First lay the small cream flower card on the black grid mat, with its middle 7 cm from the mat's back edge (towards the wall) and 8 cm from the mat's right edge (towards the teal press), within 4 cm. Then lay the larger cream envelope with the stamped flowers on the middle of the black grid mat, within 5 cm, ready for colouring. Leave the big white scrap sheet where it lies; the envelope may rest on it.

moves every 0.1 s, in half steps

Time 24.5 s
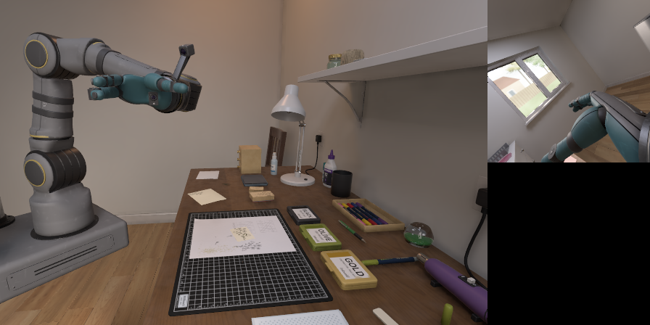C513 R466500333547507412412500453080t513490603i518589604m503590605e393480403

R502500501
Rt506503501i500503499m500501500
Rt531522501i501508497m500508499
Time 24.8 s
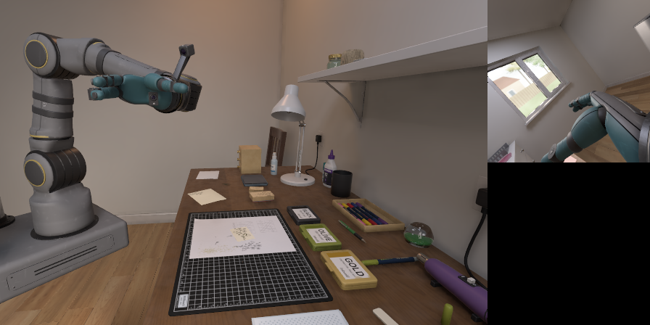C513 R466500333547507412412500453080t514490604i518590604m503590605e393480403

Rt548548489i503521488m500521494
Rt542569472i504526481m500528489
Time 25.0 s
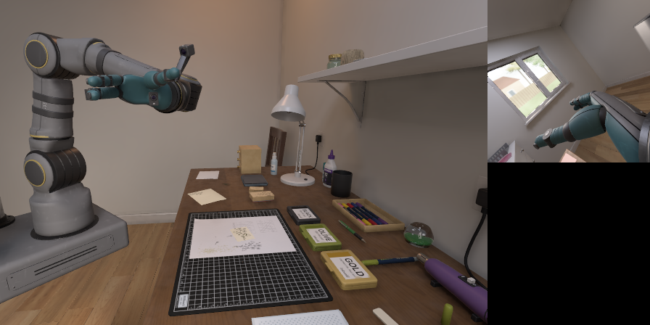C513 R466500333547507412412500453077t543509604i519598600m503599604e393480403

Rt509575460i504522481m500525486
Rt487555468m500518487
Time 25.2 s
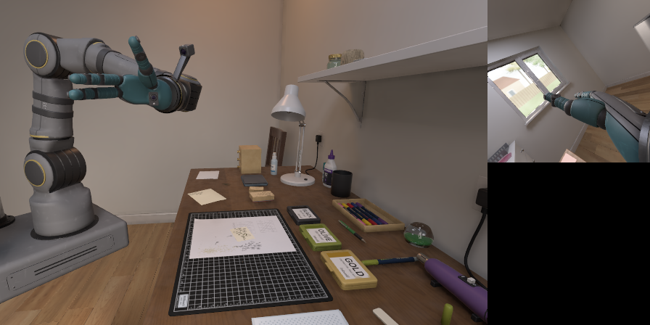C513 R466500333547507412412500453056t566545588i521611591m503615598e393480403

Rt484527484i501504496m500508493
Rt490508497i500502498m500501499
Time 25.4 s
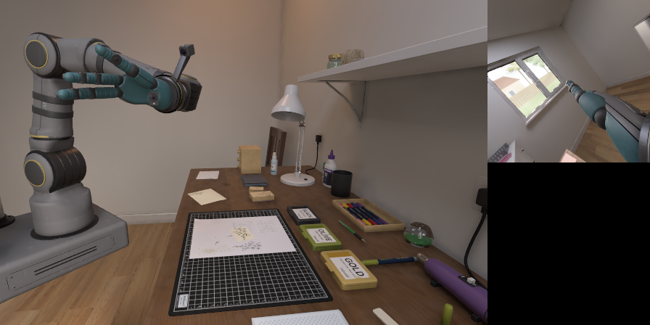C513 R466500333547507412412500453026t554583564i522617586m503626589e393480403

Rt495497506i501495505m500474515
Rt492491511i502486511m501429510
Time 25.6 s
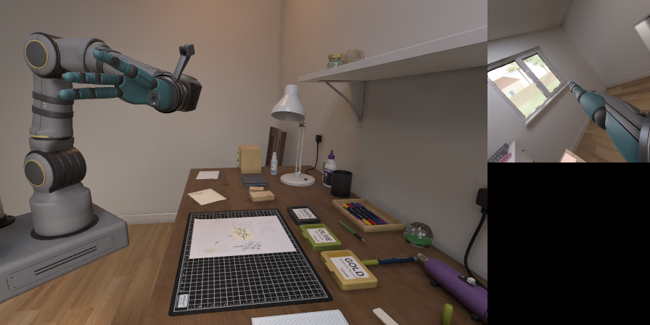C513 R466500333547507412412500453022t550584566i522617586m503619594e393480403

Rt485486513i502480514m501413474
Rt480485509i502487509m501438453
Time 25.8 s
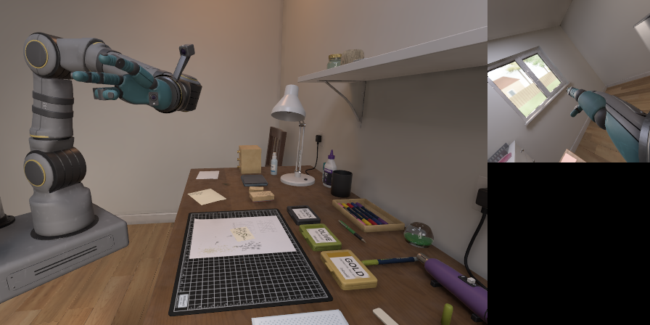C513 R466500333547507412412500453000t543576575i524604596m504556598e393480403

Rt485490505i500490505
Rt492495502i500493503
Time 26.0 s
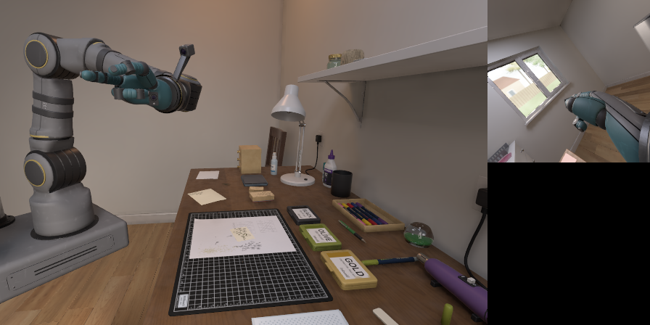C513 R466500333547507412412500453000t530568579i525598600m504533562e393480403

Rt498498500i500496502m500500494
Rt499498500i500497501m500501495
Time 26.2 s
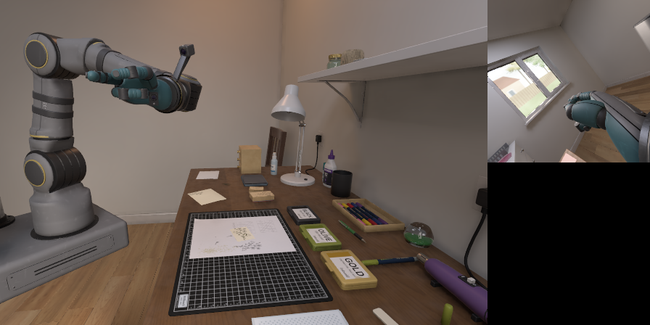C513 R466500333547507412412500453000t528567580i525594601m504533558e393480403

R507508505503496503500
R528538521514486513500
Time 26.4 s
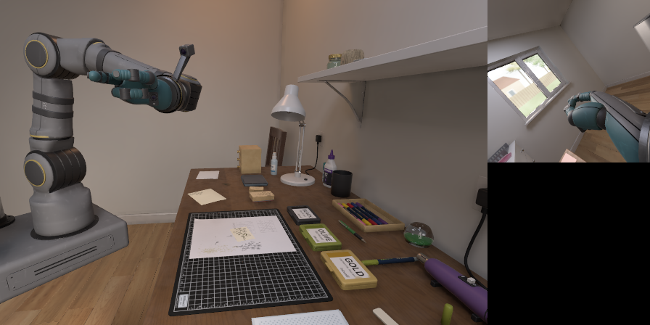C513 R466500333547507412412500453000t528566579i524592602m504534555e393480403

R565594557534464532500
R604662611557436555500
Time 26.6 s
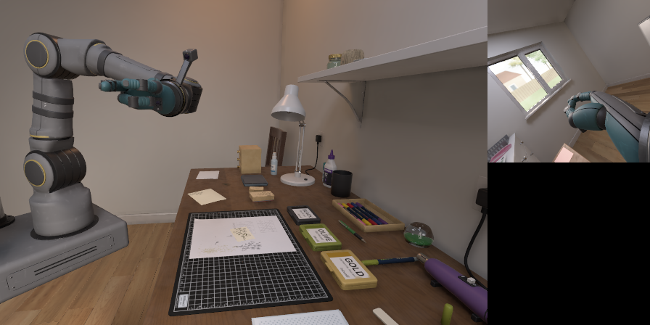C513 R469505335552515416415498447000t527565580i524592602m504534554e393480403

R624726681573406578500
R616766754583380591500e516502524
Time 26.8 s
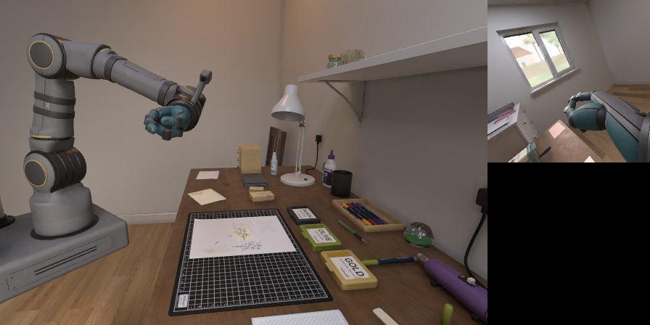C513 R477516343560532427424496435000t527565580i524592602m504534554e395480404

R582780817584362593500e514504532
R529760853579354585500e510504537
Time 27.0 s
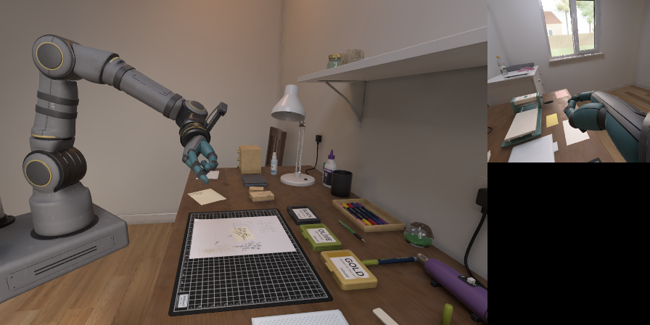C513 R488544370567568468458499409000t527565580i524592602m504534554e396481406

R479720849568360569500e506504535
R444668807558376552500e502502529
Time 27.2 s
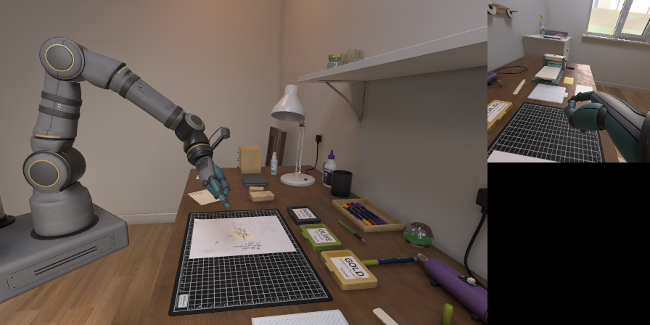C513 R489560392559581498485509402000t527565580i524592602m504534554e397481409

R435616740544402534500e500502524
R446570660531432520500
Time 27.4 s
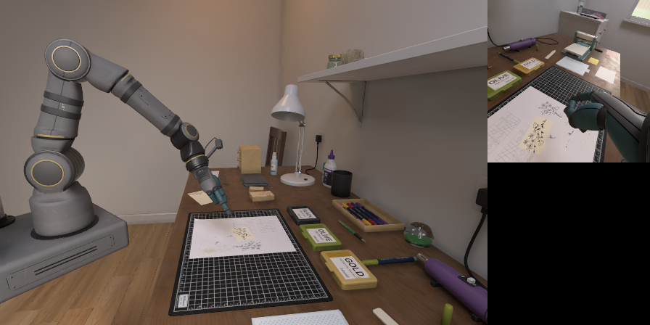C513 R483575422539586533521527406000t527565580i524592602m504534554e397481411

R466536588518462510500
hold
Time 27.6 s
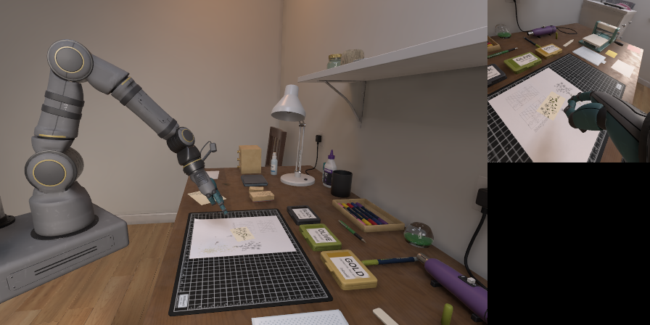C513 R479579432531585543533533411000t527565580i524592602m504534554e397481412

hold
hold
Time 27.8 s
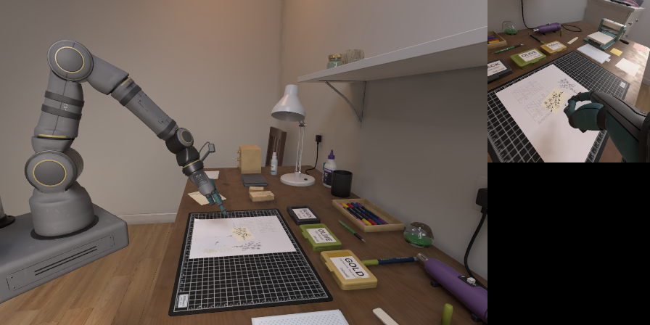C513 R478580433530584545535534413000t527565580i524592602m504534554e397481412

R502500501502500501500
hold
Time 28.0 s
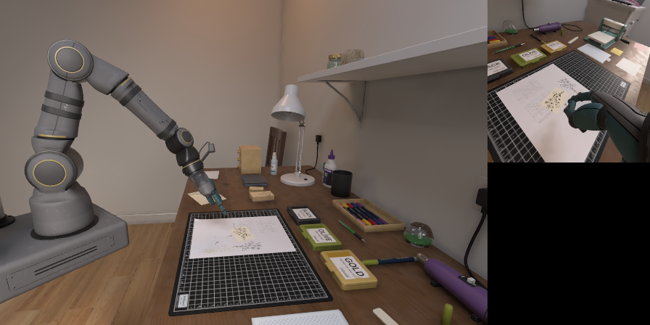C513 R478580433529584545535535413000t527565580i524592602m504534554e397481412

R506504501
R530520502500498500500
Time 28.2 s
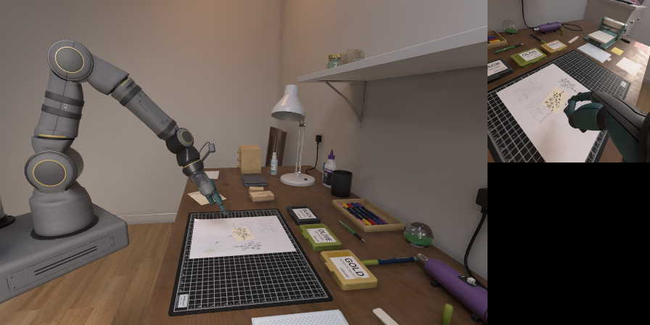C513 R478580433529584546535535413000t527565580i524592602m504534554e397481412

R555542504
R567568505500496500500
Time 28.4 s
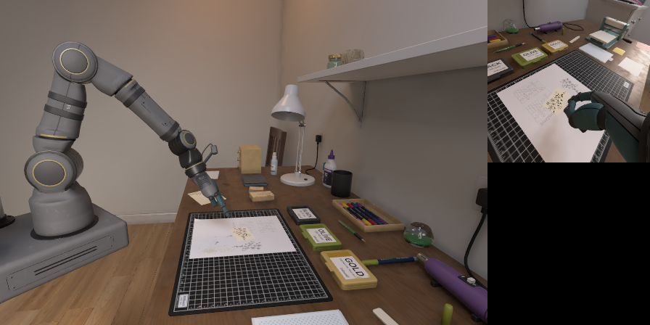C513 R481582433529584546535535413000t527565580i524592602m504534554e401483413

R565582506
R544574504
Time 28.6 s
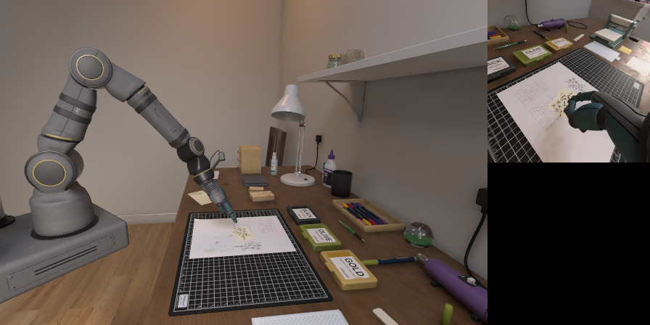C513 R487588434528584546536535414000t527565580i524592602m504534554e409486416

R527554503
R512532503
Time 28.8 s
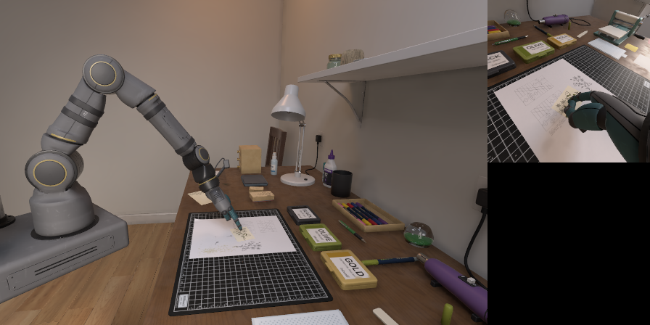C513 R489593434528584546536535414000t527565580i524592602m504534554e413489418

R504518500
hold
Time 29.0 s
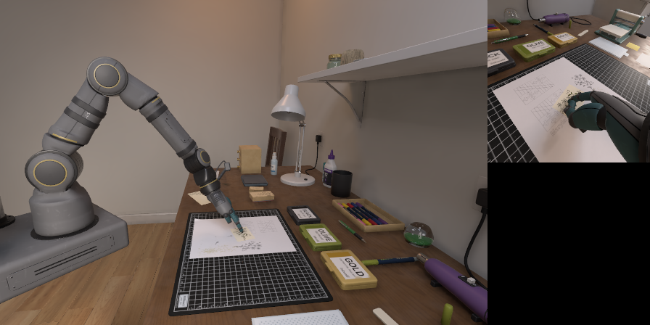C513 R490595434529584546536535414000t527565580i525592602m504534554e414490419

R502508501
Ri499501500
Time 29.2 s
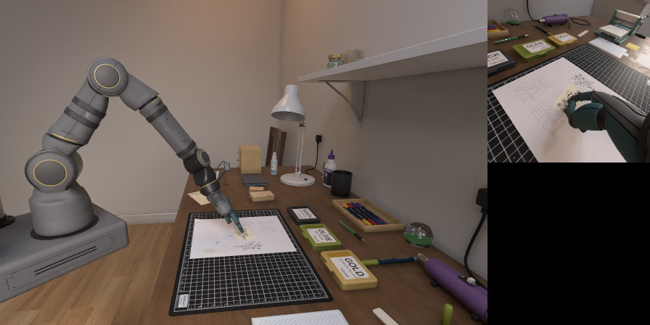C513 R490595434529584546536534413000t527565580i525591602m504534554e414490419

hold
Ri498501500
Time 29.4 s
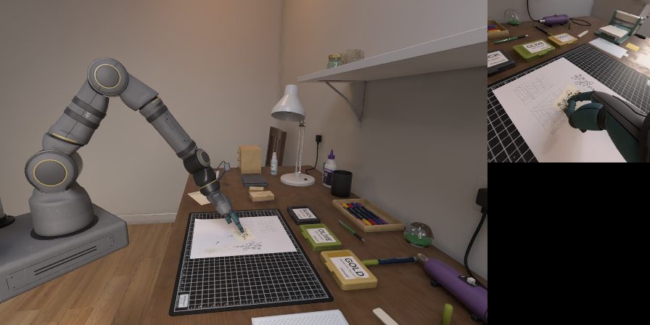C513 R490595434529584545536534413000t527565580i525592602m504534554e414490419

hold
hold
Ri497501499
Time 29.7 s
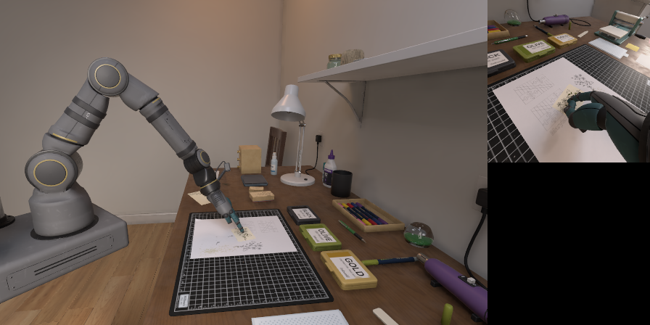C513 R490595434529584545537534413000t527565580i525592602m504534554e414490420

R500506500
R502502496
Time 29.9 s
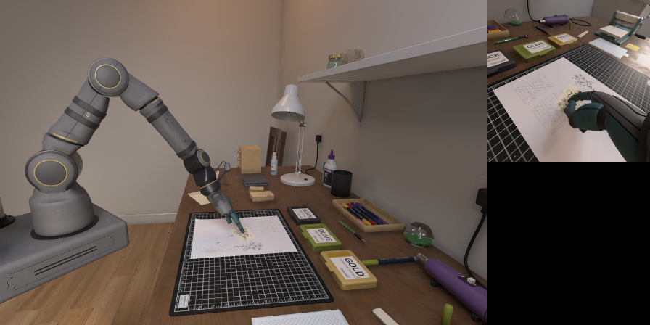C513 R490595434529584545537534413000t527565580i525593601m504534554e414490420

R504500491501502503500i497500500
R512500481501506503500
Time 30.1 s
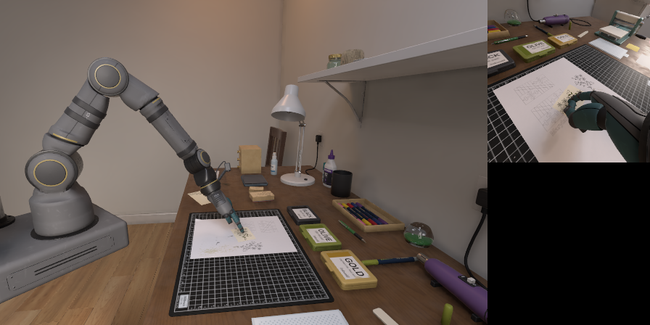C513 R491595434529584545536534413000t527565580i524591602m504534554e414490419

R520500469501508503500i497500500
R522502464502510501500
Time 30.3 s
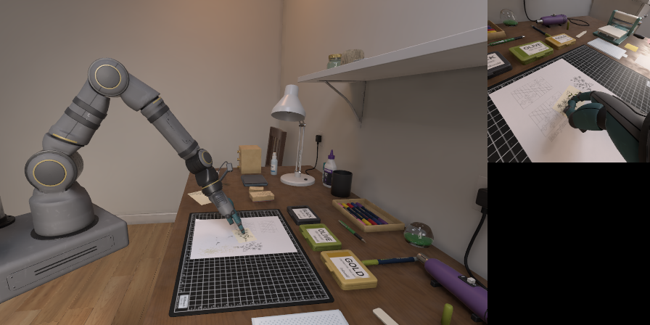C513 R492595432530584545534534413000t527565580i523590602m504534554e415490419

R521502466502510501500i498501500
R515502476i499501500
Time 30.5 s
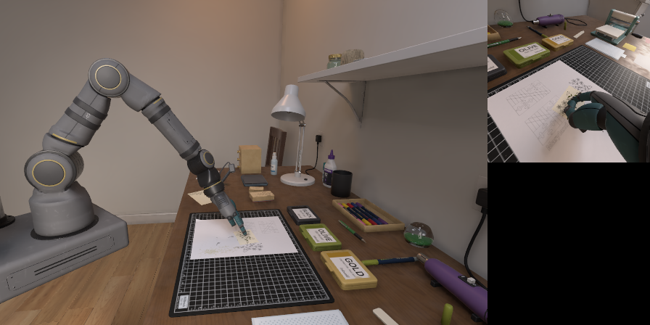C513 R494595429531584544532534412000t527565580i522588603m504534554e416490418

Ri499503500
Ri500504499
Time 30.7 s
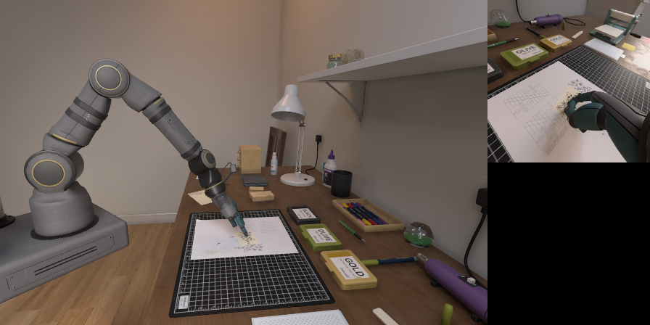C513 R495595428532584544531534411000t527565580i522588604m504534554e417491417

Ri500506498
Ri501506498
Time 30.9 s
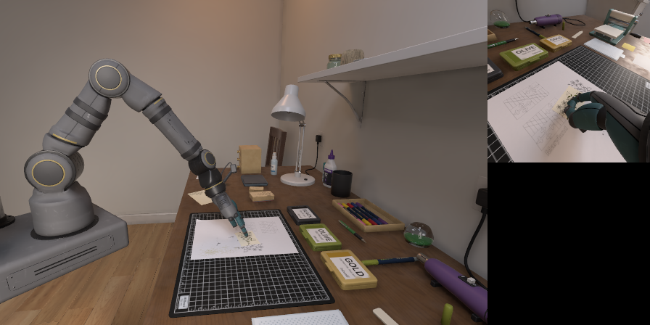C513 R495595428532584544531534411000t527565580i523589603m504534554e417491417

Ri501507498
Ri501507498
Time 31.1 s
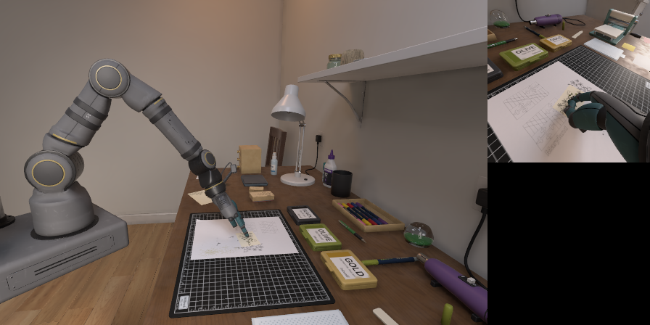C513 R495595428532584544531534411000t527565580i524593602m504534554e417491417

Ri500506498
R502502495
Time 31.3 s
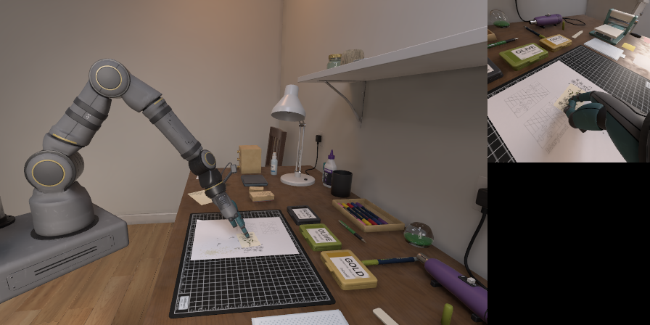C513 R495595428532584544531535411000t527565580i524595601m504534554e417491417

R507502488501504503500i500502499
R517502475501506503500i500501499
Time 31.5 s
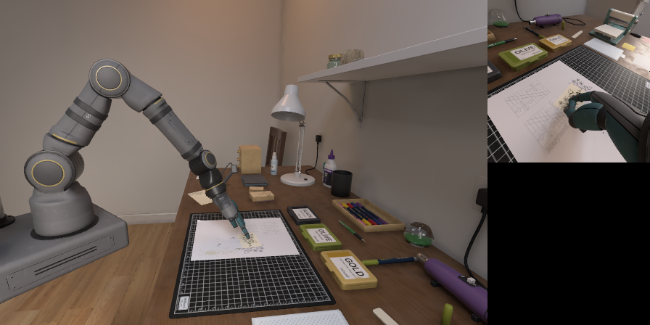C513 R495595427532584544530535411000t527565580i525595601m504534554e417491417

R528502460502510501500i500500499
R537502446500514500500
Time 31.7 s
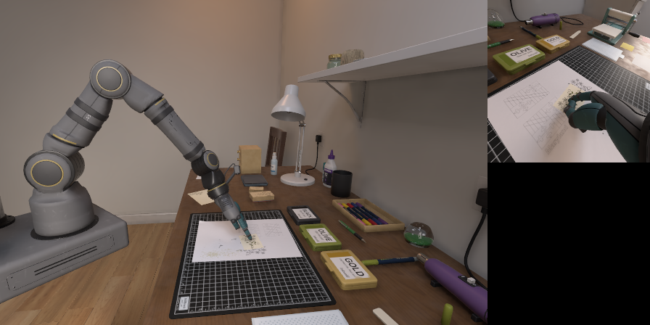C513 R497595424533584543528535411000t527565580i525594601m504534554e418491416

R542502438500516500500i499502499
R544502434500516500500i499502499
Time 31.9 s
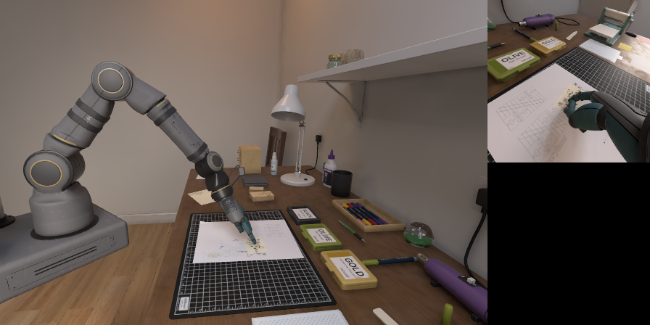C513 R501595419535584541524535409000t527565580i525594601m504534554e420492414

R544502434502516501500
R543502436502514501500e526518481
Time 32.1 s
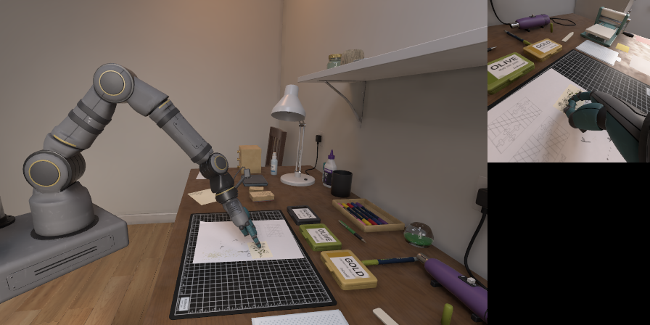C513 R504595414536584540521535409000t527565580i525593601m504534554e422494412

R542502440502514501500i499501500e525518483
R535504450494512499500i499501500e521520496
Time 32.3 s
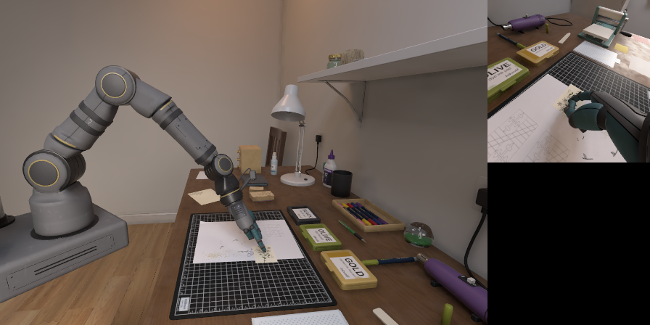C513 R508595409538584539517535408000t527565580i524592602m504534554e424495411

R523510467483508499500e519520521
R517516477471504496500e518524545
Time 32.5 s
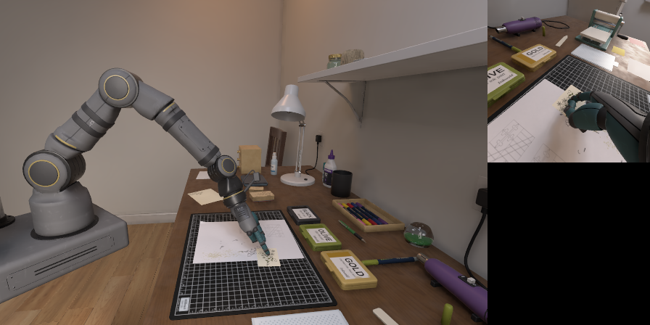C513 R509595406539586534515530406000t527565580i524592602m504534554e425497411

R514520482463502495500
R520518474466504494500
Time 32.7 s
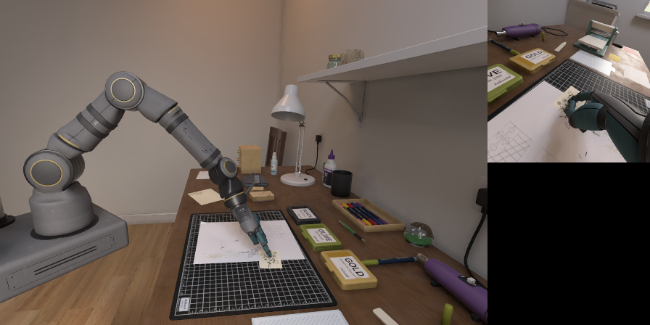C513 R510597405540588525515520403000t527565580i524592602m504534554e427498416

R530514461476510496500
R541508446487514499500
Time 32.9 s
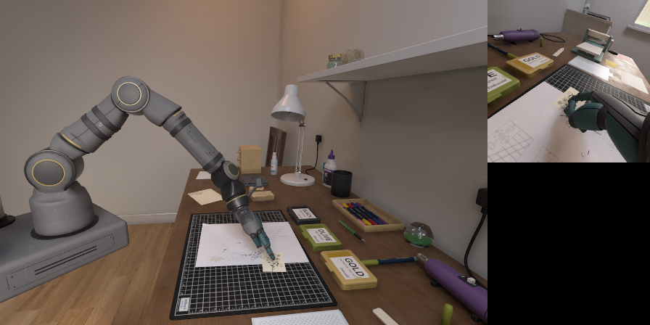C513 R513598402542589518513513402000t527565580i524593602m504534554e428501419

R547504433496516500500
R548502429500516500500
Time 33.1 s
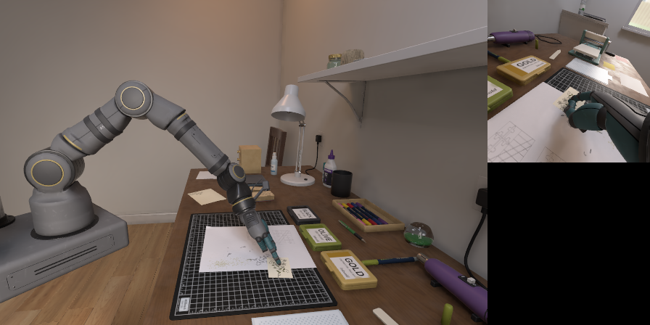C513 R517598396543589515509512401000t527565580i524593602m504534554e431504418

R544502434500514500500
R537502444
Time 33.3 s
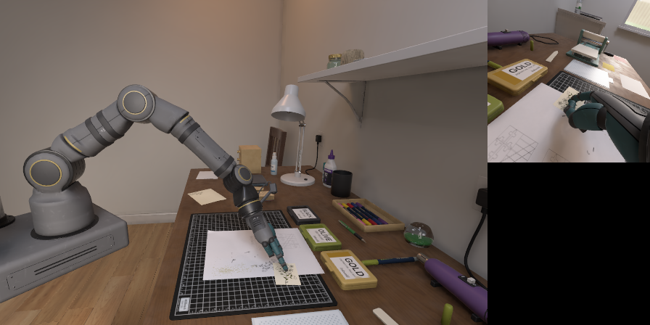C513 R520598391543589513505512401000t527565580i524593601m504534554e433506415

R527502457500508500500
R519502471
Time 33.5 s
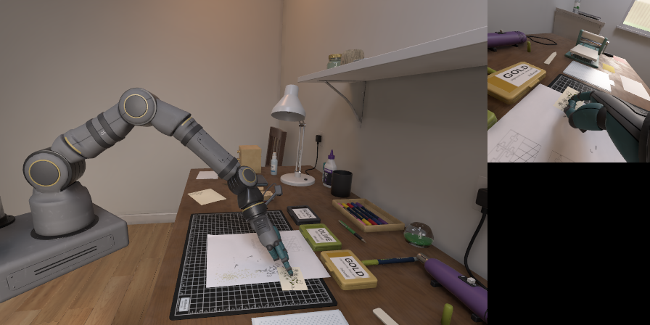C513 R522598388543589512503512401000t527565580i524593601m504534554e435508413

Ri499500500
R505502493
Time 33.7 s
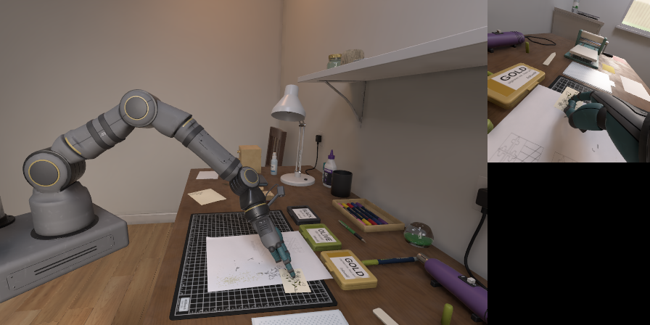C513 R523598386544589512502512401000t527565580i524593602m504534554e436509412

hold
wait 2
R501494498
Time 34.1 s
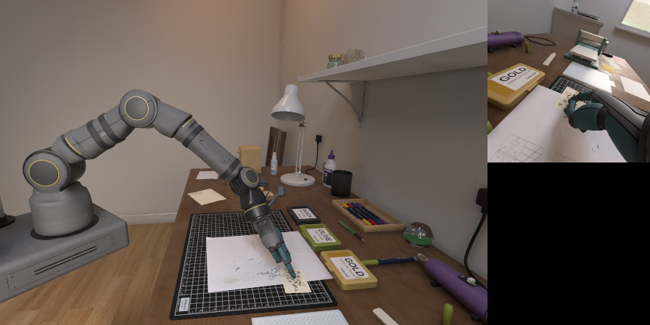C513 R523598386544589511502512401000t527565580i524593602m504534554e436509412

R501488494
R506490476502504501500i500500501
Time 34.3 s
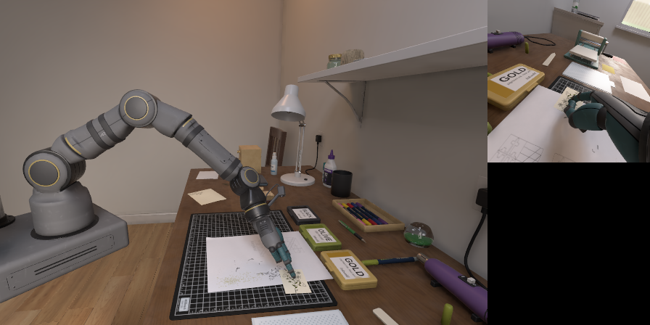C513 R523598386544589511502512401000t527565580i524593602m504534554e436509412

R509496460502508501500
R509504458502510501500i501499500
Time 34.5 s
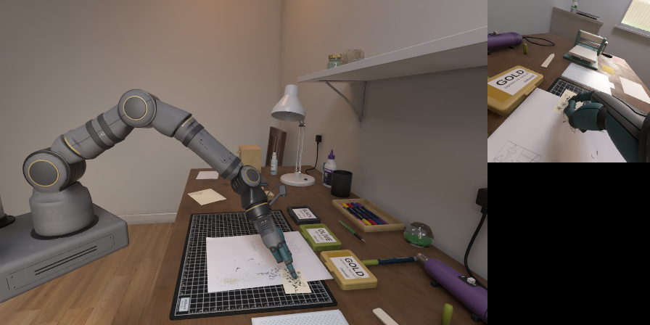C513 R524597383544589511501512401000t527565580i524593602m504534554e436509410

R506508466i501500500
R503506477i500500499
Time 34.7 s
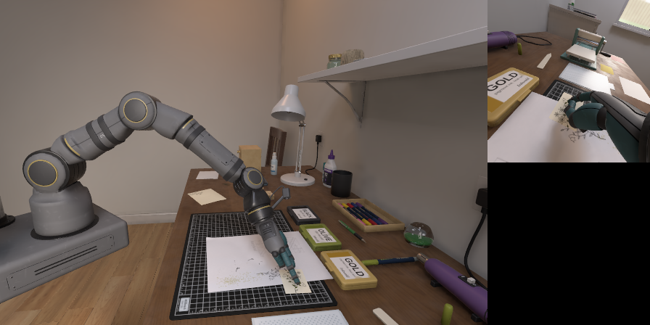C513 R525598380544589511498513401000t527565580i524593602m504534554e437510408

R501506483500502500500
R502502481498504499500
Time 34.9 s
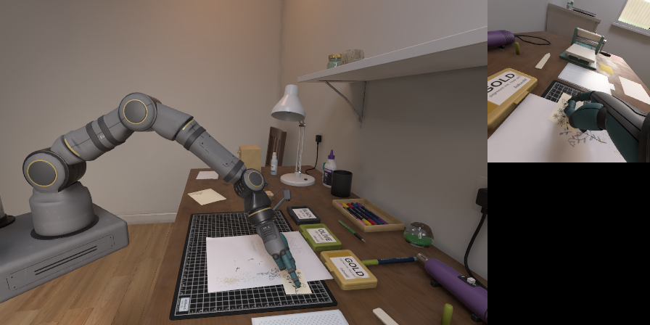C513 R525598379544589511498513401000t527565580i524592602m504534554e437511408

R501502477
R501502477500504500500i499500500
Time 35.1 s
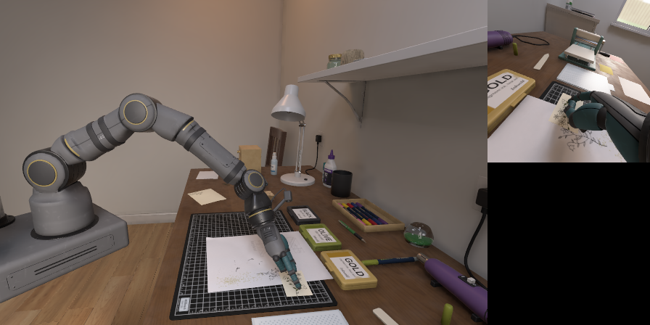C513 R525598377544589509496512401000t527565580i524592602m504534554e438511408

R501500483
R500500489
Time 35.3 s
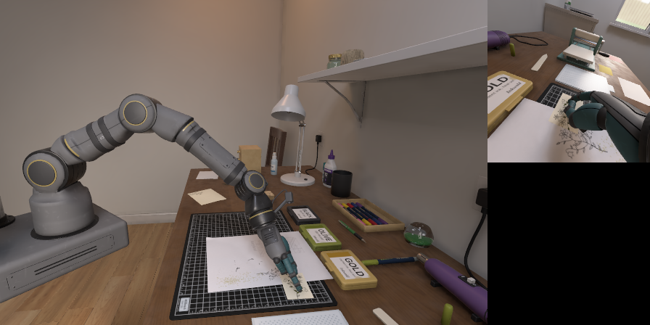C513 R525598375544589509496512401000t527565580i524591602m504534554e438512407

hold
Ri500500501
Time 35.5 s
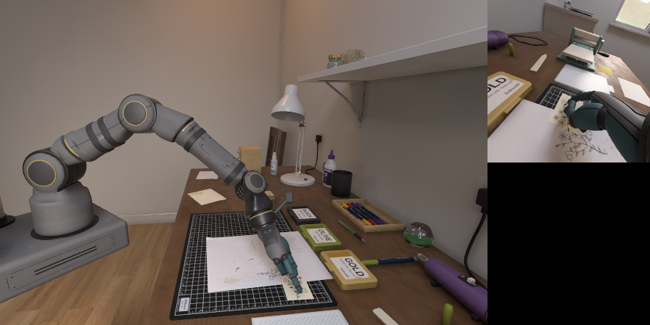C513 R525598375544589509496512401000t527565580i524591602m504534554e438512406

hold
Ri500501500
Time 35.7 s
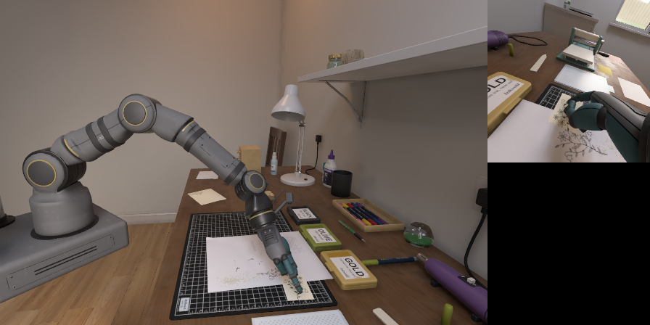C513 R525598375544589509495512401000t527565580i524592602m504534554e438512406

Ri499502499
hold
R500492504
R495482511
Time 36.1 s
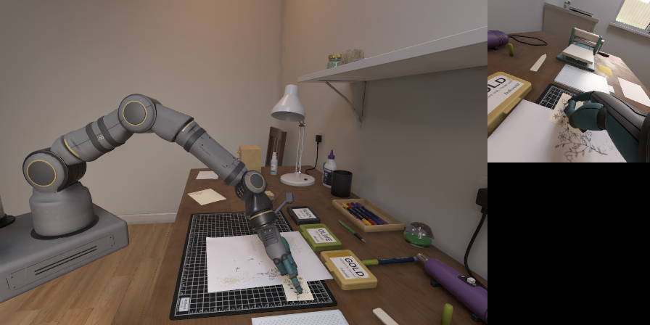C513 R525598375544589509495512401000t527565580i524593602m504534554e438512406

R480464535500496500500
R464448563500490500500
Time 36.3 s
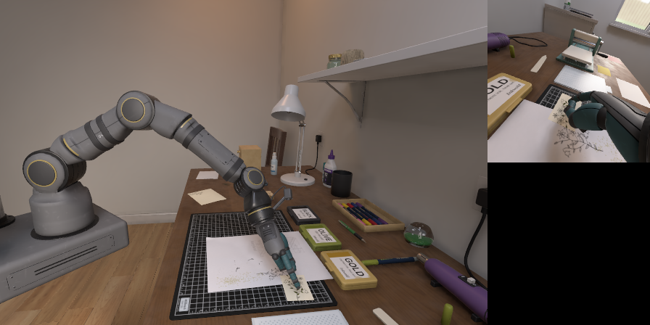C513 R524596376544589509496512401000t527565580i524593602m504534554e437510407

R448448589500484500500i501499500e445430541
R440458603500480500500e439432545
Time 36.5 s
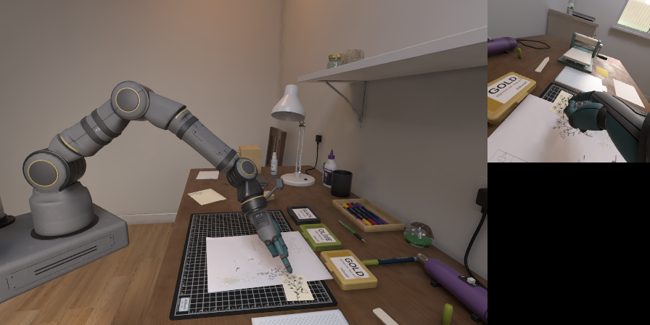C513 R519591384544589511501512401000t527565580i524592602m504534554e433504410

R435480609500478500500e444446548
R434502611500478500500e451460546
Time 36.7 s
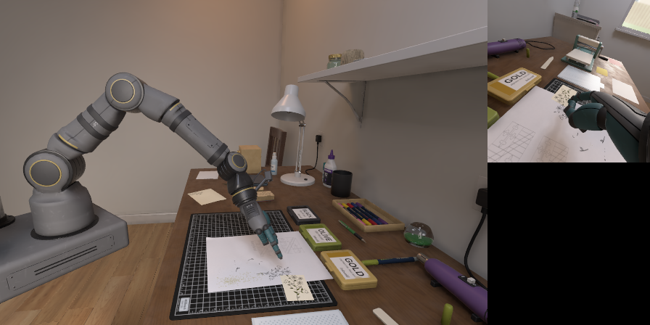C513 R514589393543589514507512401000t527565580i524592602m504534554e428499413

R436528607502478501500e464476548
R441544601502480501500
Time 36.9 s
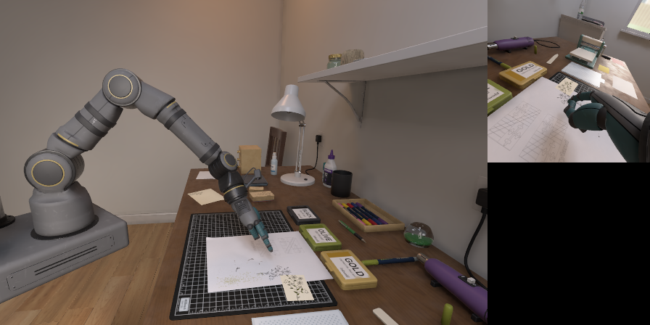C513 R509591401542589517513512402000t527565580i525592602m504534554e424497417

R456548577502484501500
R472542549
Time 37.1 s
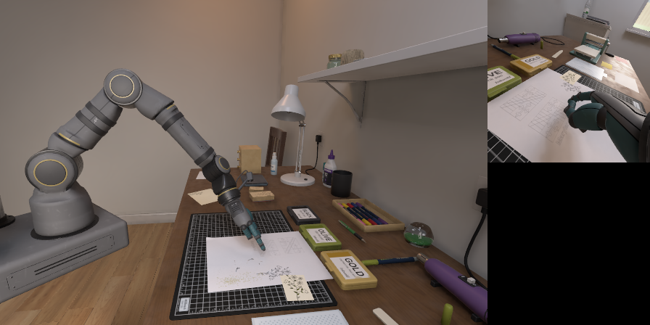C513 R506595408542589519517513402000t527565580i525592602m504534554e423496421

R485528524499496502500
R493518510
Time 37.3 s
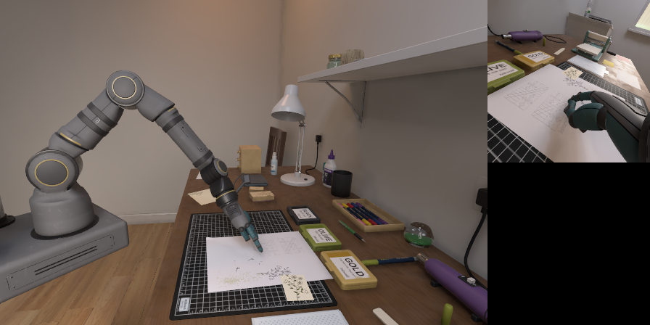C513 R504597410541589519518513402000t527565580i525592602m504534554e423497423

R494510508
R492504514500498500500
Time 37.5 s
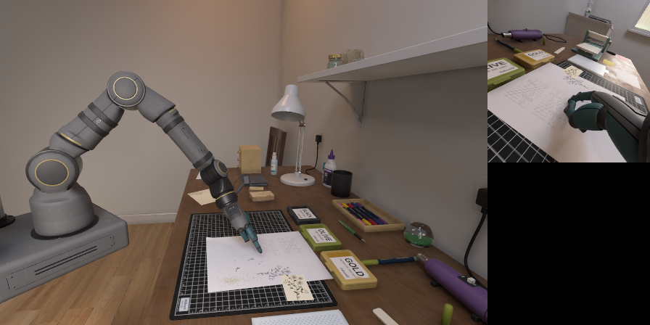C513 R504598410541589519518512402000t527565580i525592602m504534554e424498423

R483502530500494500500
R475500543500490500500
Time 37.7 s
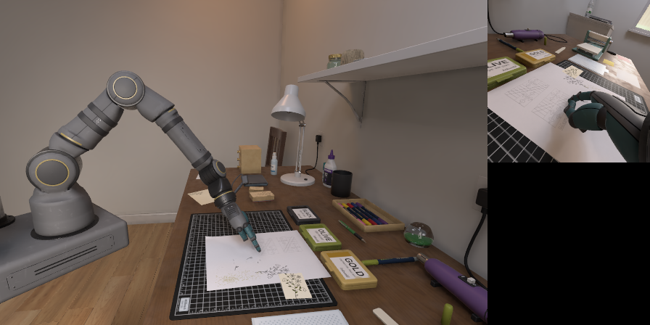C513 R503598412541589519519512403000t527565580i525593601m504534554e423497424

R465500555500486500500i499500501
R463500560500484500500i499499501
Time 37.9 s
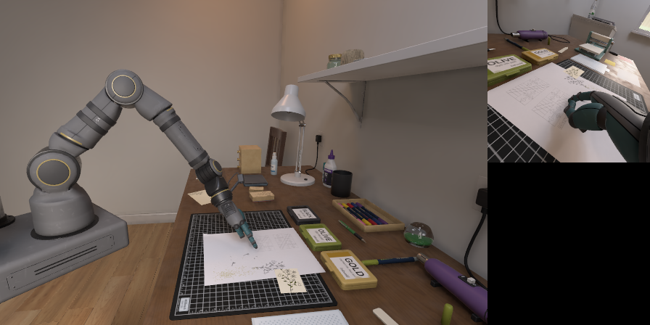C513 R500598416540589521523512403000t527565580i525594602m504534554e421496425

R460500561500484500500i498499501
R459500563502484501500i498498501
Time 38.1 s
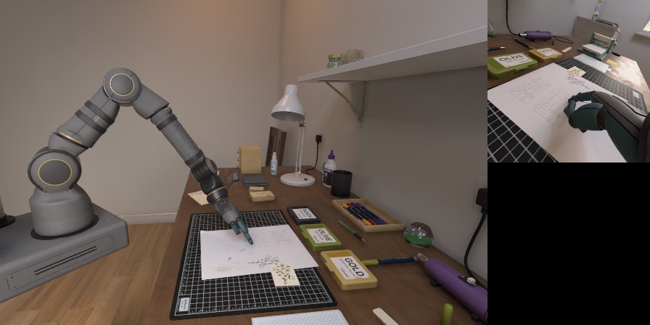C513 R497598421539589522527512405000t527565580i524594602m504534554e419495427

R459500563502484501500
R459500563502484501500
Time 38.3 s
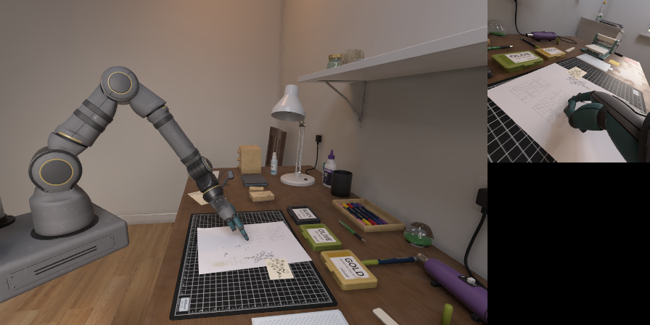C513 R494598426538589524531512406000t527565580i524594602m504534554e417494428

R463502560500484500500i499497500
R464502557500484500500
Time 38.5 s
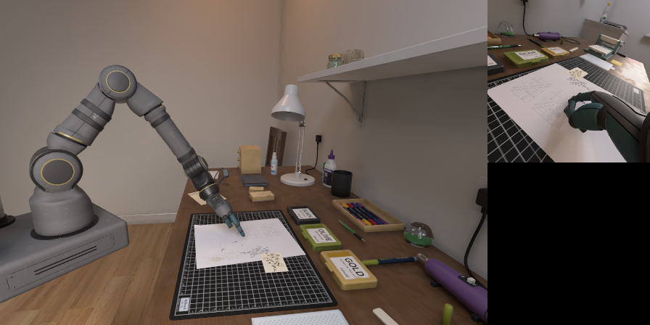C513 R490598431537589526535512407000t527565580i524592602m504534554e415493429

R471502546500488500500
R479500534502490501500i500498501
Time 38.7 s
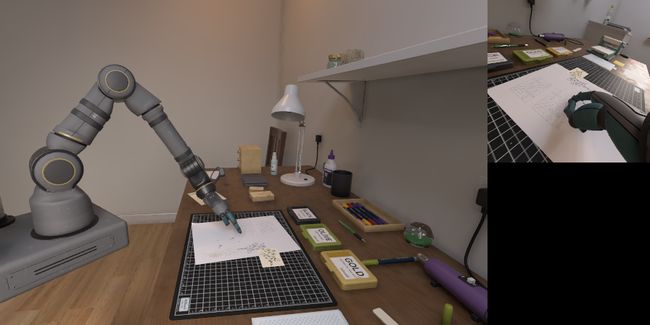C513 R488598435537589527539512409000t527565580i524592601m504534554e413493430

R487500520i500497501
hold
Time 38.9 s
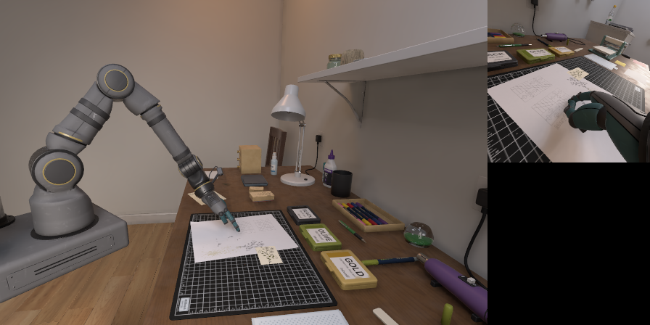C513 R487598436536589528540512409000t527565580i524592602m504534554e412492431

Ri500498501
Ri499498501
hold
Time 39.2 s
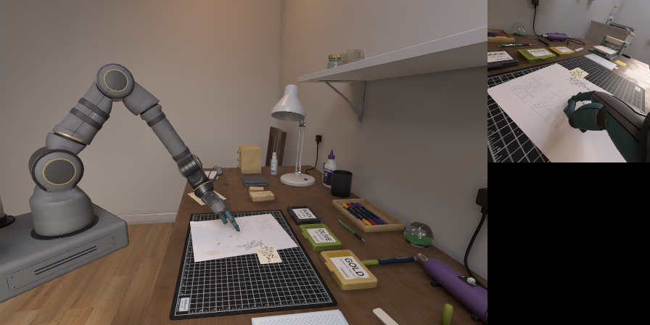C513 R487598437536589528540513409000t527565580i524591602m504534554e412492431

Ri499499500
R502500501
R503492499
R508482492i499498501
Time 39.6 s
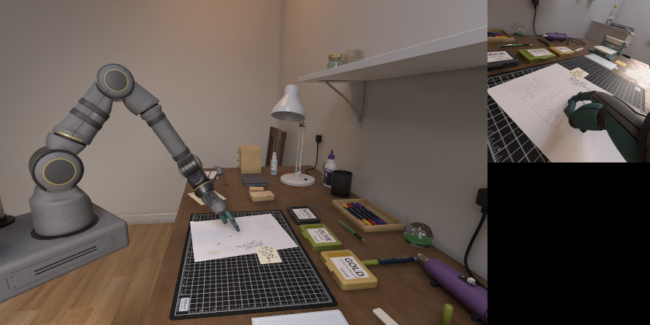C513 R487598437536589528540513409000t527565580i524591602m504534554e412492430

R524462471500506500500i500500501
R544450445500514500500i501501500
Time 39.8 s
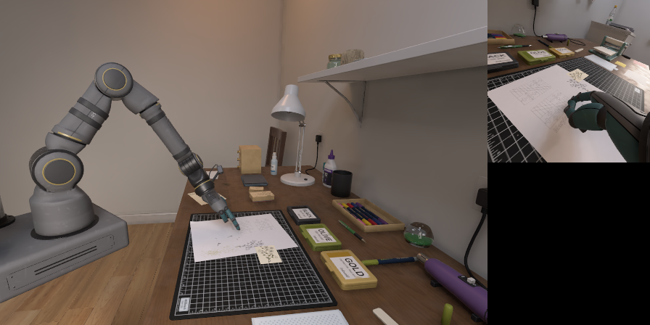C513 R488596436536589528540513409000t527565580i523591603m504534554e412491429

R561448424500520500500i501502499
R571460411499524502500
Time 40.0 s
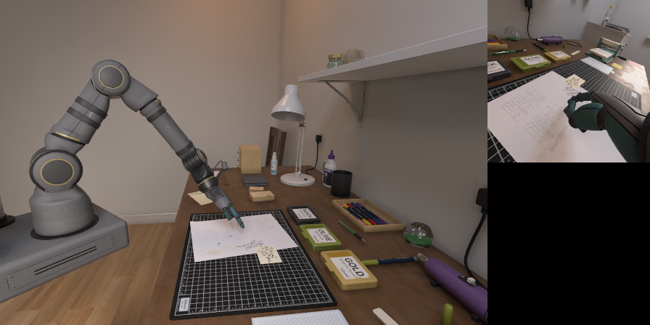C513 R492592430537589526536513407000t527565580i524591602m504534554e412490426

R576480405500526500500
R577502403500526500500
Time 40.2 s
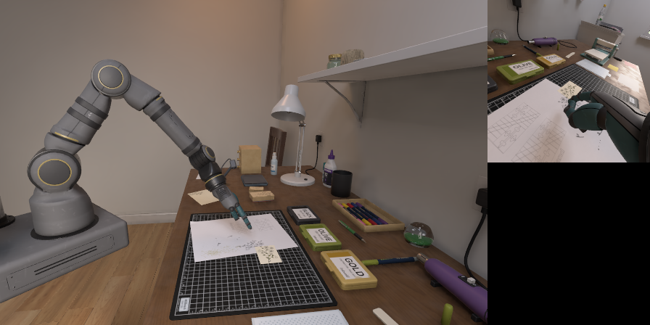C513 R498589423538589524529513405000t527565580i524592602m504534554e415491423

R576528405500526500500
R571544411500524500500
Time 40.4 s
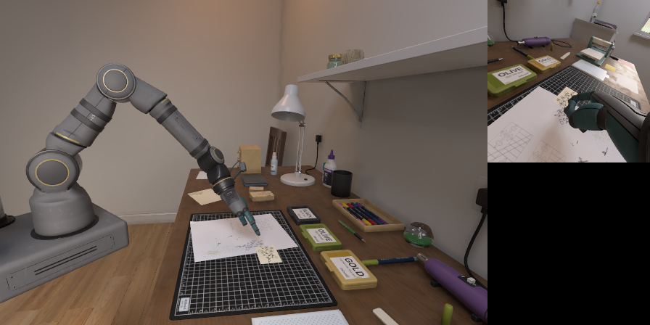C513 R504590415540589521522513403000t527565580i524592602m504534554e419494422

R554548432
R533540455
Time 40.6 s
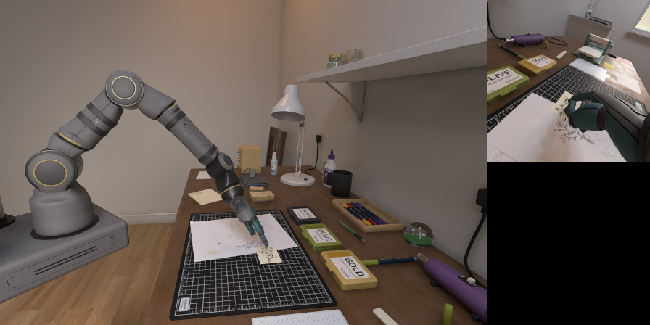C513 R509594409541589519517513402000t527565580i524592602m504534554e425498421

R516528479
R507516490
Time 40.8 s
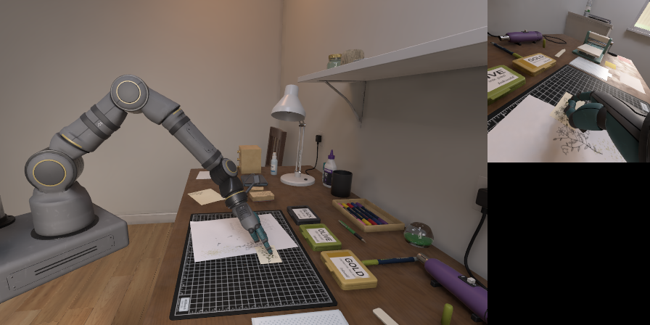C513 R511597406541589518516513402000t527565580i524592602m504534554e427500421

R506510492498502499500
R508504486498504499500e507508505
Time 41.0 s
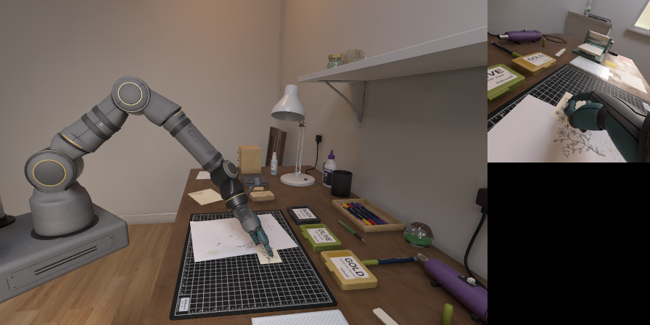C513 R511598406541589518515513402000t527565580i524592602m504534554e428501421

R516502472500506500500e511512496
R525500457500510500500
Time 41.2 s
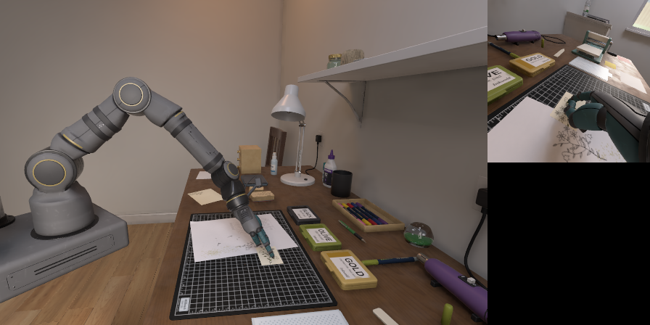C513 R512598405542589517514512402000t527565580i525592602m504534554e428502421

R532500442500512500500
R537500431500514500500
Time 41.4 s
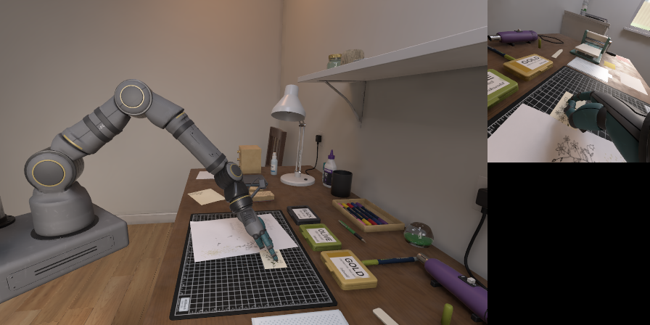C513 R515598400542589516511512401000t527565580i525592602m504534554e430503419

R540500428500514500500
R540500428500514500500
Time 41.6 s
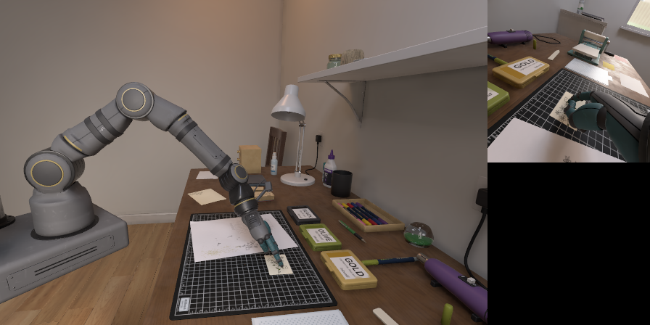C513 R518598394543589514507512401000t527565580i525592602m504534554e432505417

R539500432500512500500i499500500
R533500438500510500500
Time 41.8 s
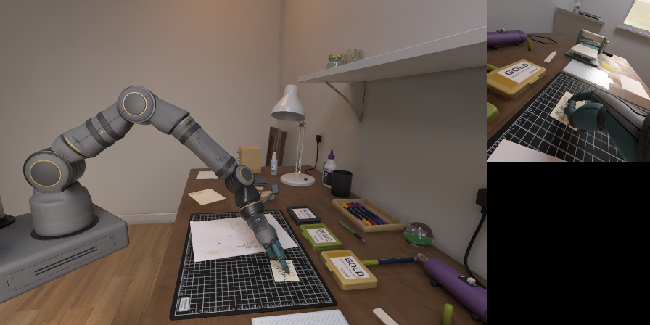C513 R521598389543589513503512401000t527565580i524592602m504534554e434507414

R526500450500508500500
R520500463
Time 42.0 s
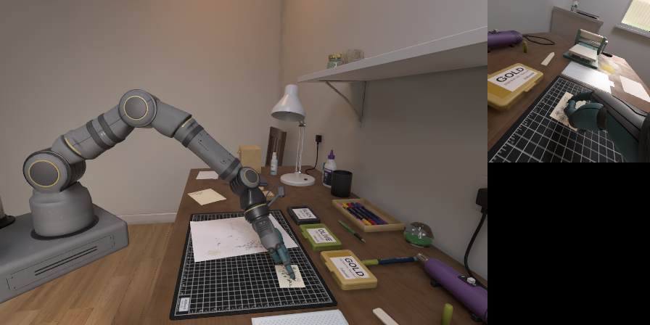C513 R523598384543589511501512401000t527565580i524592602m504534554e436509411

R514500478501504498500i499500501
hold
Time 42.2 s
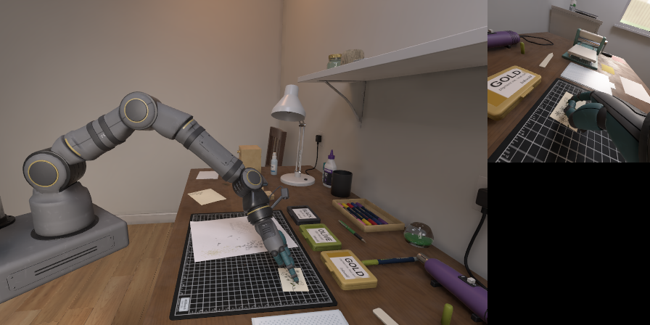C513 R525598382544589511500512401000t527565580i524592602m504534554e437511410

Ri500501500
hold
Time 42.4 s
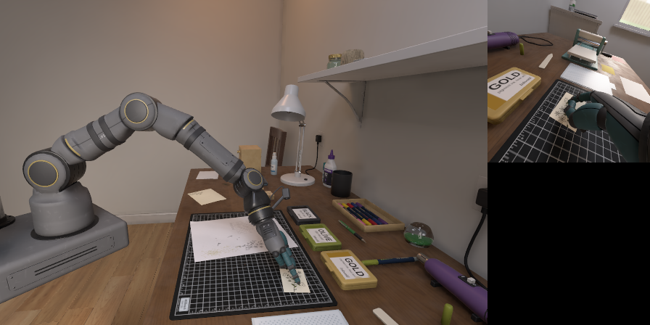C513 R525598381544589511499512401000t527565580i524592603m504534554e437511410

R500502500
hold
R499500502
R499492502
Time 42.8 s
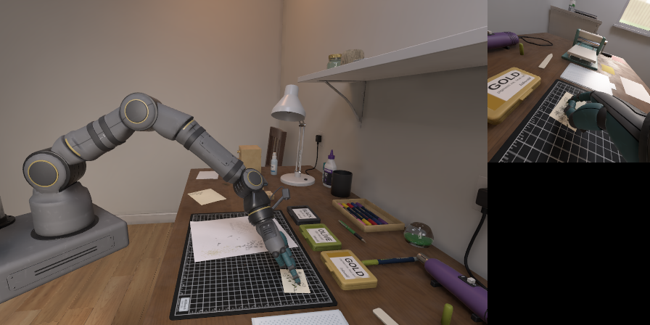C513 R525598381544589511499512401000t527565580i524592602m504534554e437511410

R497480507504498502500
R487462534513494501500
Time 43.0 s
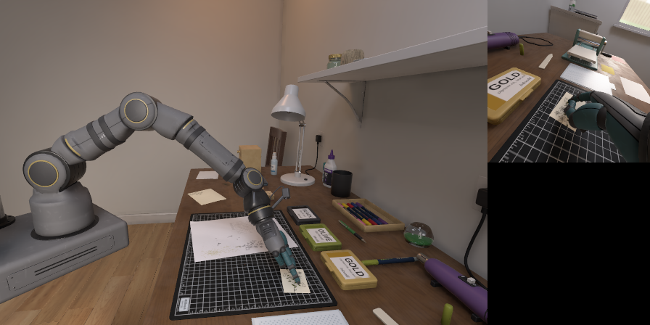C513 R525597382544589511500512401000t527565580i524593602m504534554e437510409

R473446567521488502500
R461440594530482502500
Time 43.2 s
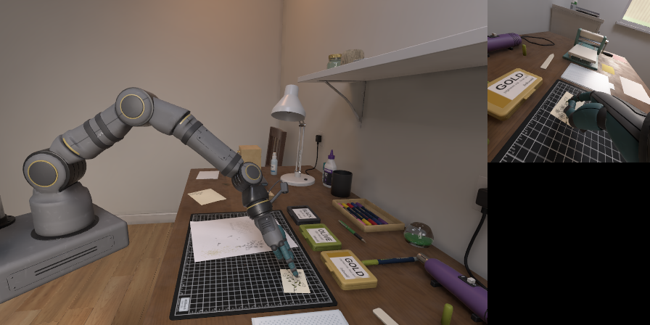C513 R523594385543589516502517401000t527565580i524593602m504534554e434506409

R454442611531478503500
R452456621525474502500
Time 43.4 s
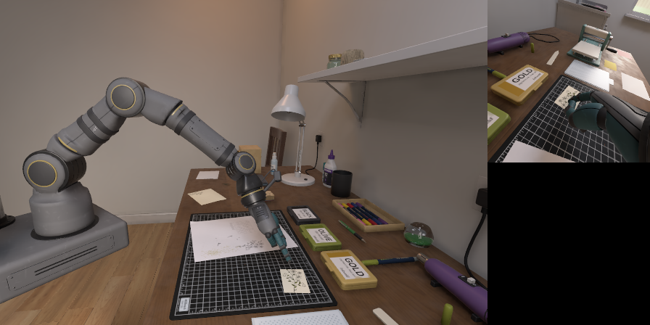C513 R520589394542587526507525403000t527565580i524593602m504534554e430501408

R451466627518472504500e452452516
R451478632510470502500
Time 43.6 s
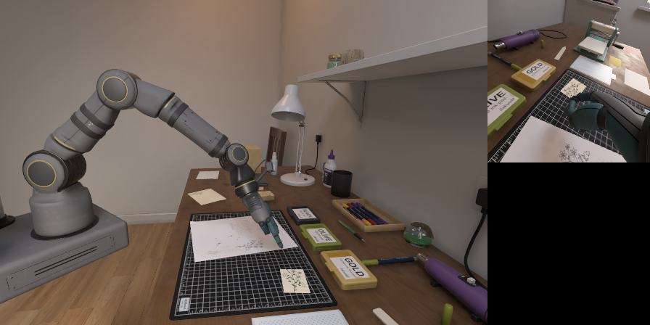C513 R516586404539586534514531406000t527565580i524593602m504534554e426497408

R451482633507470503500
R451486632505470502500
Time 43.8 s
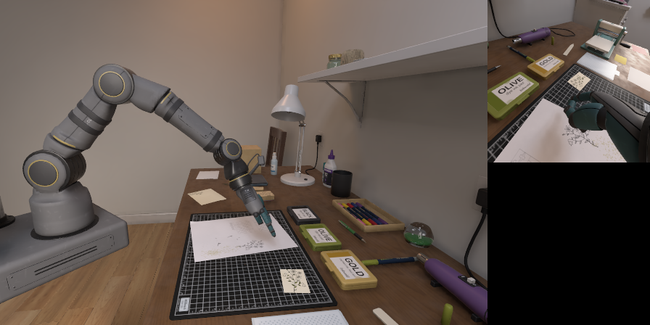C513 R512584414536585538521533408000t527565580i524593602m504534554e422494411

R450488631507470503500
R447490632507470503500
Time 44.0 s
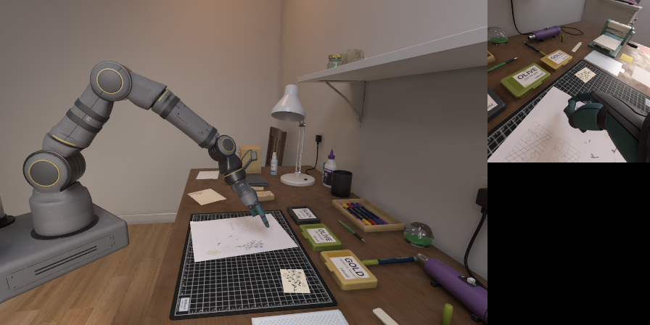C513 R508583425532585542528534410000t527565580i524593602m504534554e420492413

R443492630507470503500
R440492627505468502500
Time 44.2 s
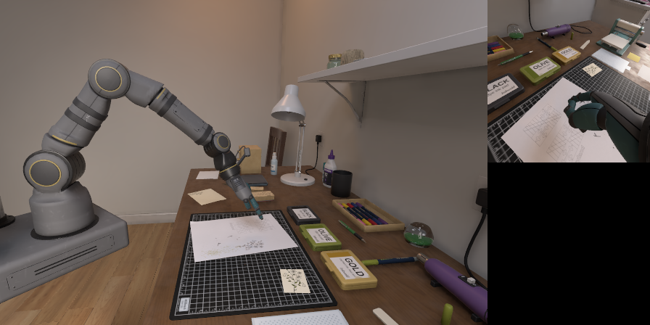C513 R504582435528584547535536414000t527565580i524593602m504534554e418491414

R435492624505466502500
R430492620504464502500
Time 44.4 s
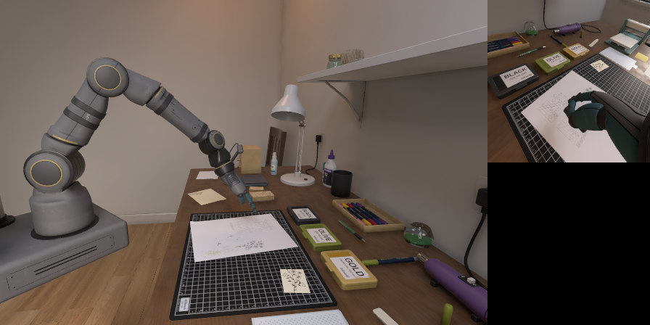C513 R498582445523583550542537418000t527565580i524593602m504534554e415489416

R424492620502462501500
R421494616500460500500
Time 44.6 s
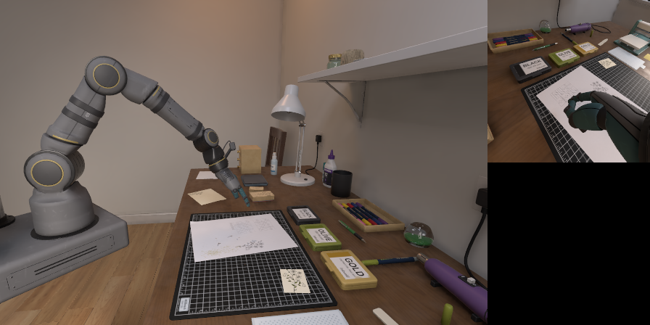C513 R493581454518583553550538422000t527565580i524593602m504534554e413488417

R417494615500460500500
R416494614502460501500
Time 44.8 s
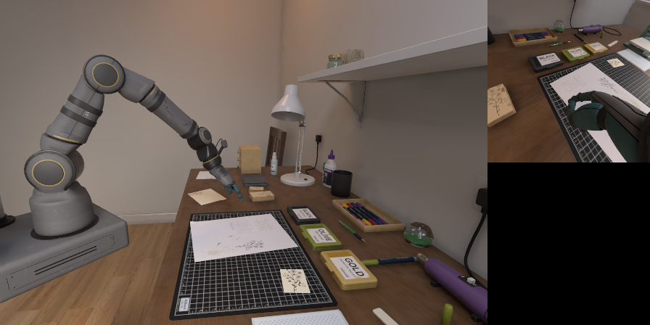C513 R486581463512583554559538428000t527565580i524593602m504534554e411487418

R414496611502460501500
R413494610500458500500
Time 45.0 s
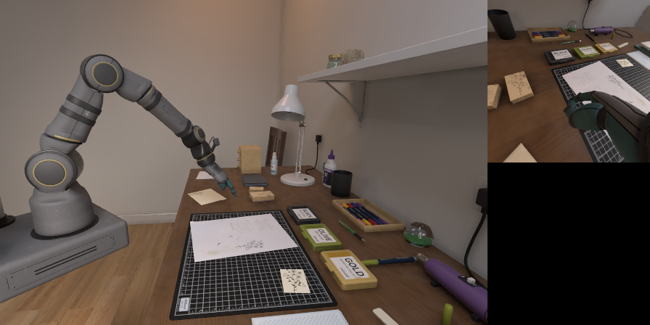C513 R479580472506583555566538435000t527565580i524593602m504534554e409487420

R410496607500458500500
R406496605500458500500
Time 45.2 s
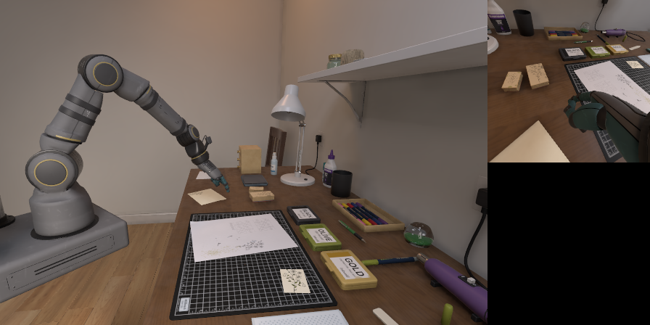C513 R472580481500583556573538443000t527565580i524593602m504534554e408487421

R409496600500460500500e483500525
R425498581500468500500
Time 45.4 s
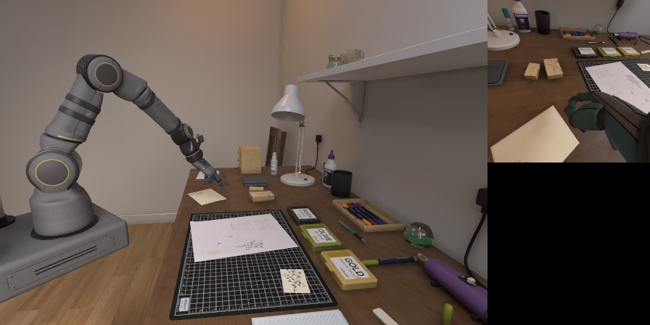C513 R464580489494583555579538451000t527565580i524593602m504534554e407486423

R447498556501478503500
R469500530
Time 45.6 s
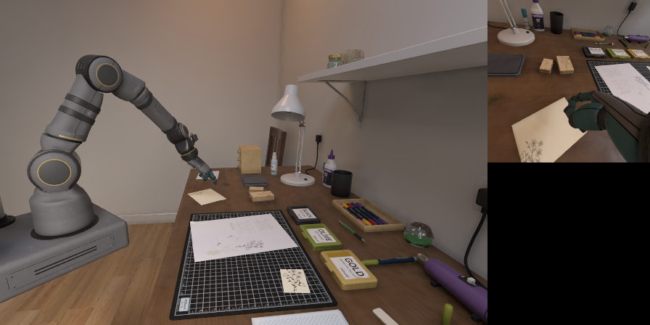C513 R459580494490583554582538457000t527565580i524593602m504534554e405487424

hold
R496500505500498500500
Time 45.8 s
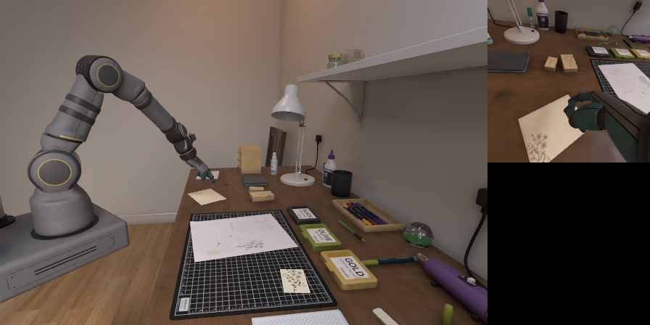C513 R457580496488583554583538459000t527565580i524593602m504534554e405487425

hold
hold
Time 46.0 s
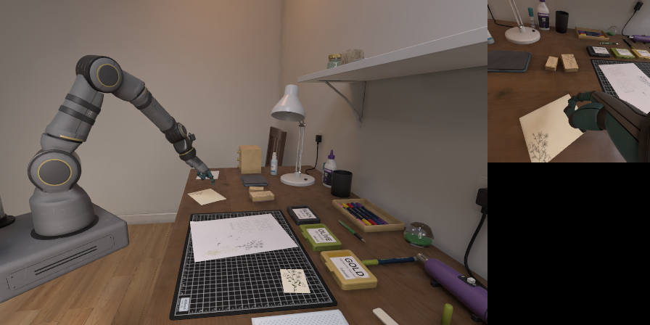C513 R457580496488583554583538460000t527565580i524593602m504534554e405487425

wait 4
R503498499
hold
hold
hold
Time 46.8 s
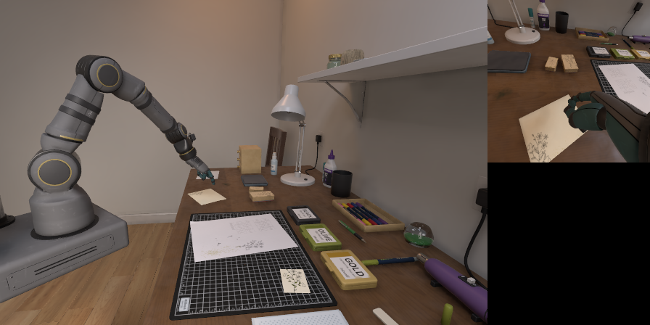C513 R457580496488583554583538460000t527565580i524593602m504534554e405487425

R472508520500494500500
R440518542500490500500
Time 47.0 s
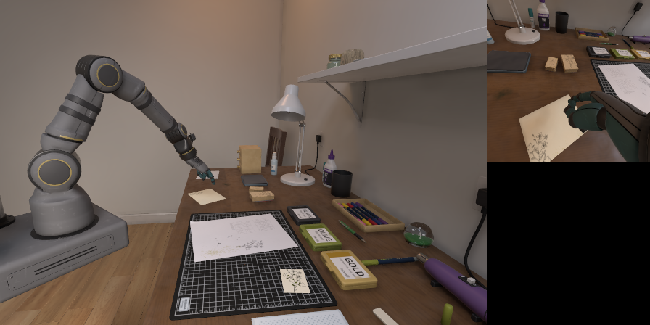C513 R457580496488583554583538460000t527565580i524593602m504534554e405487425

R415532559500484500500
R407542564500482500500
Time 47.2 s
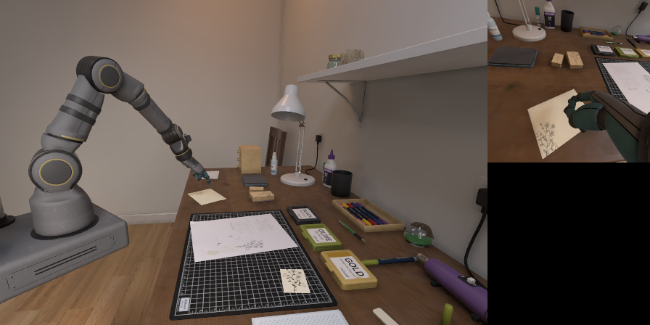C513 R450582501486583554585538463000t527565580i524593602m504534554e405487427

R410556561500484500500
R419564556500488500500
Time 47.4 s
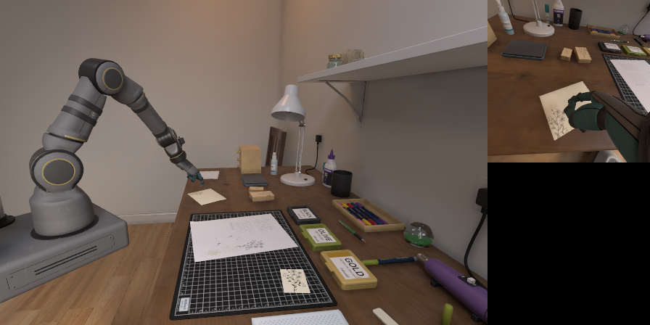C513 R443586506484583553586538467000t527565580i524593602m504534554e404488431

R441558540502492501500
R465546524
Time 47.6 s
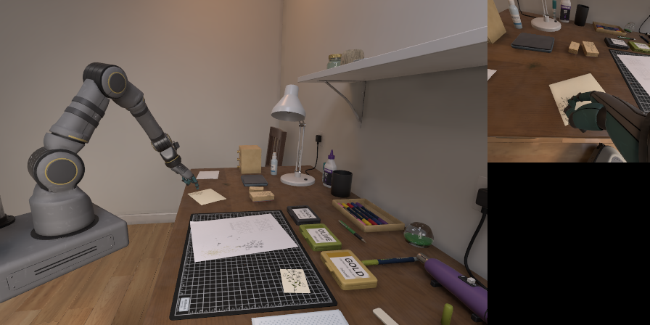C513 R437591510482583552587538469000t527565580i524593602m504534554e404491435

R485528509
R497516503
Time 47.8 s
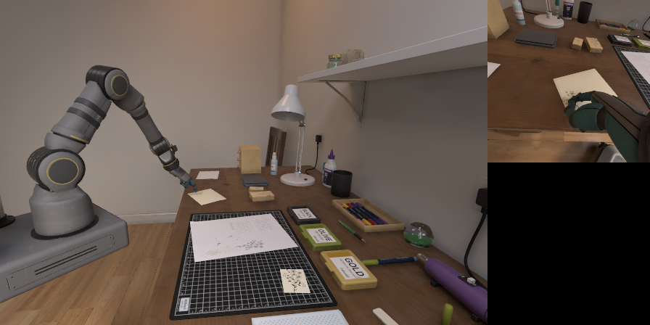C513 R435594511482583553587538470000t527565580i524593602m504534554e404492437

R506508501500500500500
R516504498500504500500
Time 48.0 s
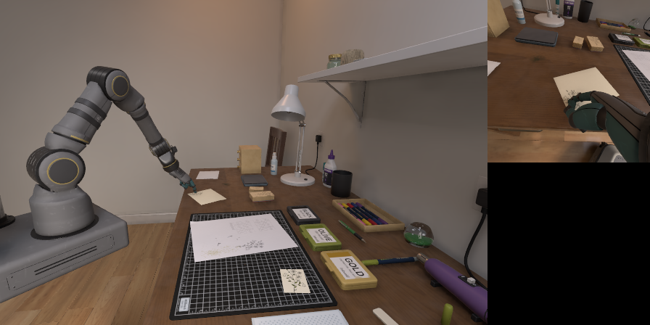C513 R435595511482583553587538470000t527565580i524593602m504534554e404492438

R535502495500508500500
R553502495500512500500
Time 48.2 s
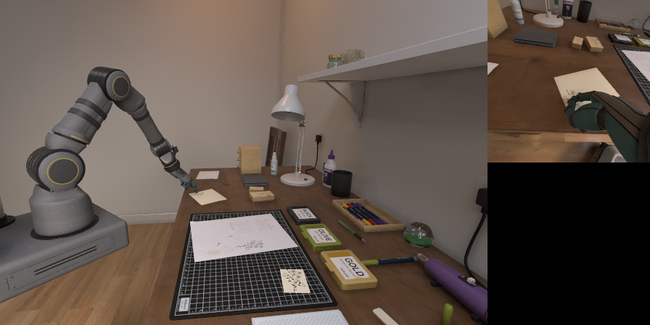C513 R437595511483583553587538469000t527565580i524592602m504534554e405492438

R570500495500514500500
R580500496500516500500
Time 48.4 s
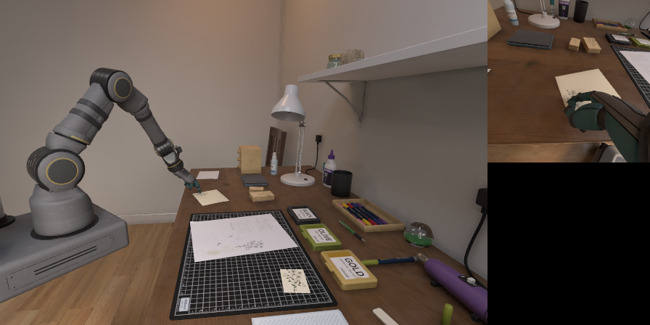C513 R442595511485583554586538466000t527565580i524592602m504534554e407493438

R587500495499516502500i500501499
R588500493499516502500
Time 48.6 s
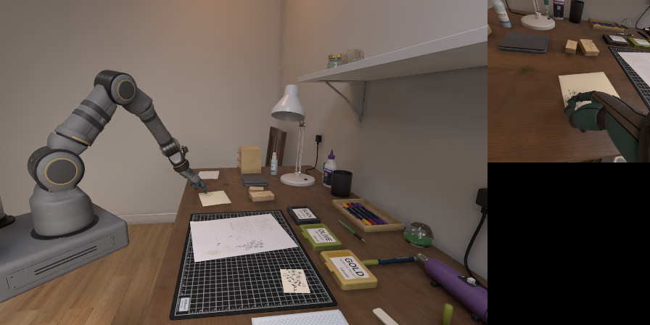C513 R447595510486583554585538463000t527565580i524592602m504534554e410495438

R581500489500514500500
R570500489500514500500
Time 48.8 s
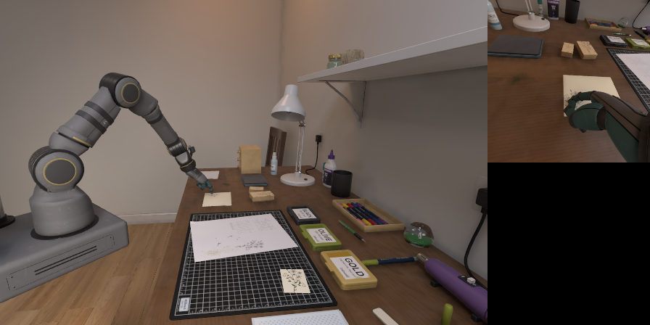C513 R455595510489583554583538459000t527565580i524592602m504534554e413497438

R556500487500512500500
R542500490
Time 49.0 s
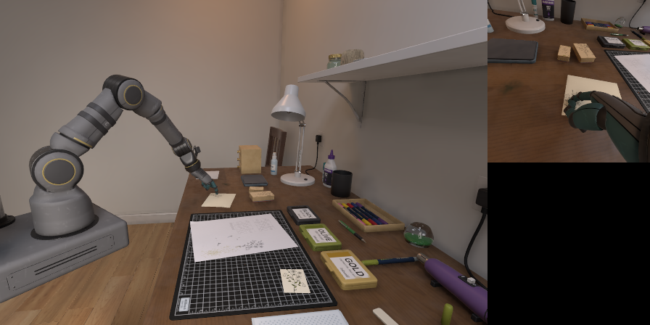C513 R460595509491583555581538456000t527565580i525592602m504534554e414498438

R526500491i499500500
R512500497500502500500
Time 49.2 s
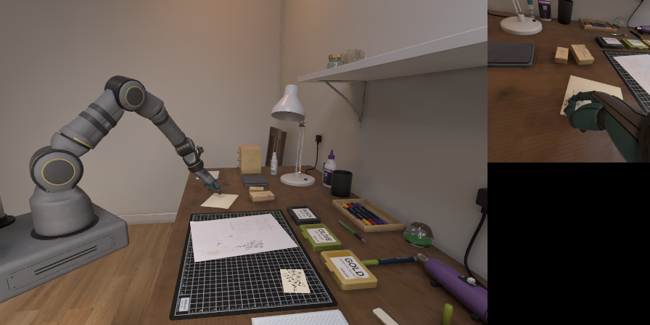C513 R463595508492583555580538454000t527565580i524592602m504534554e416499437

R505500498
Ri500500501
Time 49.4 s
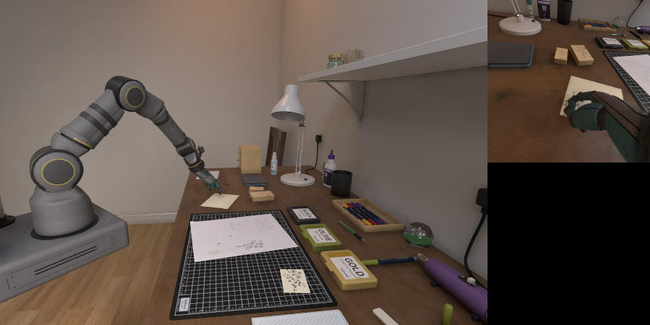C513 R463595508492583555580538454000t527565580i524591602m504534554e416499437

hold
Ri500501500
hold
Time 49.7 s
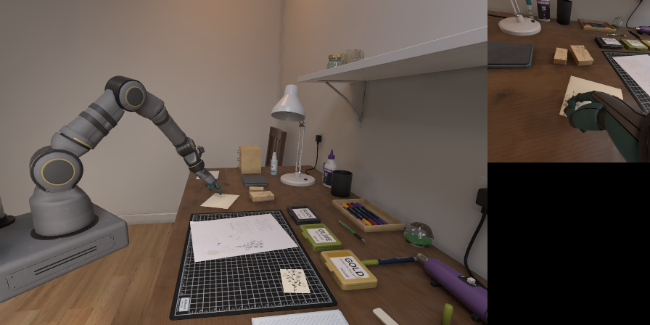C513 R463595508492583555580538454000t527565580i524591603m504534554e416499437

R501502494i499500500
R500502485502502501500i500502499
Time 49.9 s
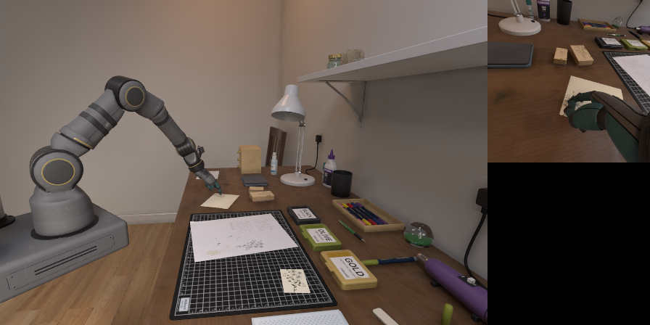C513 R463595507492583555580538454000t527565580i524591603m504534554e416499437

R497502468502506501500
R496500450500508500500i499502499e480478485
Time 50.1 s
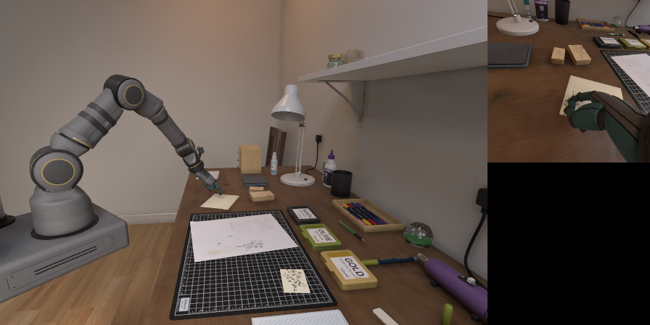C513 R463595505493583555580538453000t527565580i525592602m504534554e415498437

R496500433500512500500e476470481
R498500420500514500500e474468475
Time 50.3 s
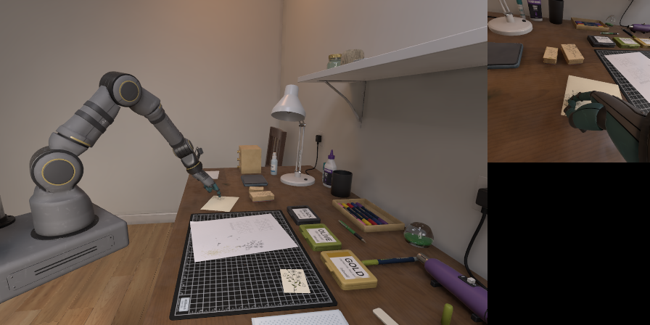C513 R463595501494583555579538452000t527565580i525592602m504534554e413496435

R499500421499514502500e479472473
R501500428499512502500
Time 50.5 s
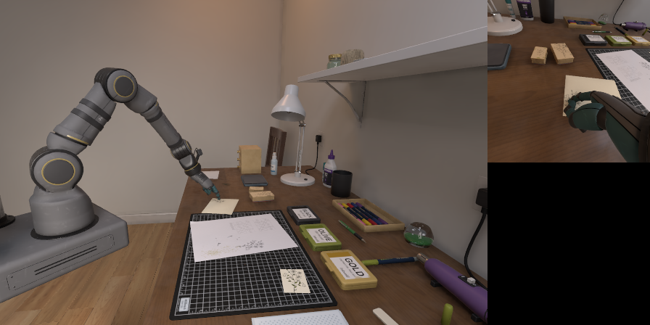C513 R463595494497583556576538448000t527565580i524593602m504534554e411493433

R502500446499510502500
R502500460500508500500
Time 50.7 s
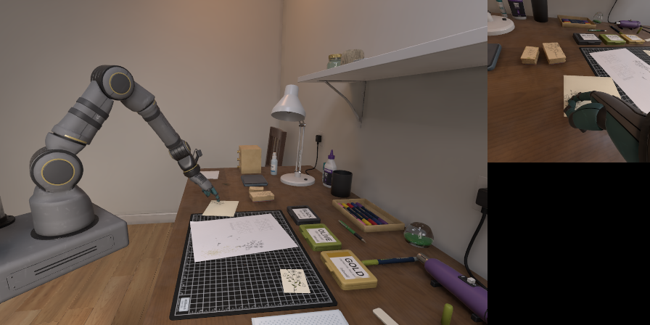C513 R463595489498583556575538446000t527565580i524593602m504534554e410492431

R501500477
R501500487
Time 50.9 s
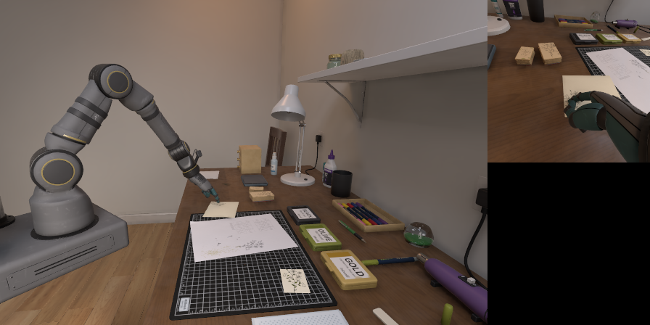C513 R463595487499583556574538445000t527565580i524593602m504534554e409491431

Ri499500500
hold
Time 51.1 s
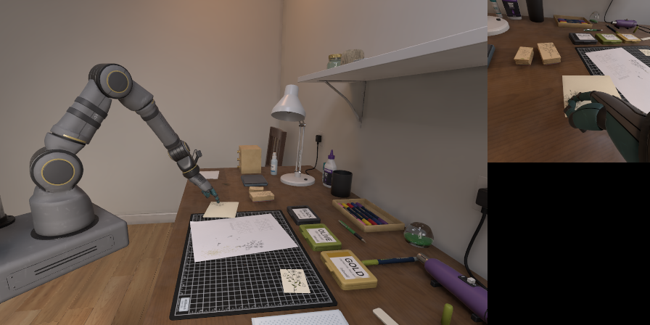C513 R463595487499583556574538445000t527565580i524593602m504534554e409491430

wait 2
R502500495499502502500
R501500487499504502500
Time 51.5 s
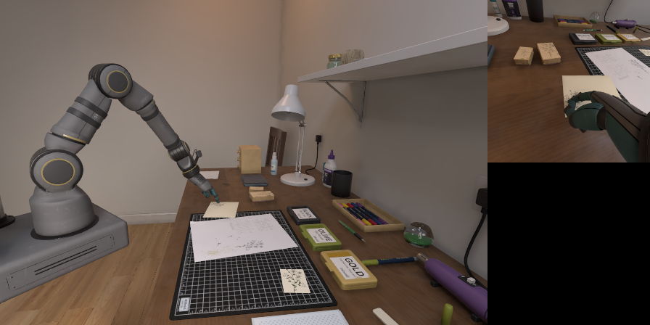C513 R463595487499583556574538445000t527565580i524593602m504534554e409491430

R506500472500508500500
R509500458500510500500
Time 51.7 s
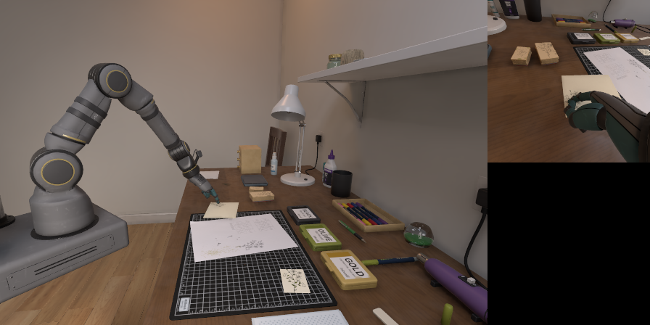C513 R463595485500583555573538443000t527565580i524592602m504534554e409490430

R518500449500512500500
R525500448502514501500i501500500
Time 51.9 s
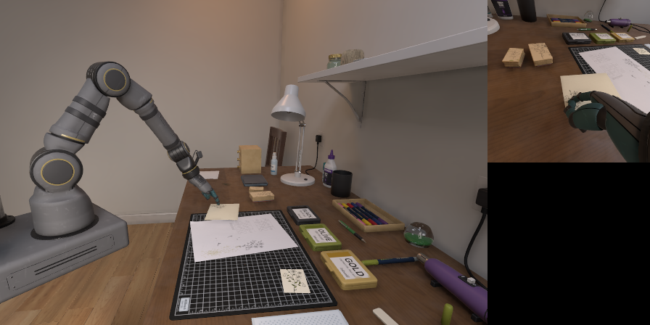C513 R464595482502583555572538441000t527565580i523592602m504534554e408490429

R533500449502516501500
R535500454500516500500
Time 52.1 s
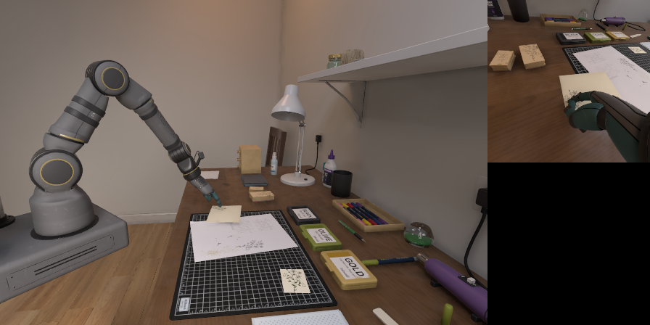C513 R467595478504583556569538439000t527565580i524592602m504534554e409489427

R533500464500512500500
R526500474500510500500
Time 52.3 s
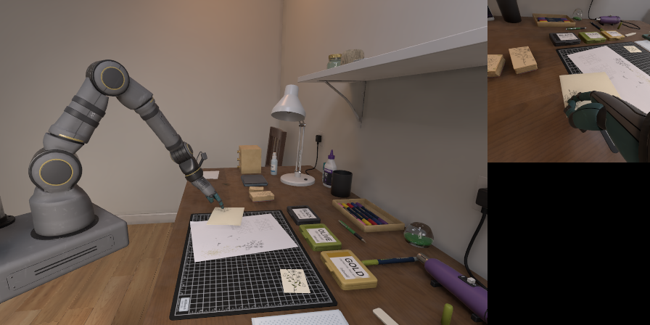C513 R470595474506583556566538436000t527565580i525592602m504534554e409489427

R518500484
hold
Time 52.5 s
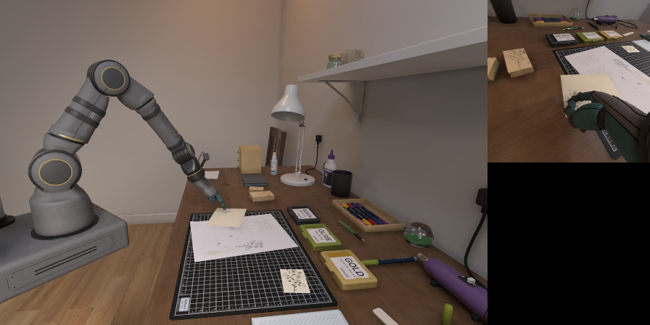C513 R471595473507583556565538435000t527565580i525592602m504534554e410489426

hold
Ri499500500
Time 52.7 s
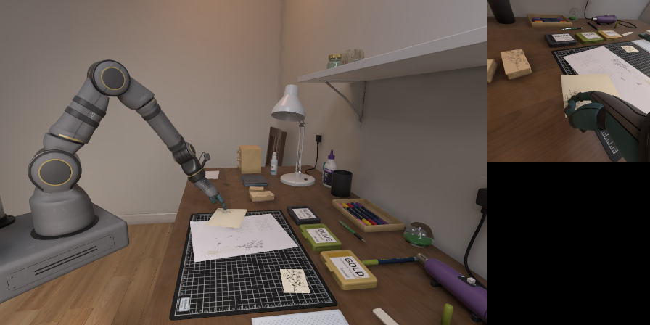C513 R472595472508583556565538434000t527565580i524592602m504534554e410489426

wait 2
R500492500i499501500
R500486496
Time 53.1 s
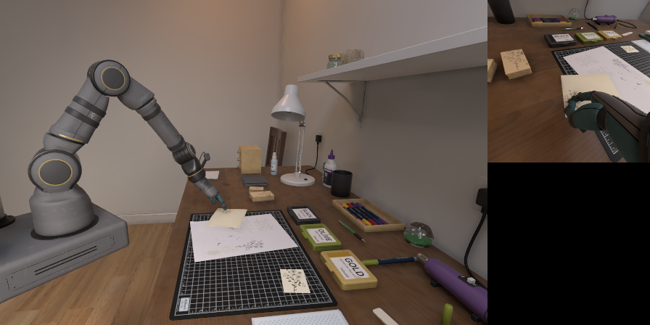C513 R472595472508583555565538434000t527565580i524592602m504534554e410489426

R502486479499506502500
R504494465499508502500i500499500
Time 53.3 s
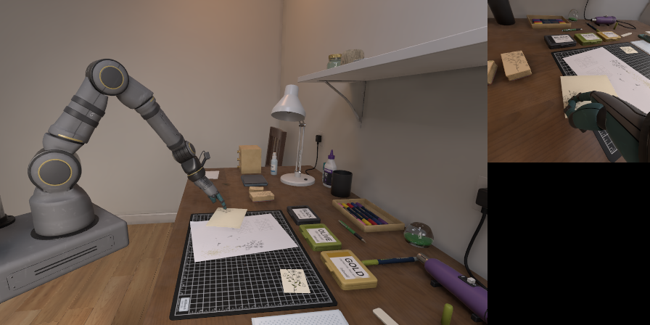C513 R472593472508583555565538434000t527565580i523593602m504534554e409489425

R505504463500510500500i501499500
R506508472
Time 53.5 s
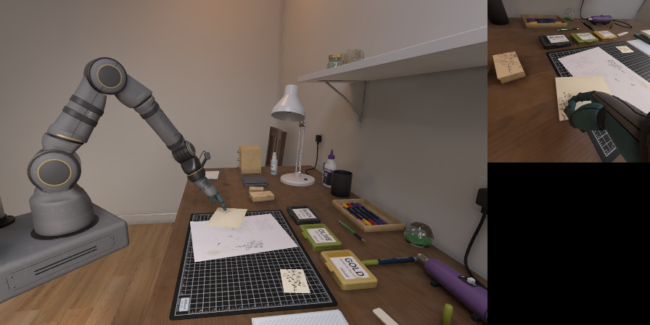C513 R472593468509583555562538432000t527565580i524592602m504534554e409488424

R506508481500506500500
R506504481500506500500
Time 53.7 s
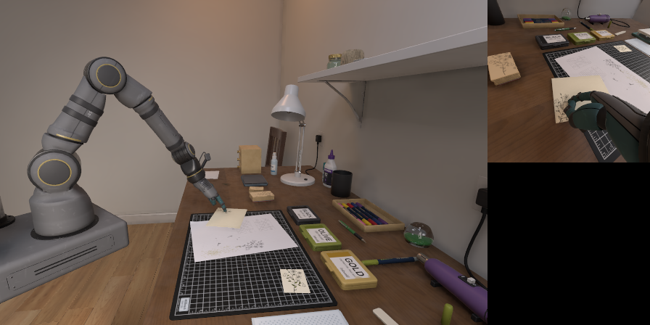C513 R473594467510583555562538431000t527565580i524592602m504534554e409488424

R512502468500508500500
R515500456500512500500
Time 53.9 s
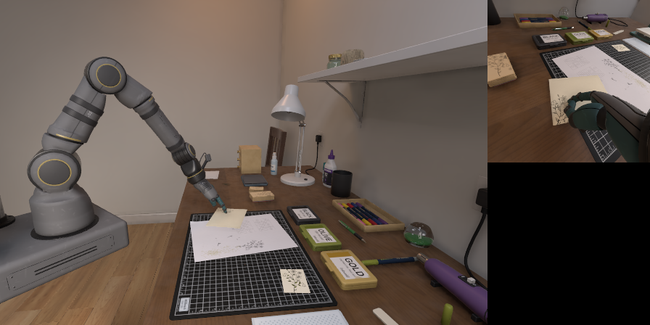C513 R473594465511583555560538430000t527565580i525592602m504534554e409488424

R519500447500514500500
R521500442500516500500
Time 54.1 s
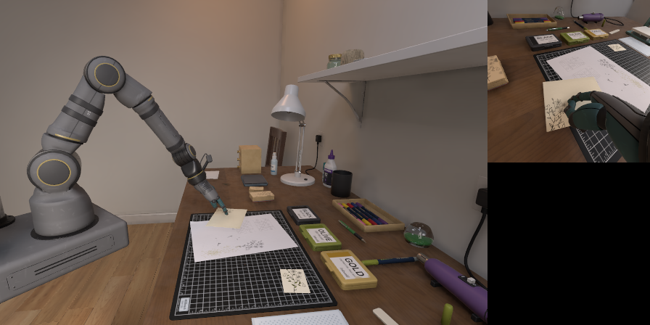C513 R475594461513583555558538428000t527565580i525592602m504534554e409488423

R521500442500516500500
R520500445500516500500
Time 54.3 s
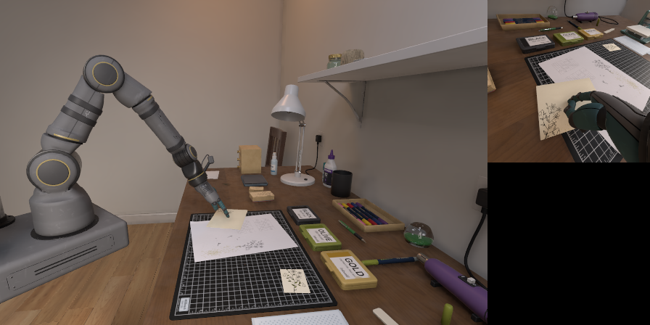C513 R476594456515583554554538425000t527565580i525592602m504534554e409487421

R517500455500514500500
R513500464499512502500
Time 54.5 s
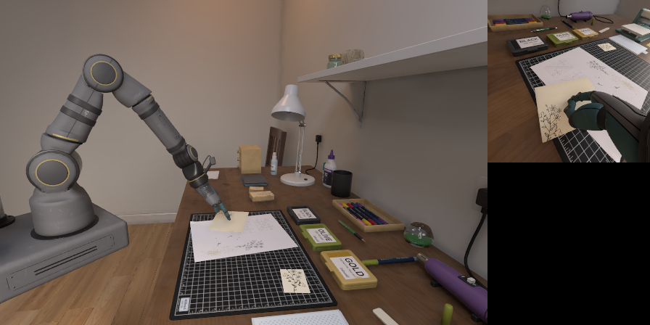C513 R478594452518583553551538423000t527565580i525592602m504534554e409487421

R510500478i499501500
hold
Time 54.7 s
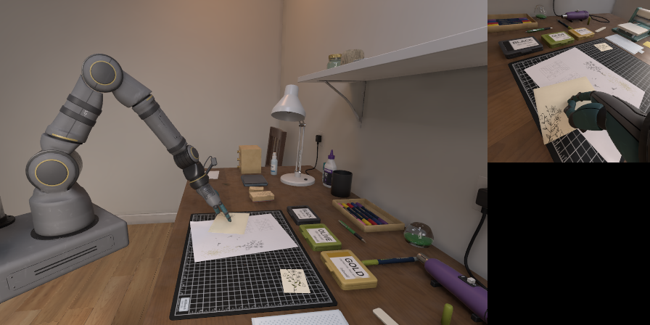C513 R479594450519583553549539422000t527565580i525592602m504534554e410487420

hold
hold
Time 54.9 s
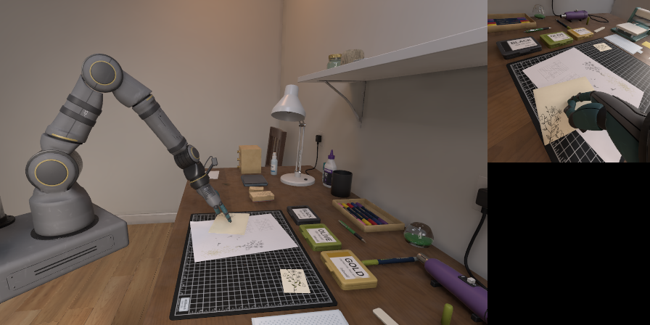C513 R479594449519583552549538422000t527565580i524591602m504534554e410487420

hold
R502504496495502496500i499502499
R504506491492502494500
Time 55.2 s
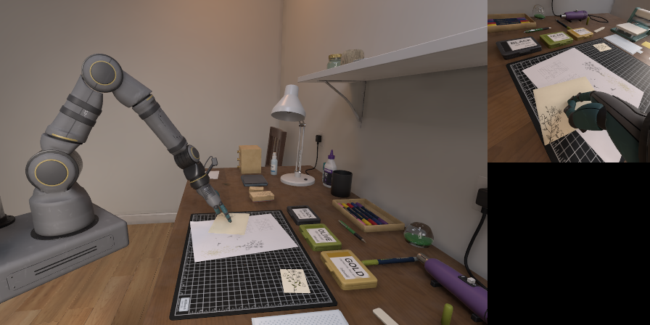C513 R479594449519583552549538421000t527565580i524592602m504534554e410487420

R510506478492506494500
R515504465495510498500
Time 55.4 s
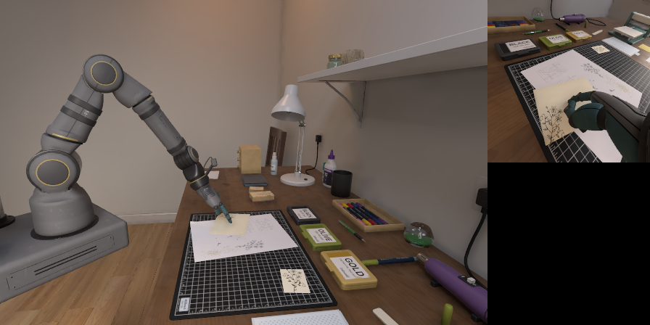C513 R480595448521584550549535420000t527565580i524592602m504534554e410488421

R519502456498514499500
R519500456500514500500i500502499
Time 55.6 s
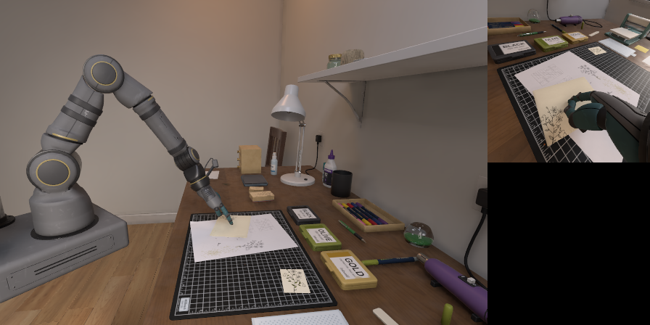C513 R481595445523585548546534418000t527565580i524592602m504534554e410488421

R514500467
hold
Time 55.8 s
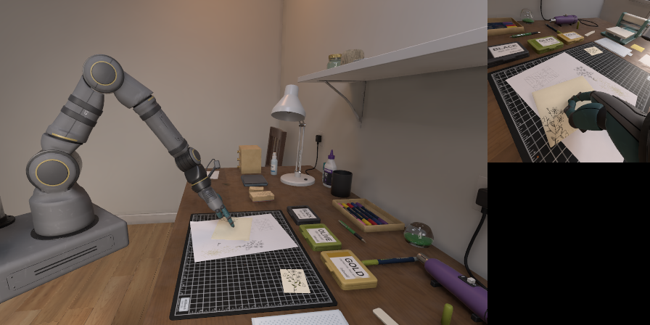C513 R482595442525584547543534416000t527565580i524593602m504534554e411488420

hold
R501500498
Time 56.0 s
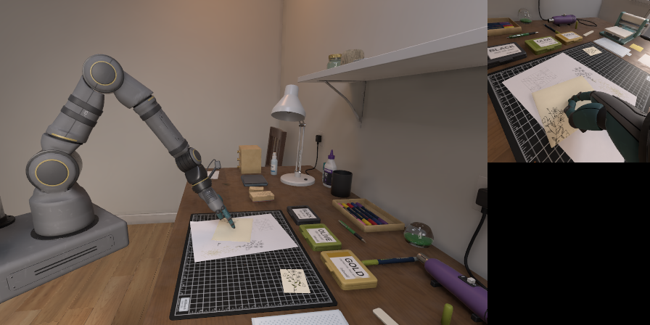C513 R483595441525584547543534416000t527565580i524593601m504534554e411488420

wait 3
Ri500500501
Ri500499501
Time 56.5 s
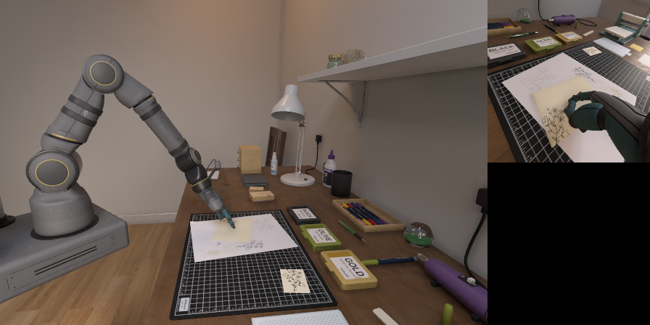C513 R483595441525584547543534416000t527565580i524594601m504534554e411488420

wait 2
R502502496500502500500
R506502487500504500500
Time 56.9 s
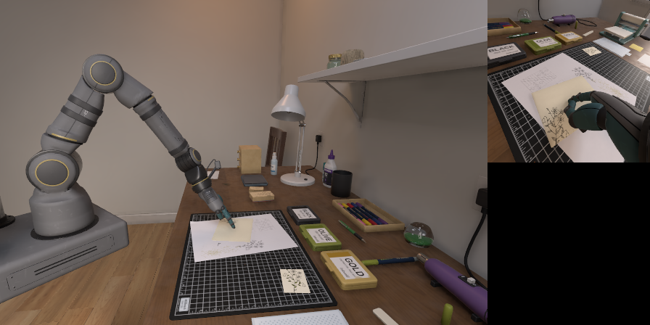C513 R483595441526584547543534416000t527565580i524593602m504534554e411488420

R512502473500508500500
R519500456502512501500i499501499
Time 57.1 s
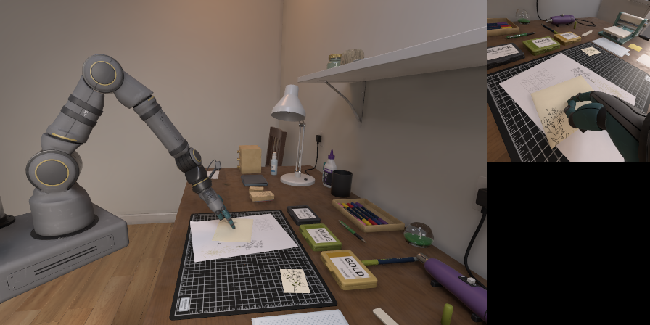C513 R483595440526584547542534416000t527565580i525592603m504534554e411488420

R523500447501516503500
R526500441501518503500
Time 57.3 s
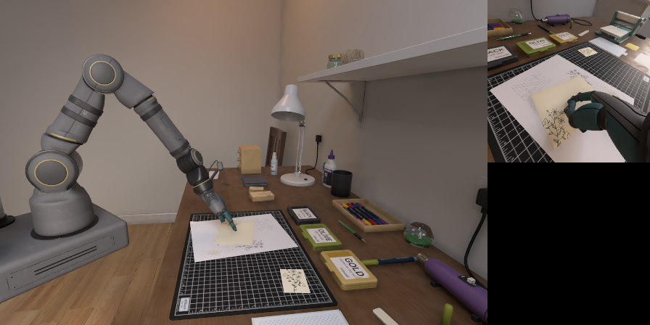C513 R485595435528584546538534414000t527565580i524591602m504534554e412488419

R525502439500518500500i499502499
R525502439500518500500
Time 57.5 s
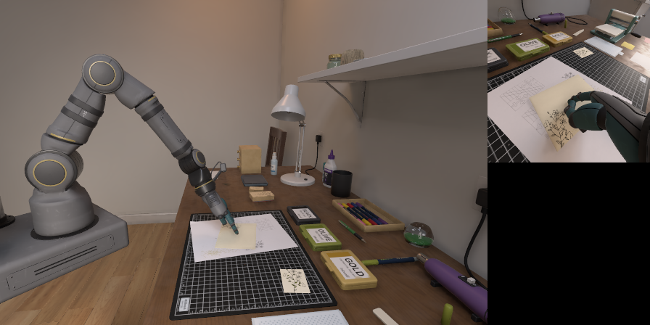C513 R487595431530584545534534412000t527565580i524591602m504534554e413488417

R525502439500516500500
R524502445500516500500
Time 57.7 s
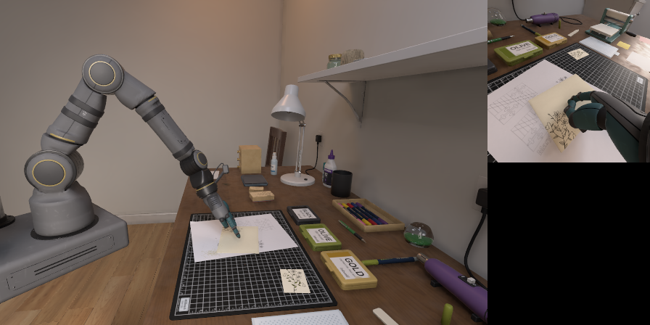C513 R489595426532584543530534411000t527565580i524591602m504534554e414489416

R521502452500512500500
R516502463500510500500
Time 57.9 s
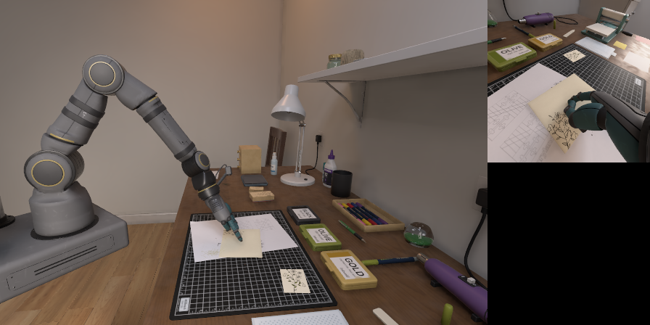C513 R491595422534584542526534410000t527565580i524591602m504534554e415489415

R510500476
hold
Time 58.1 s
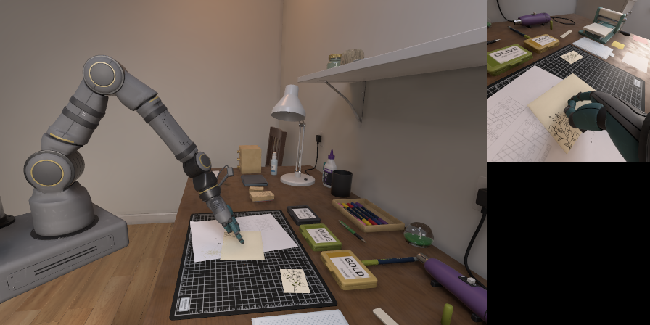C513 R492595419535584541525534409000t527565580i524591602m504534554e415489415

Ri499502500
hold
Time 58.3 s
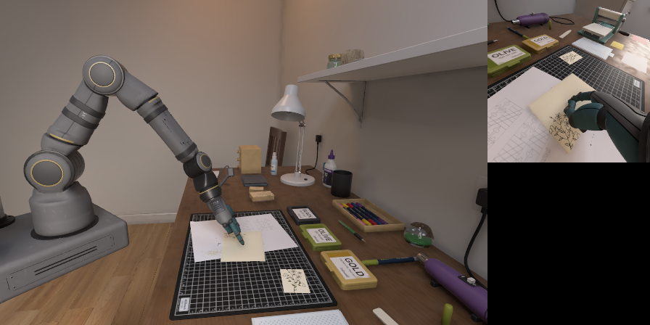C513 R492595419535584541524534409000t527565580i524592602m504534554e415489414

Ri500502500
Ri500503499
R500500500
R500488500i500503499
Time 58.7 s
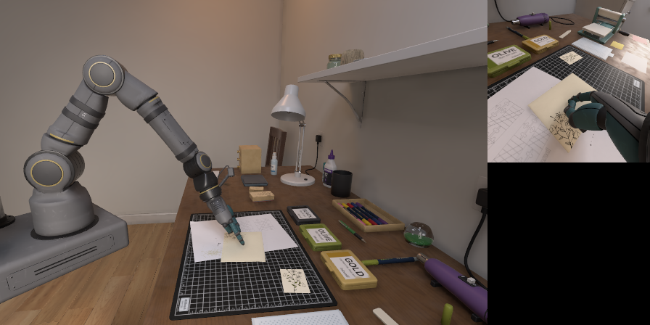C513 R492595418535584541524534409000t527565580i524593602m504534554e415489414

R498470504
R492440523500496500500i500499500
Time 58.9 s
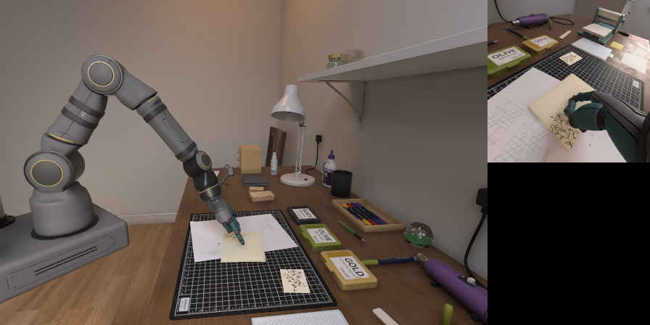C513 R492594418535584541524534409000t527565580i524595601m504534554e414489414

R483414545500488500500
R474398565500482500500i500498500
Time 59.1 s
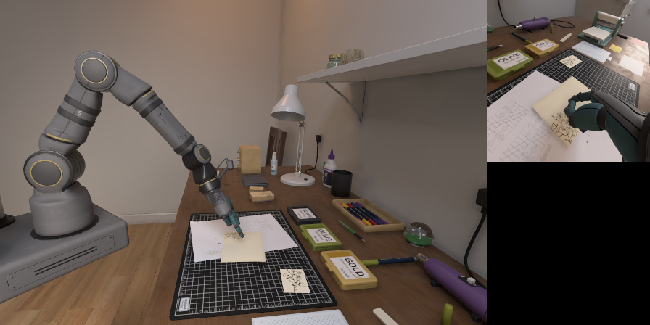C513 R491588421534584541526534410000t527565580i524593602m504534554e410486412

R469392576500478500500i500499500
R468396584501476503500
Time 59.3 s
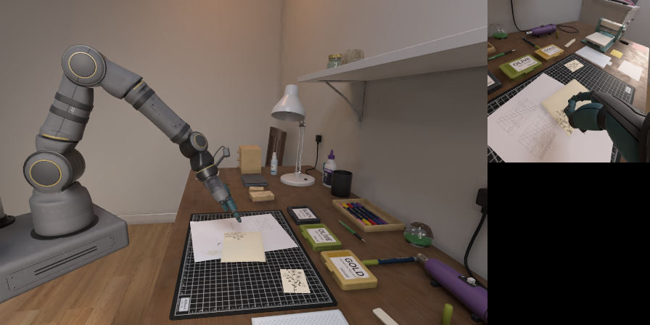C513 R489579427532584543531534411000t527565580i524592602m504534554e404483411

R468398589501474503500
R467404595501474503500
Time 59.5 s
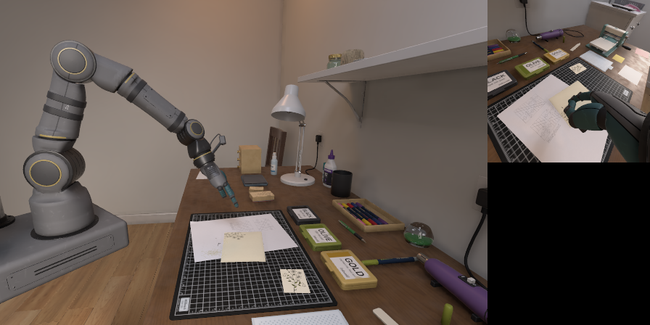C513 R486571433529584545536534413000t527565580i524592602m504534554e399482411

R469410596500474500500
R475430578500478500500
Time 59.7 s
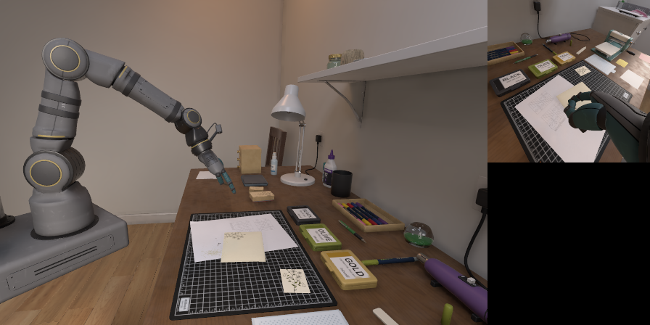C513 R483564441525585547542534416000t527565580i524592602m504534554e395480411

R483452558500484500500
R490474533
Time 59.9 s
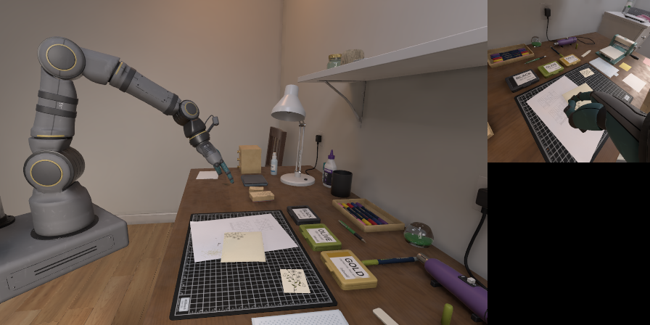C513 R481559446523585548547534418000t527565580i524592602m504534554e393480411

hold
hold
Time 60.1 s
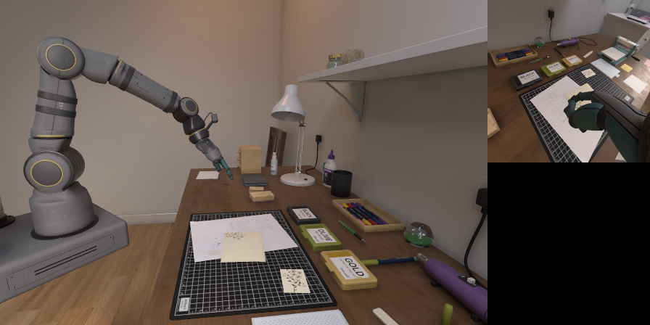C513 R481558448522585549548534419000t527565580i524592602m504534554e392480411

hold
hold
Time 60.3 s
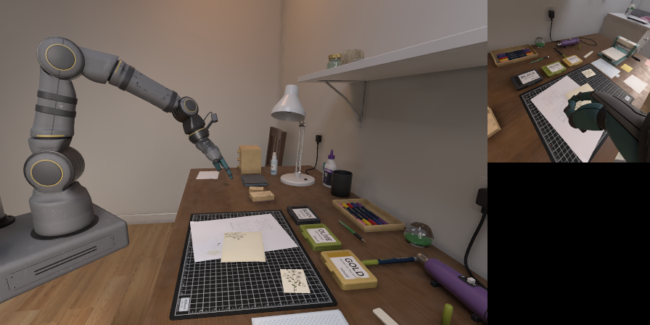C513 R481557448522585549548534419000t527565580i524592602m504534554e392480411

hold
hold
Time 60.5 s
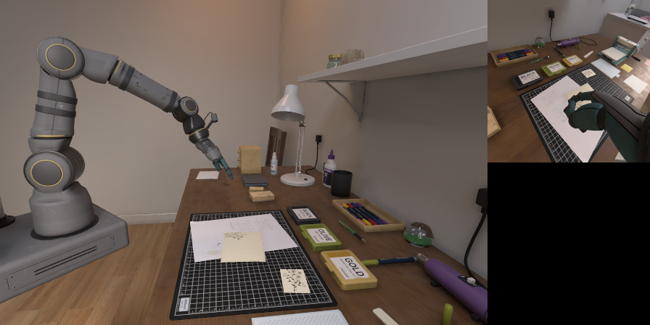C513 R481557448522585549548534419000t527565580i524592602m504534554e392480411

hold
hold
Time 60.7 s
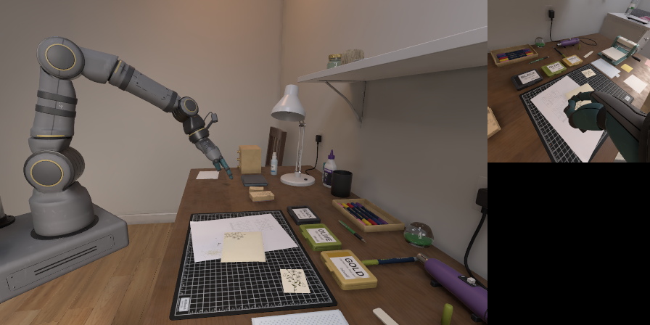C513 R481557448522585549548534419000t527565580i524592602m504534554e392480411

hold
hold
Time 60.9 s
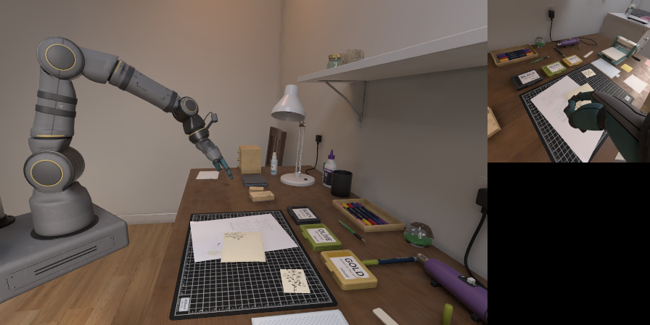C513 R481558448522585549548534419000t527565580i524592602m504534554e392480411

done
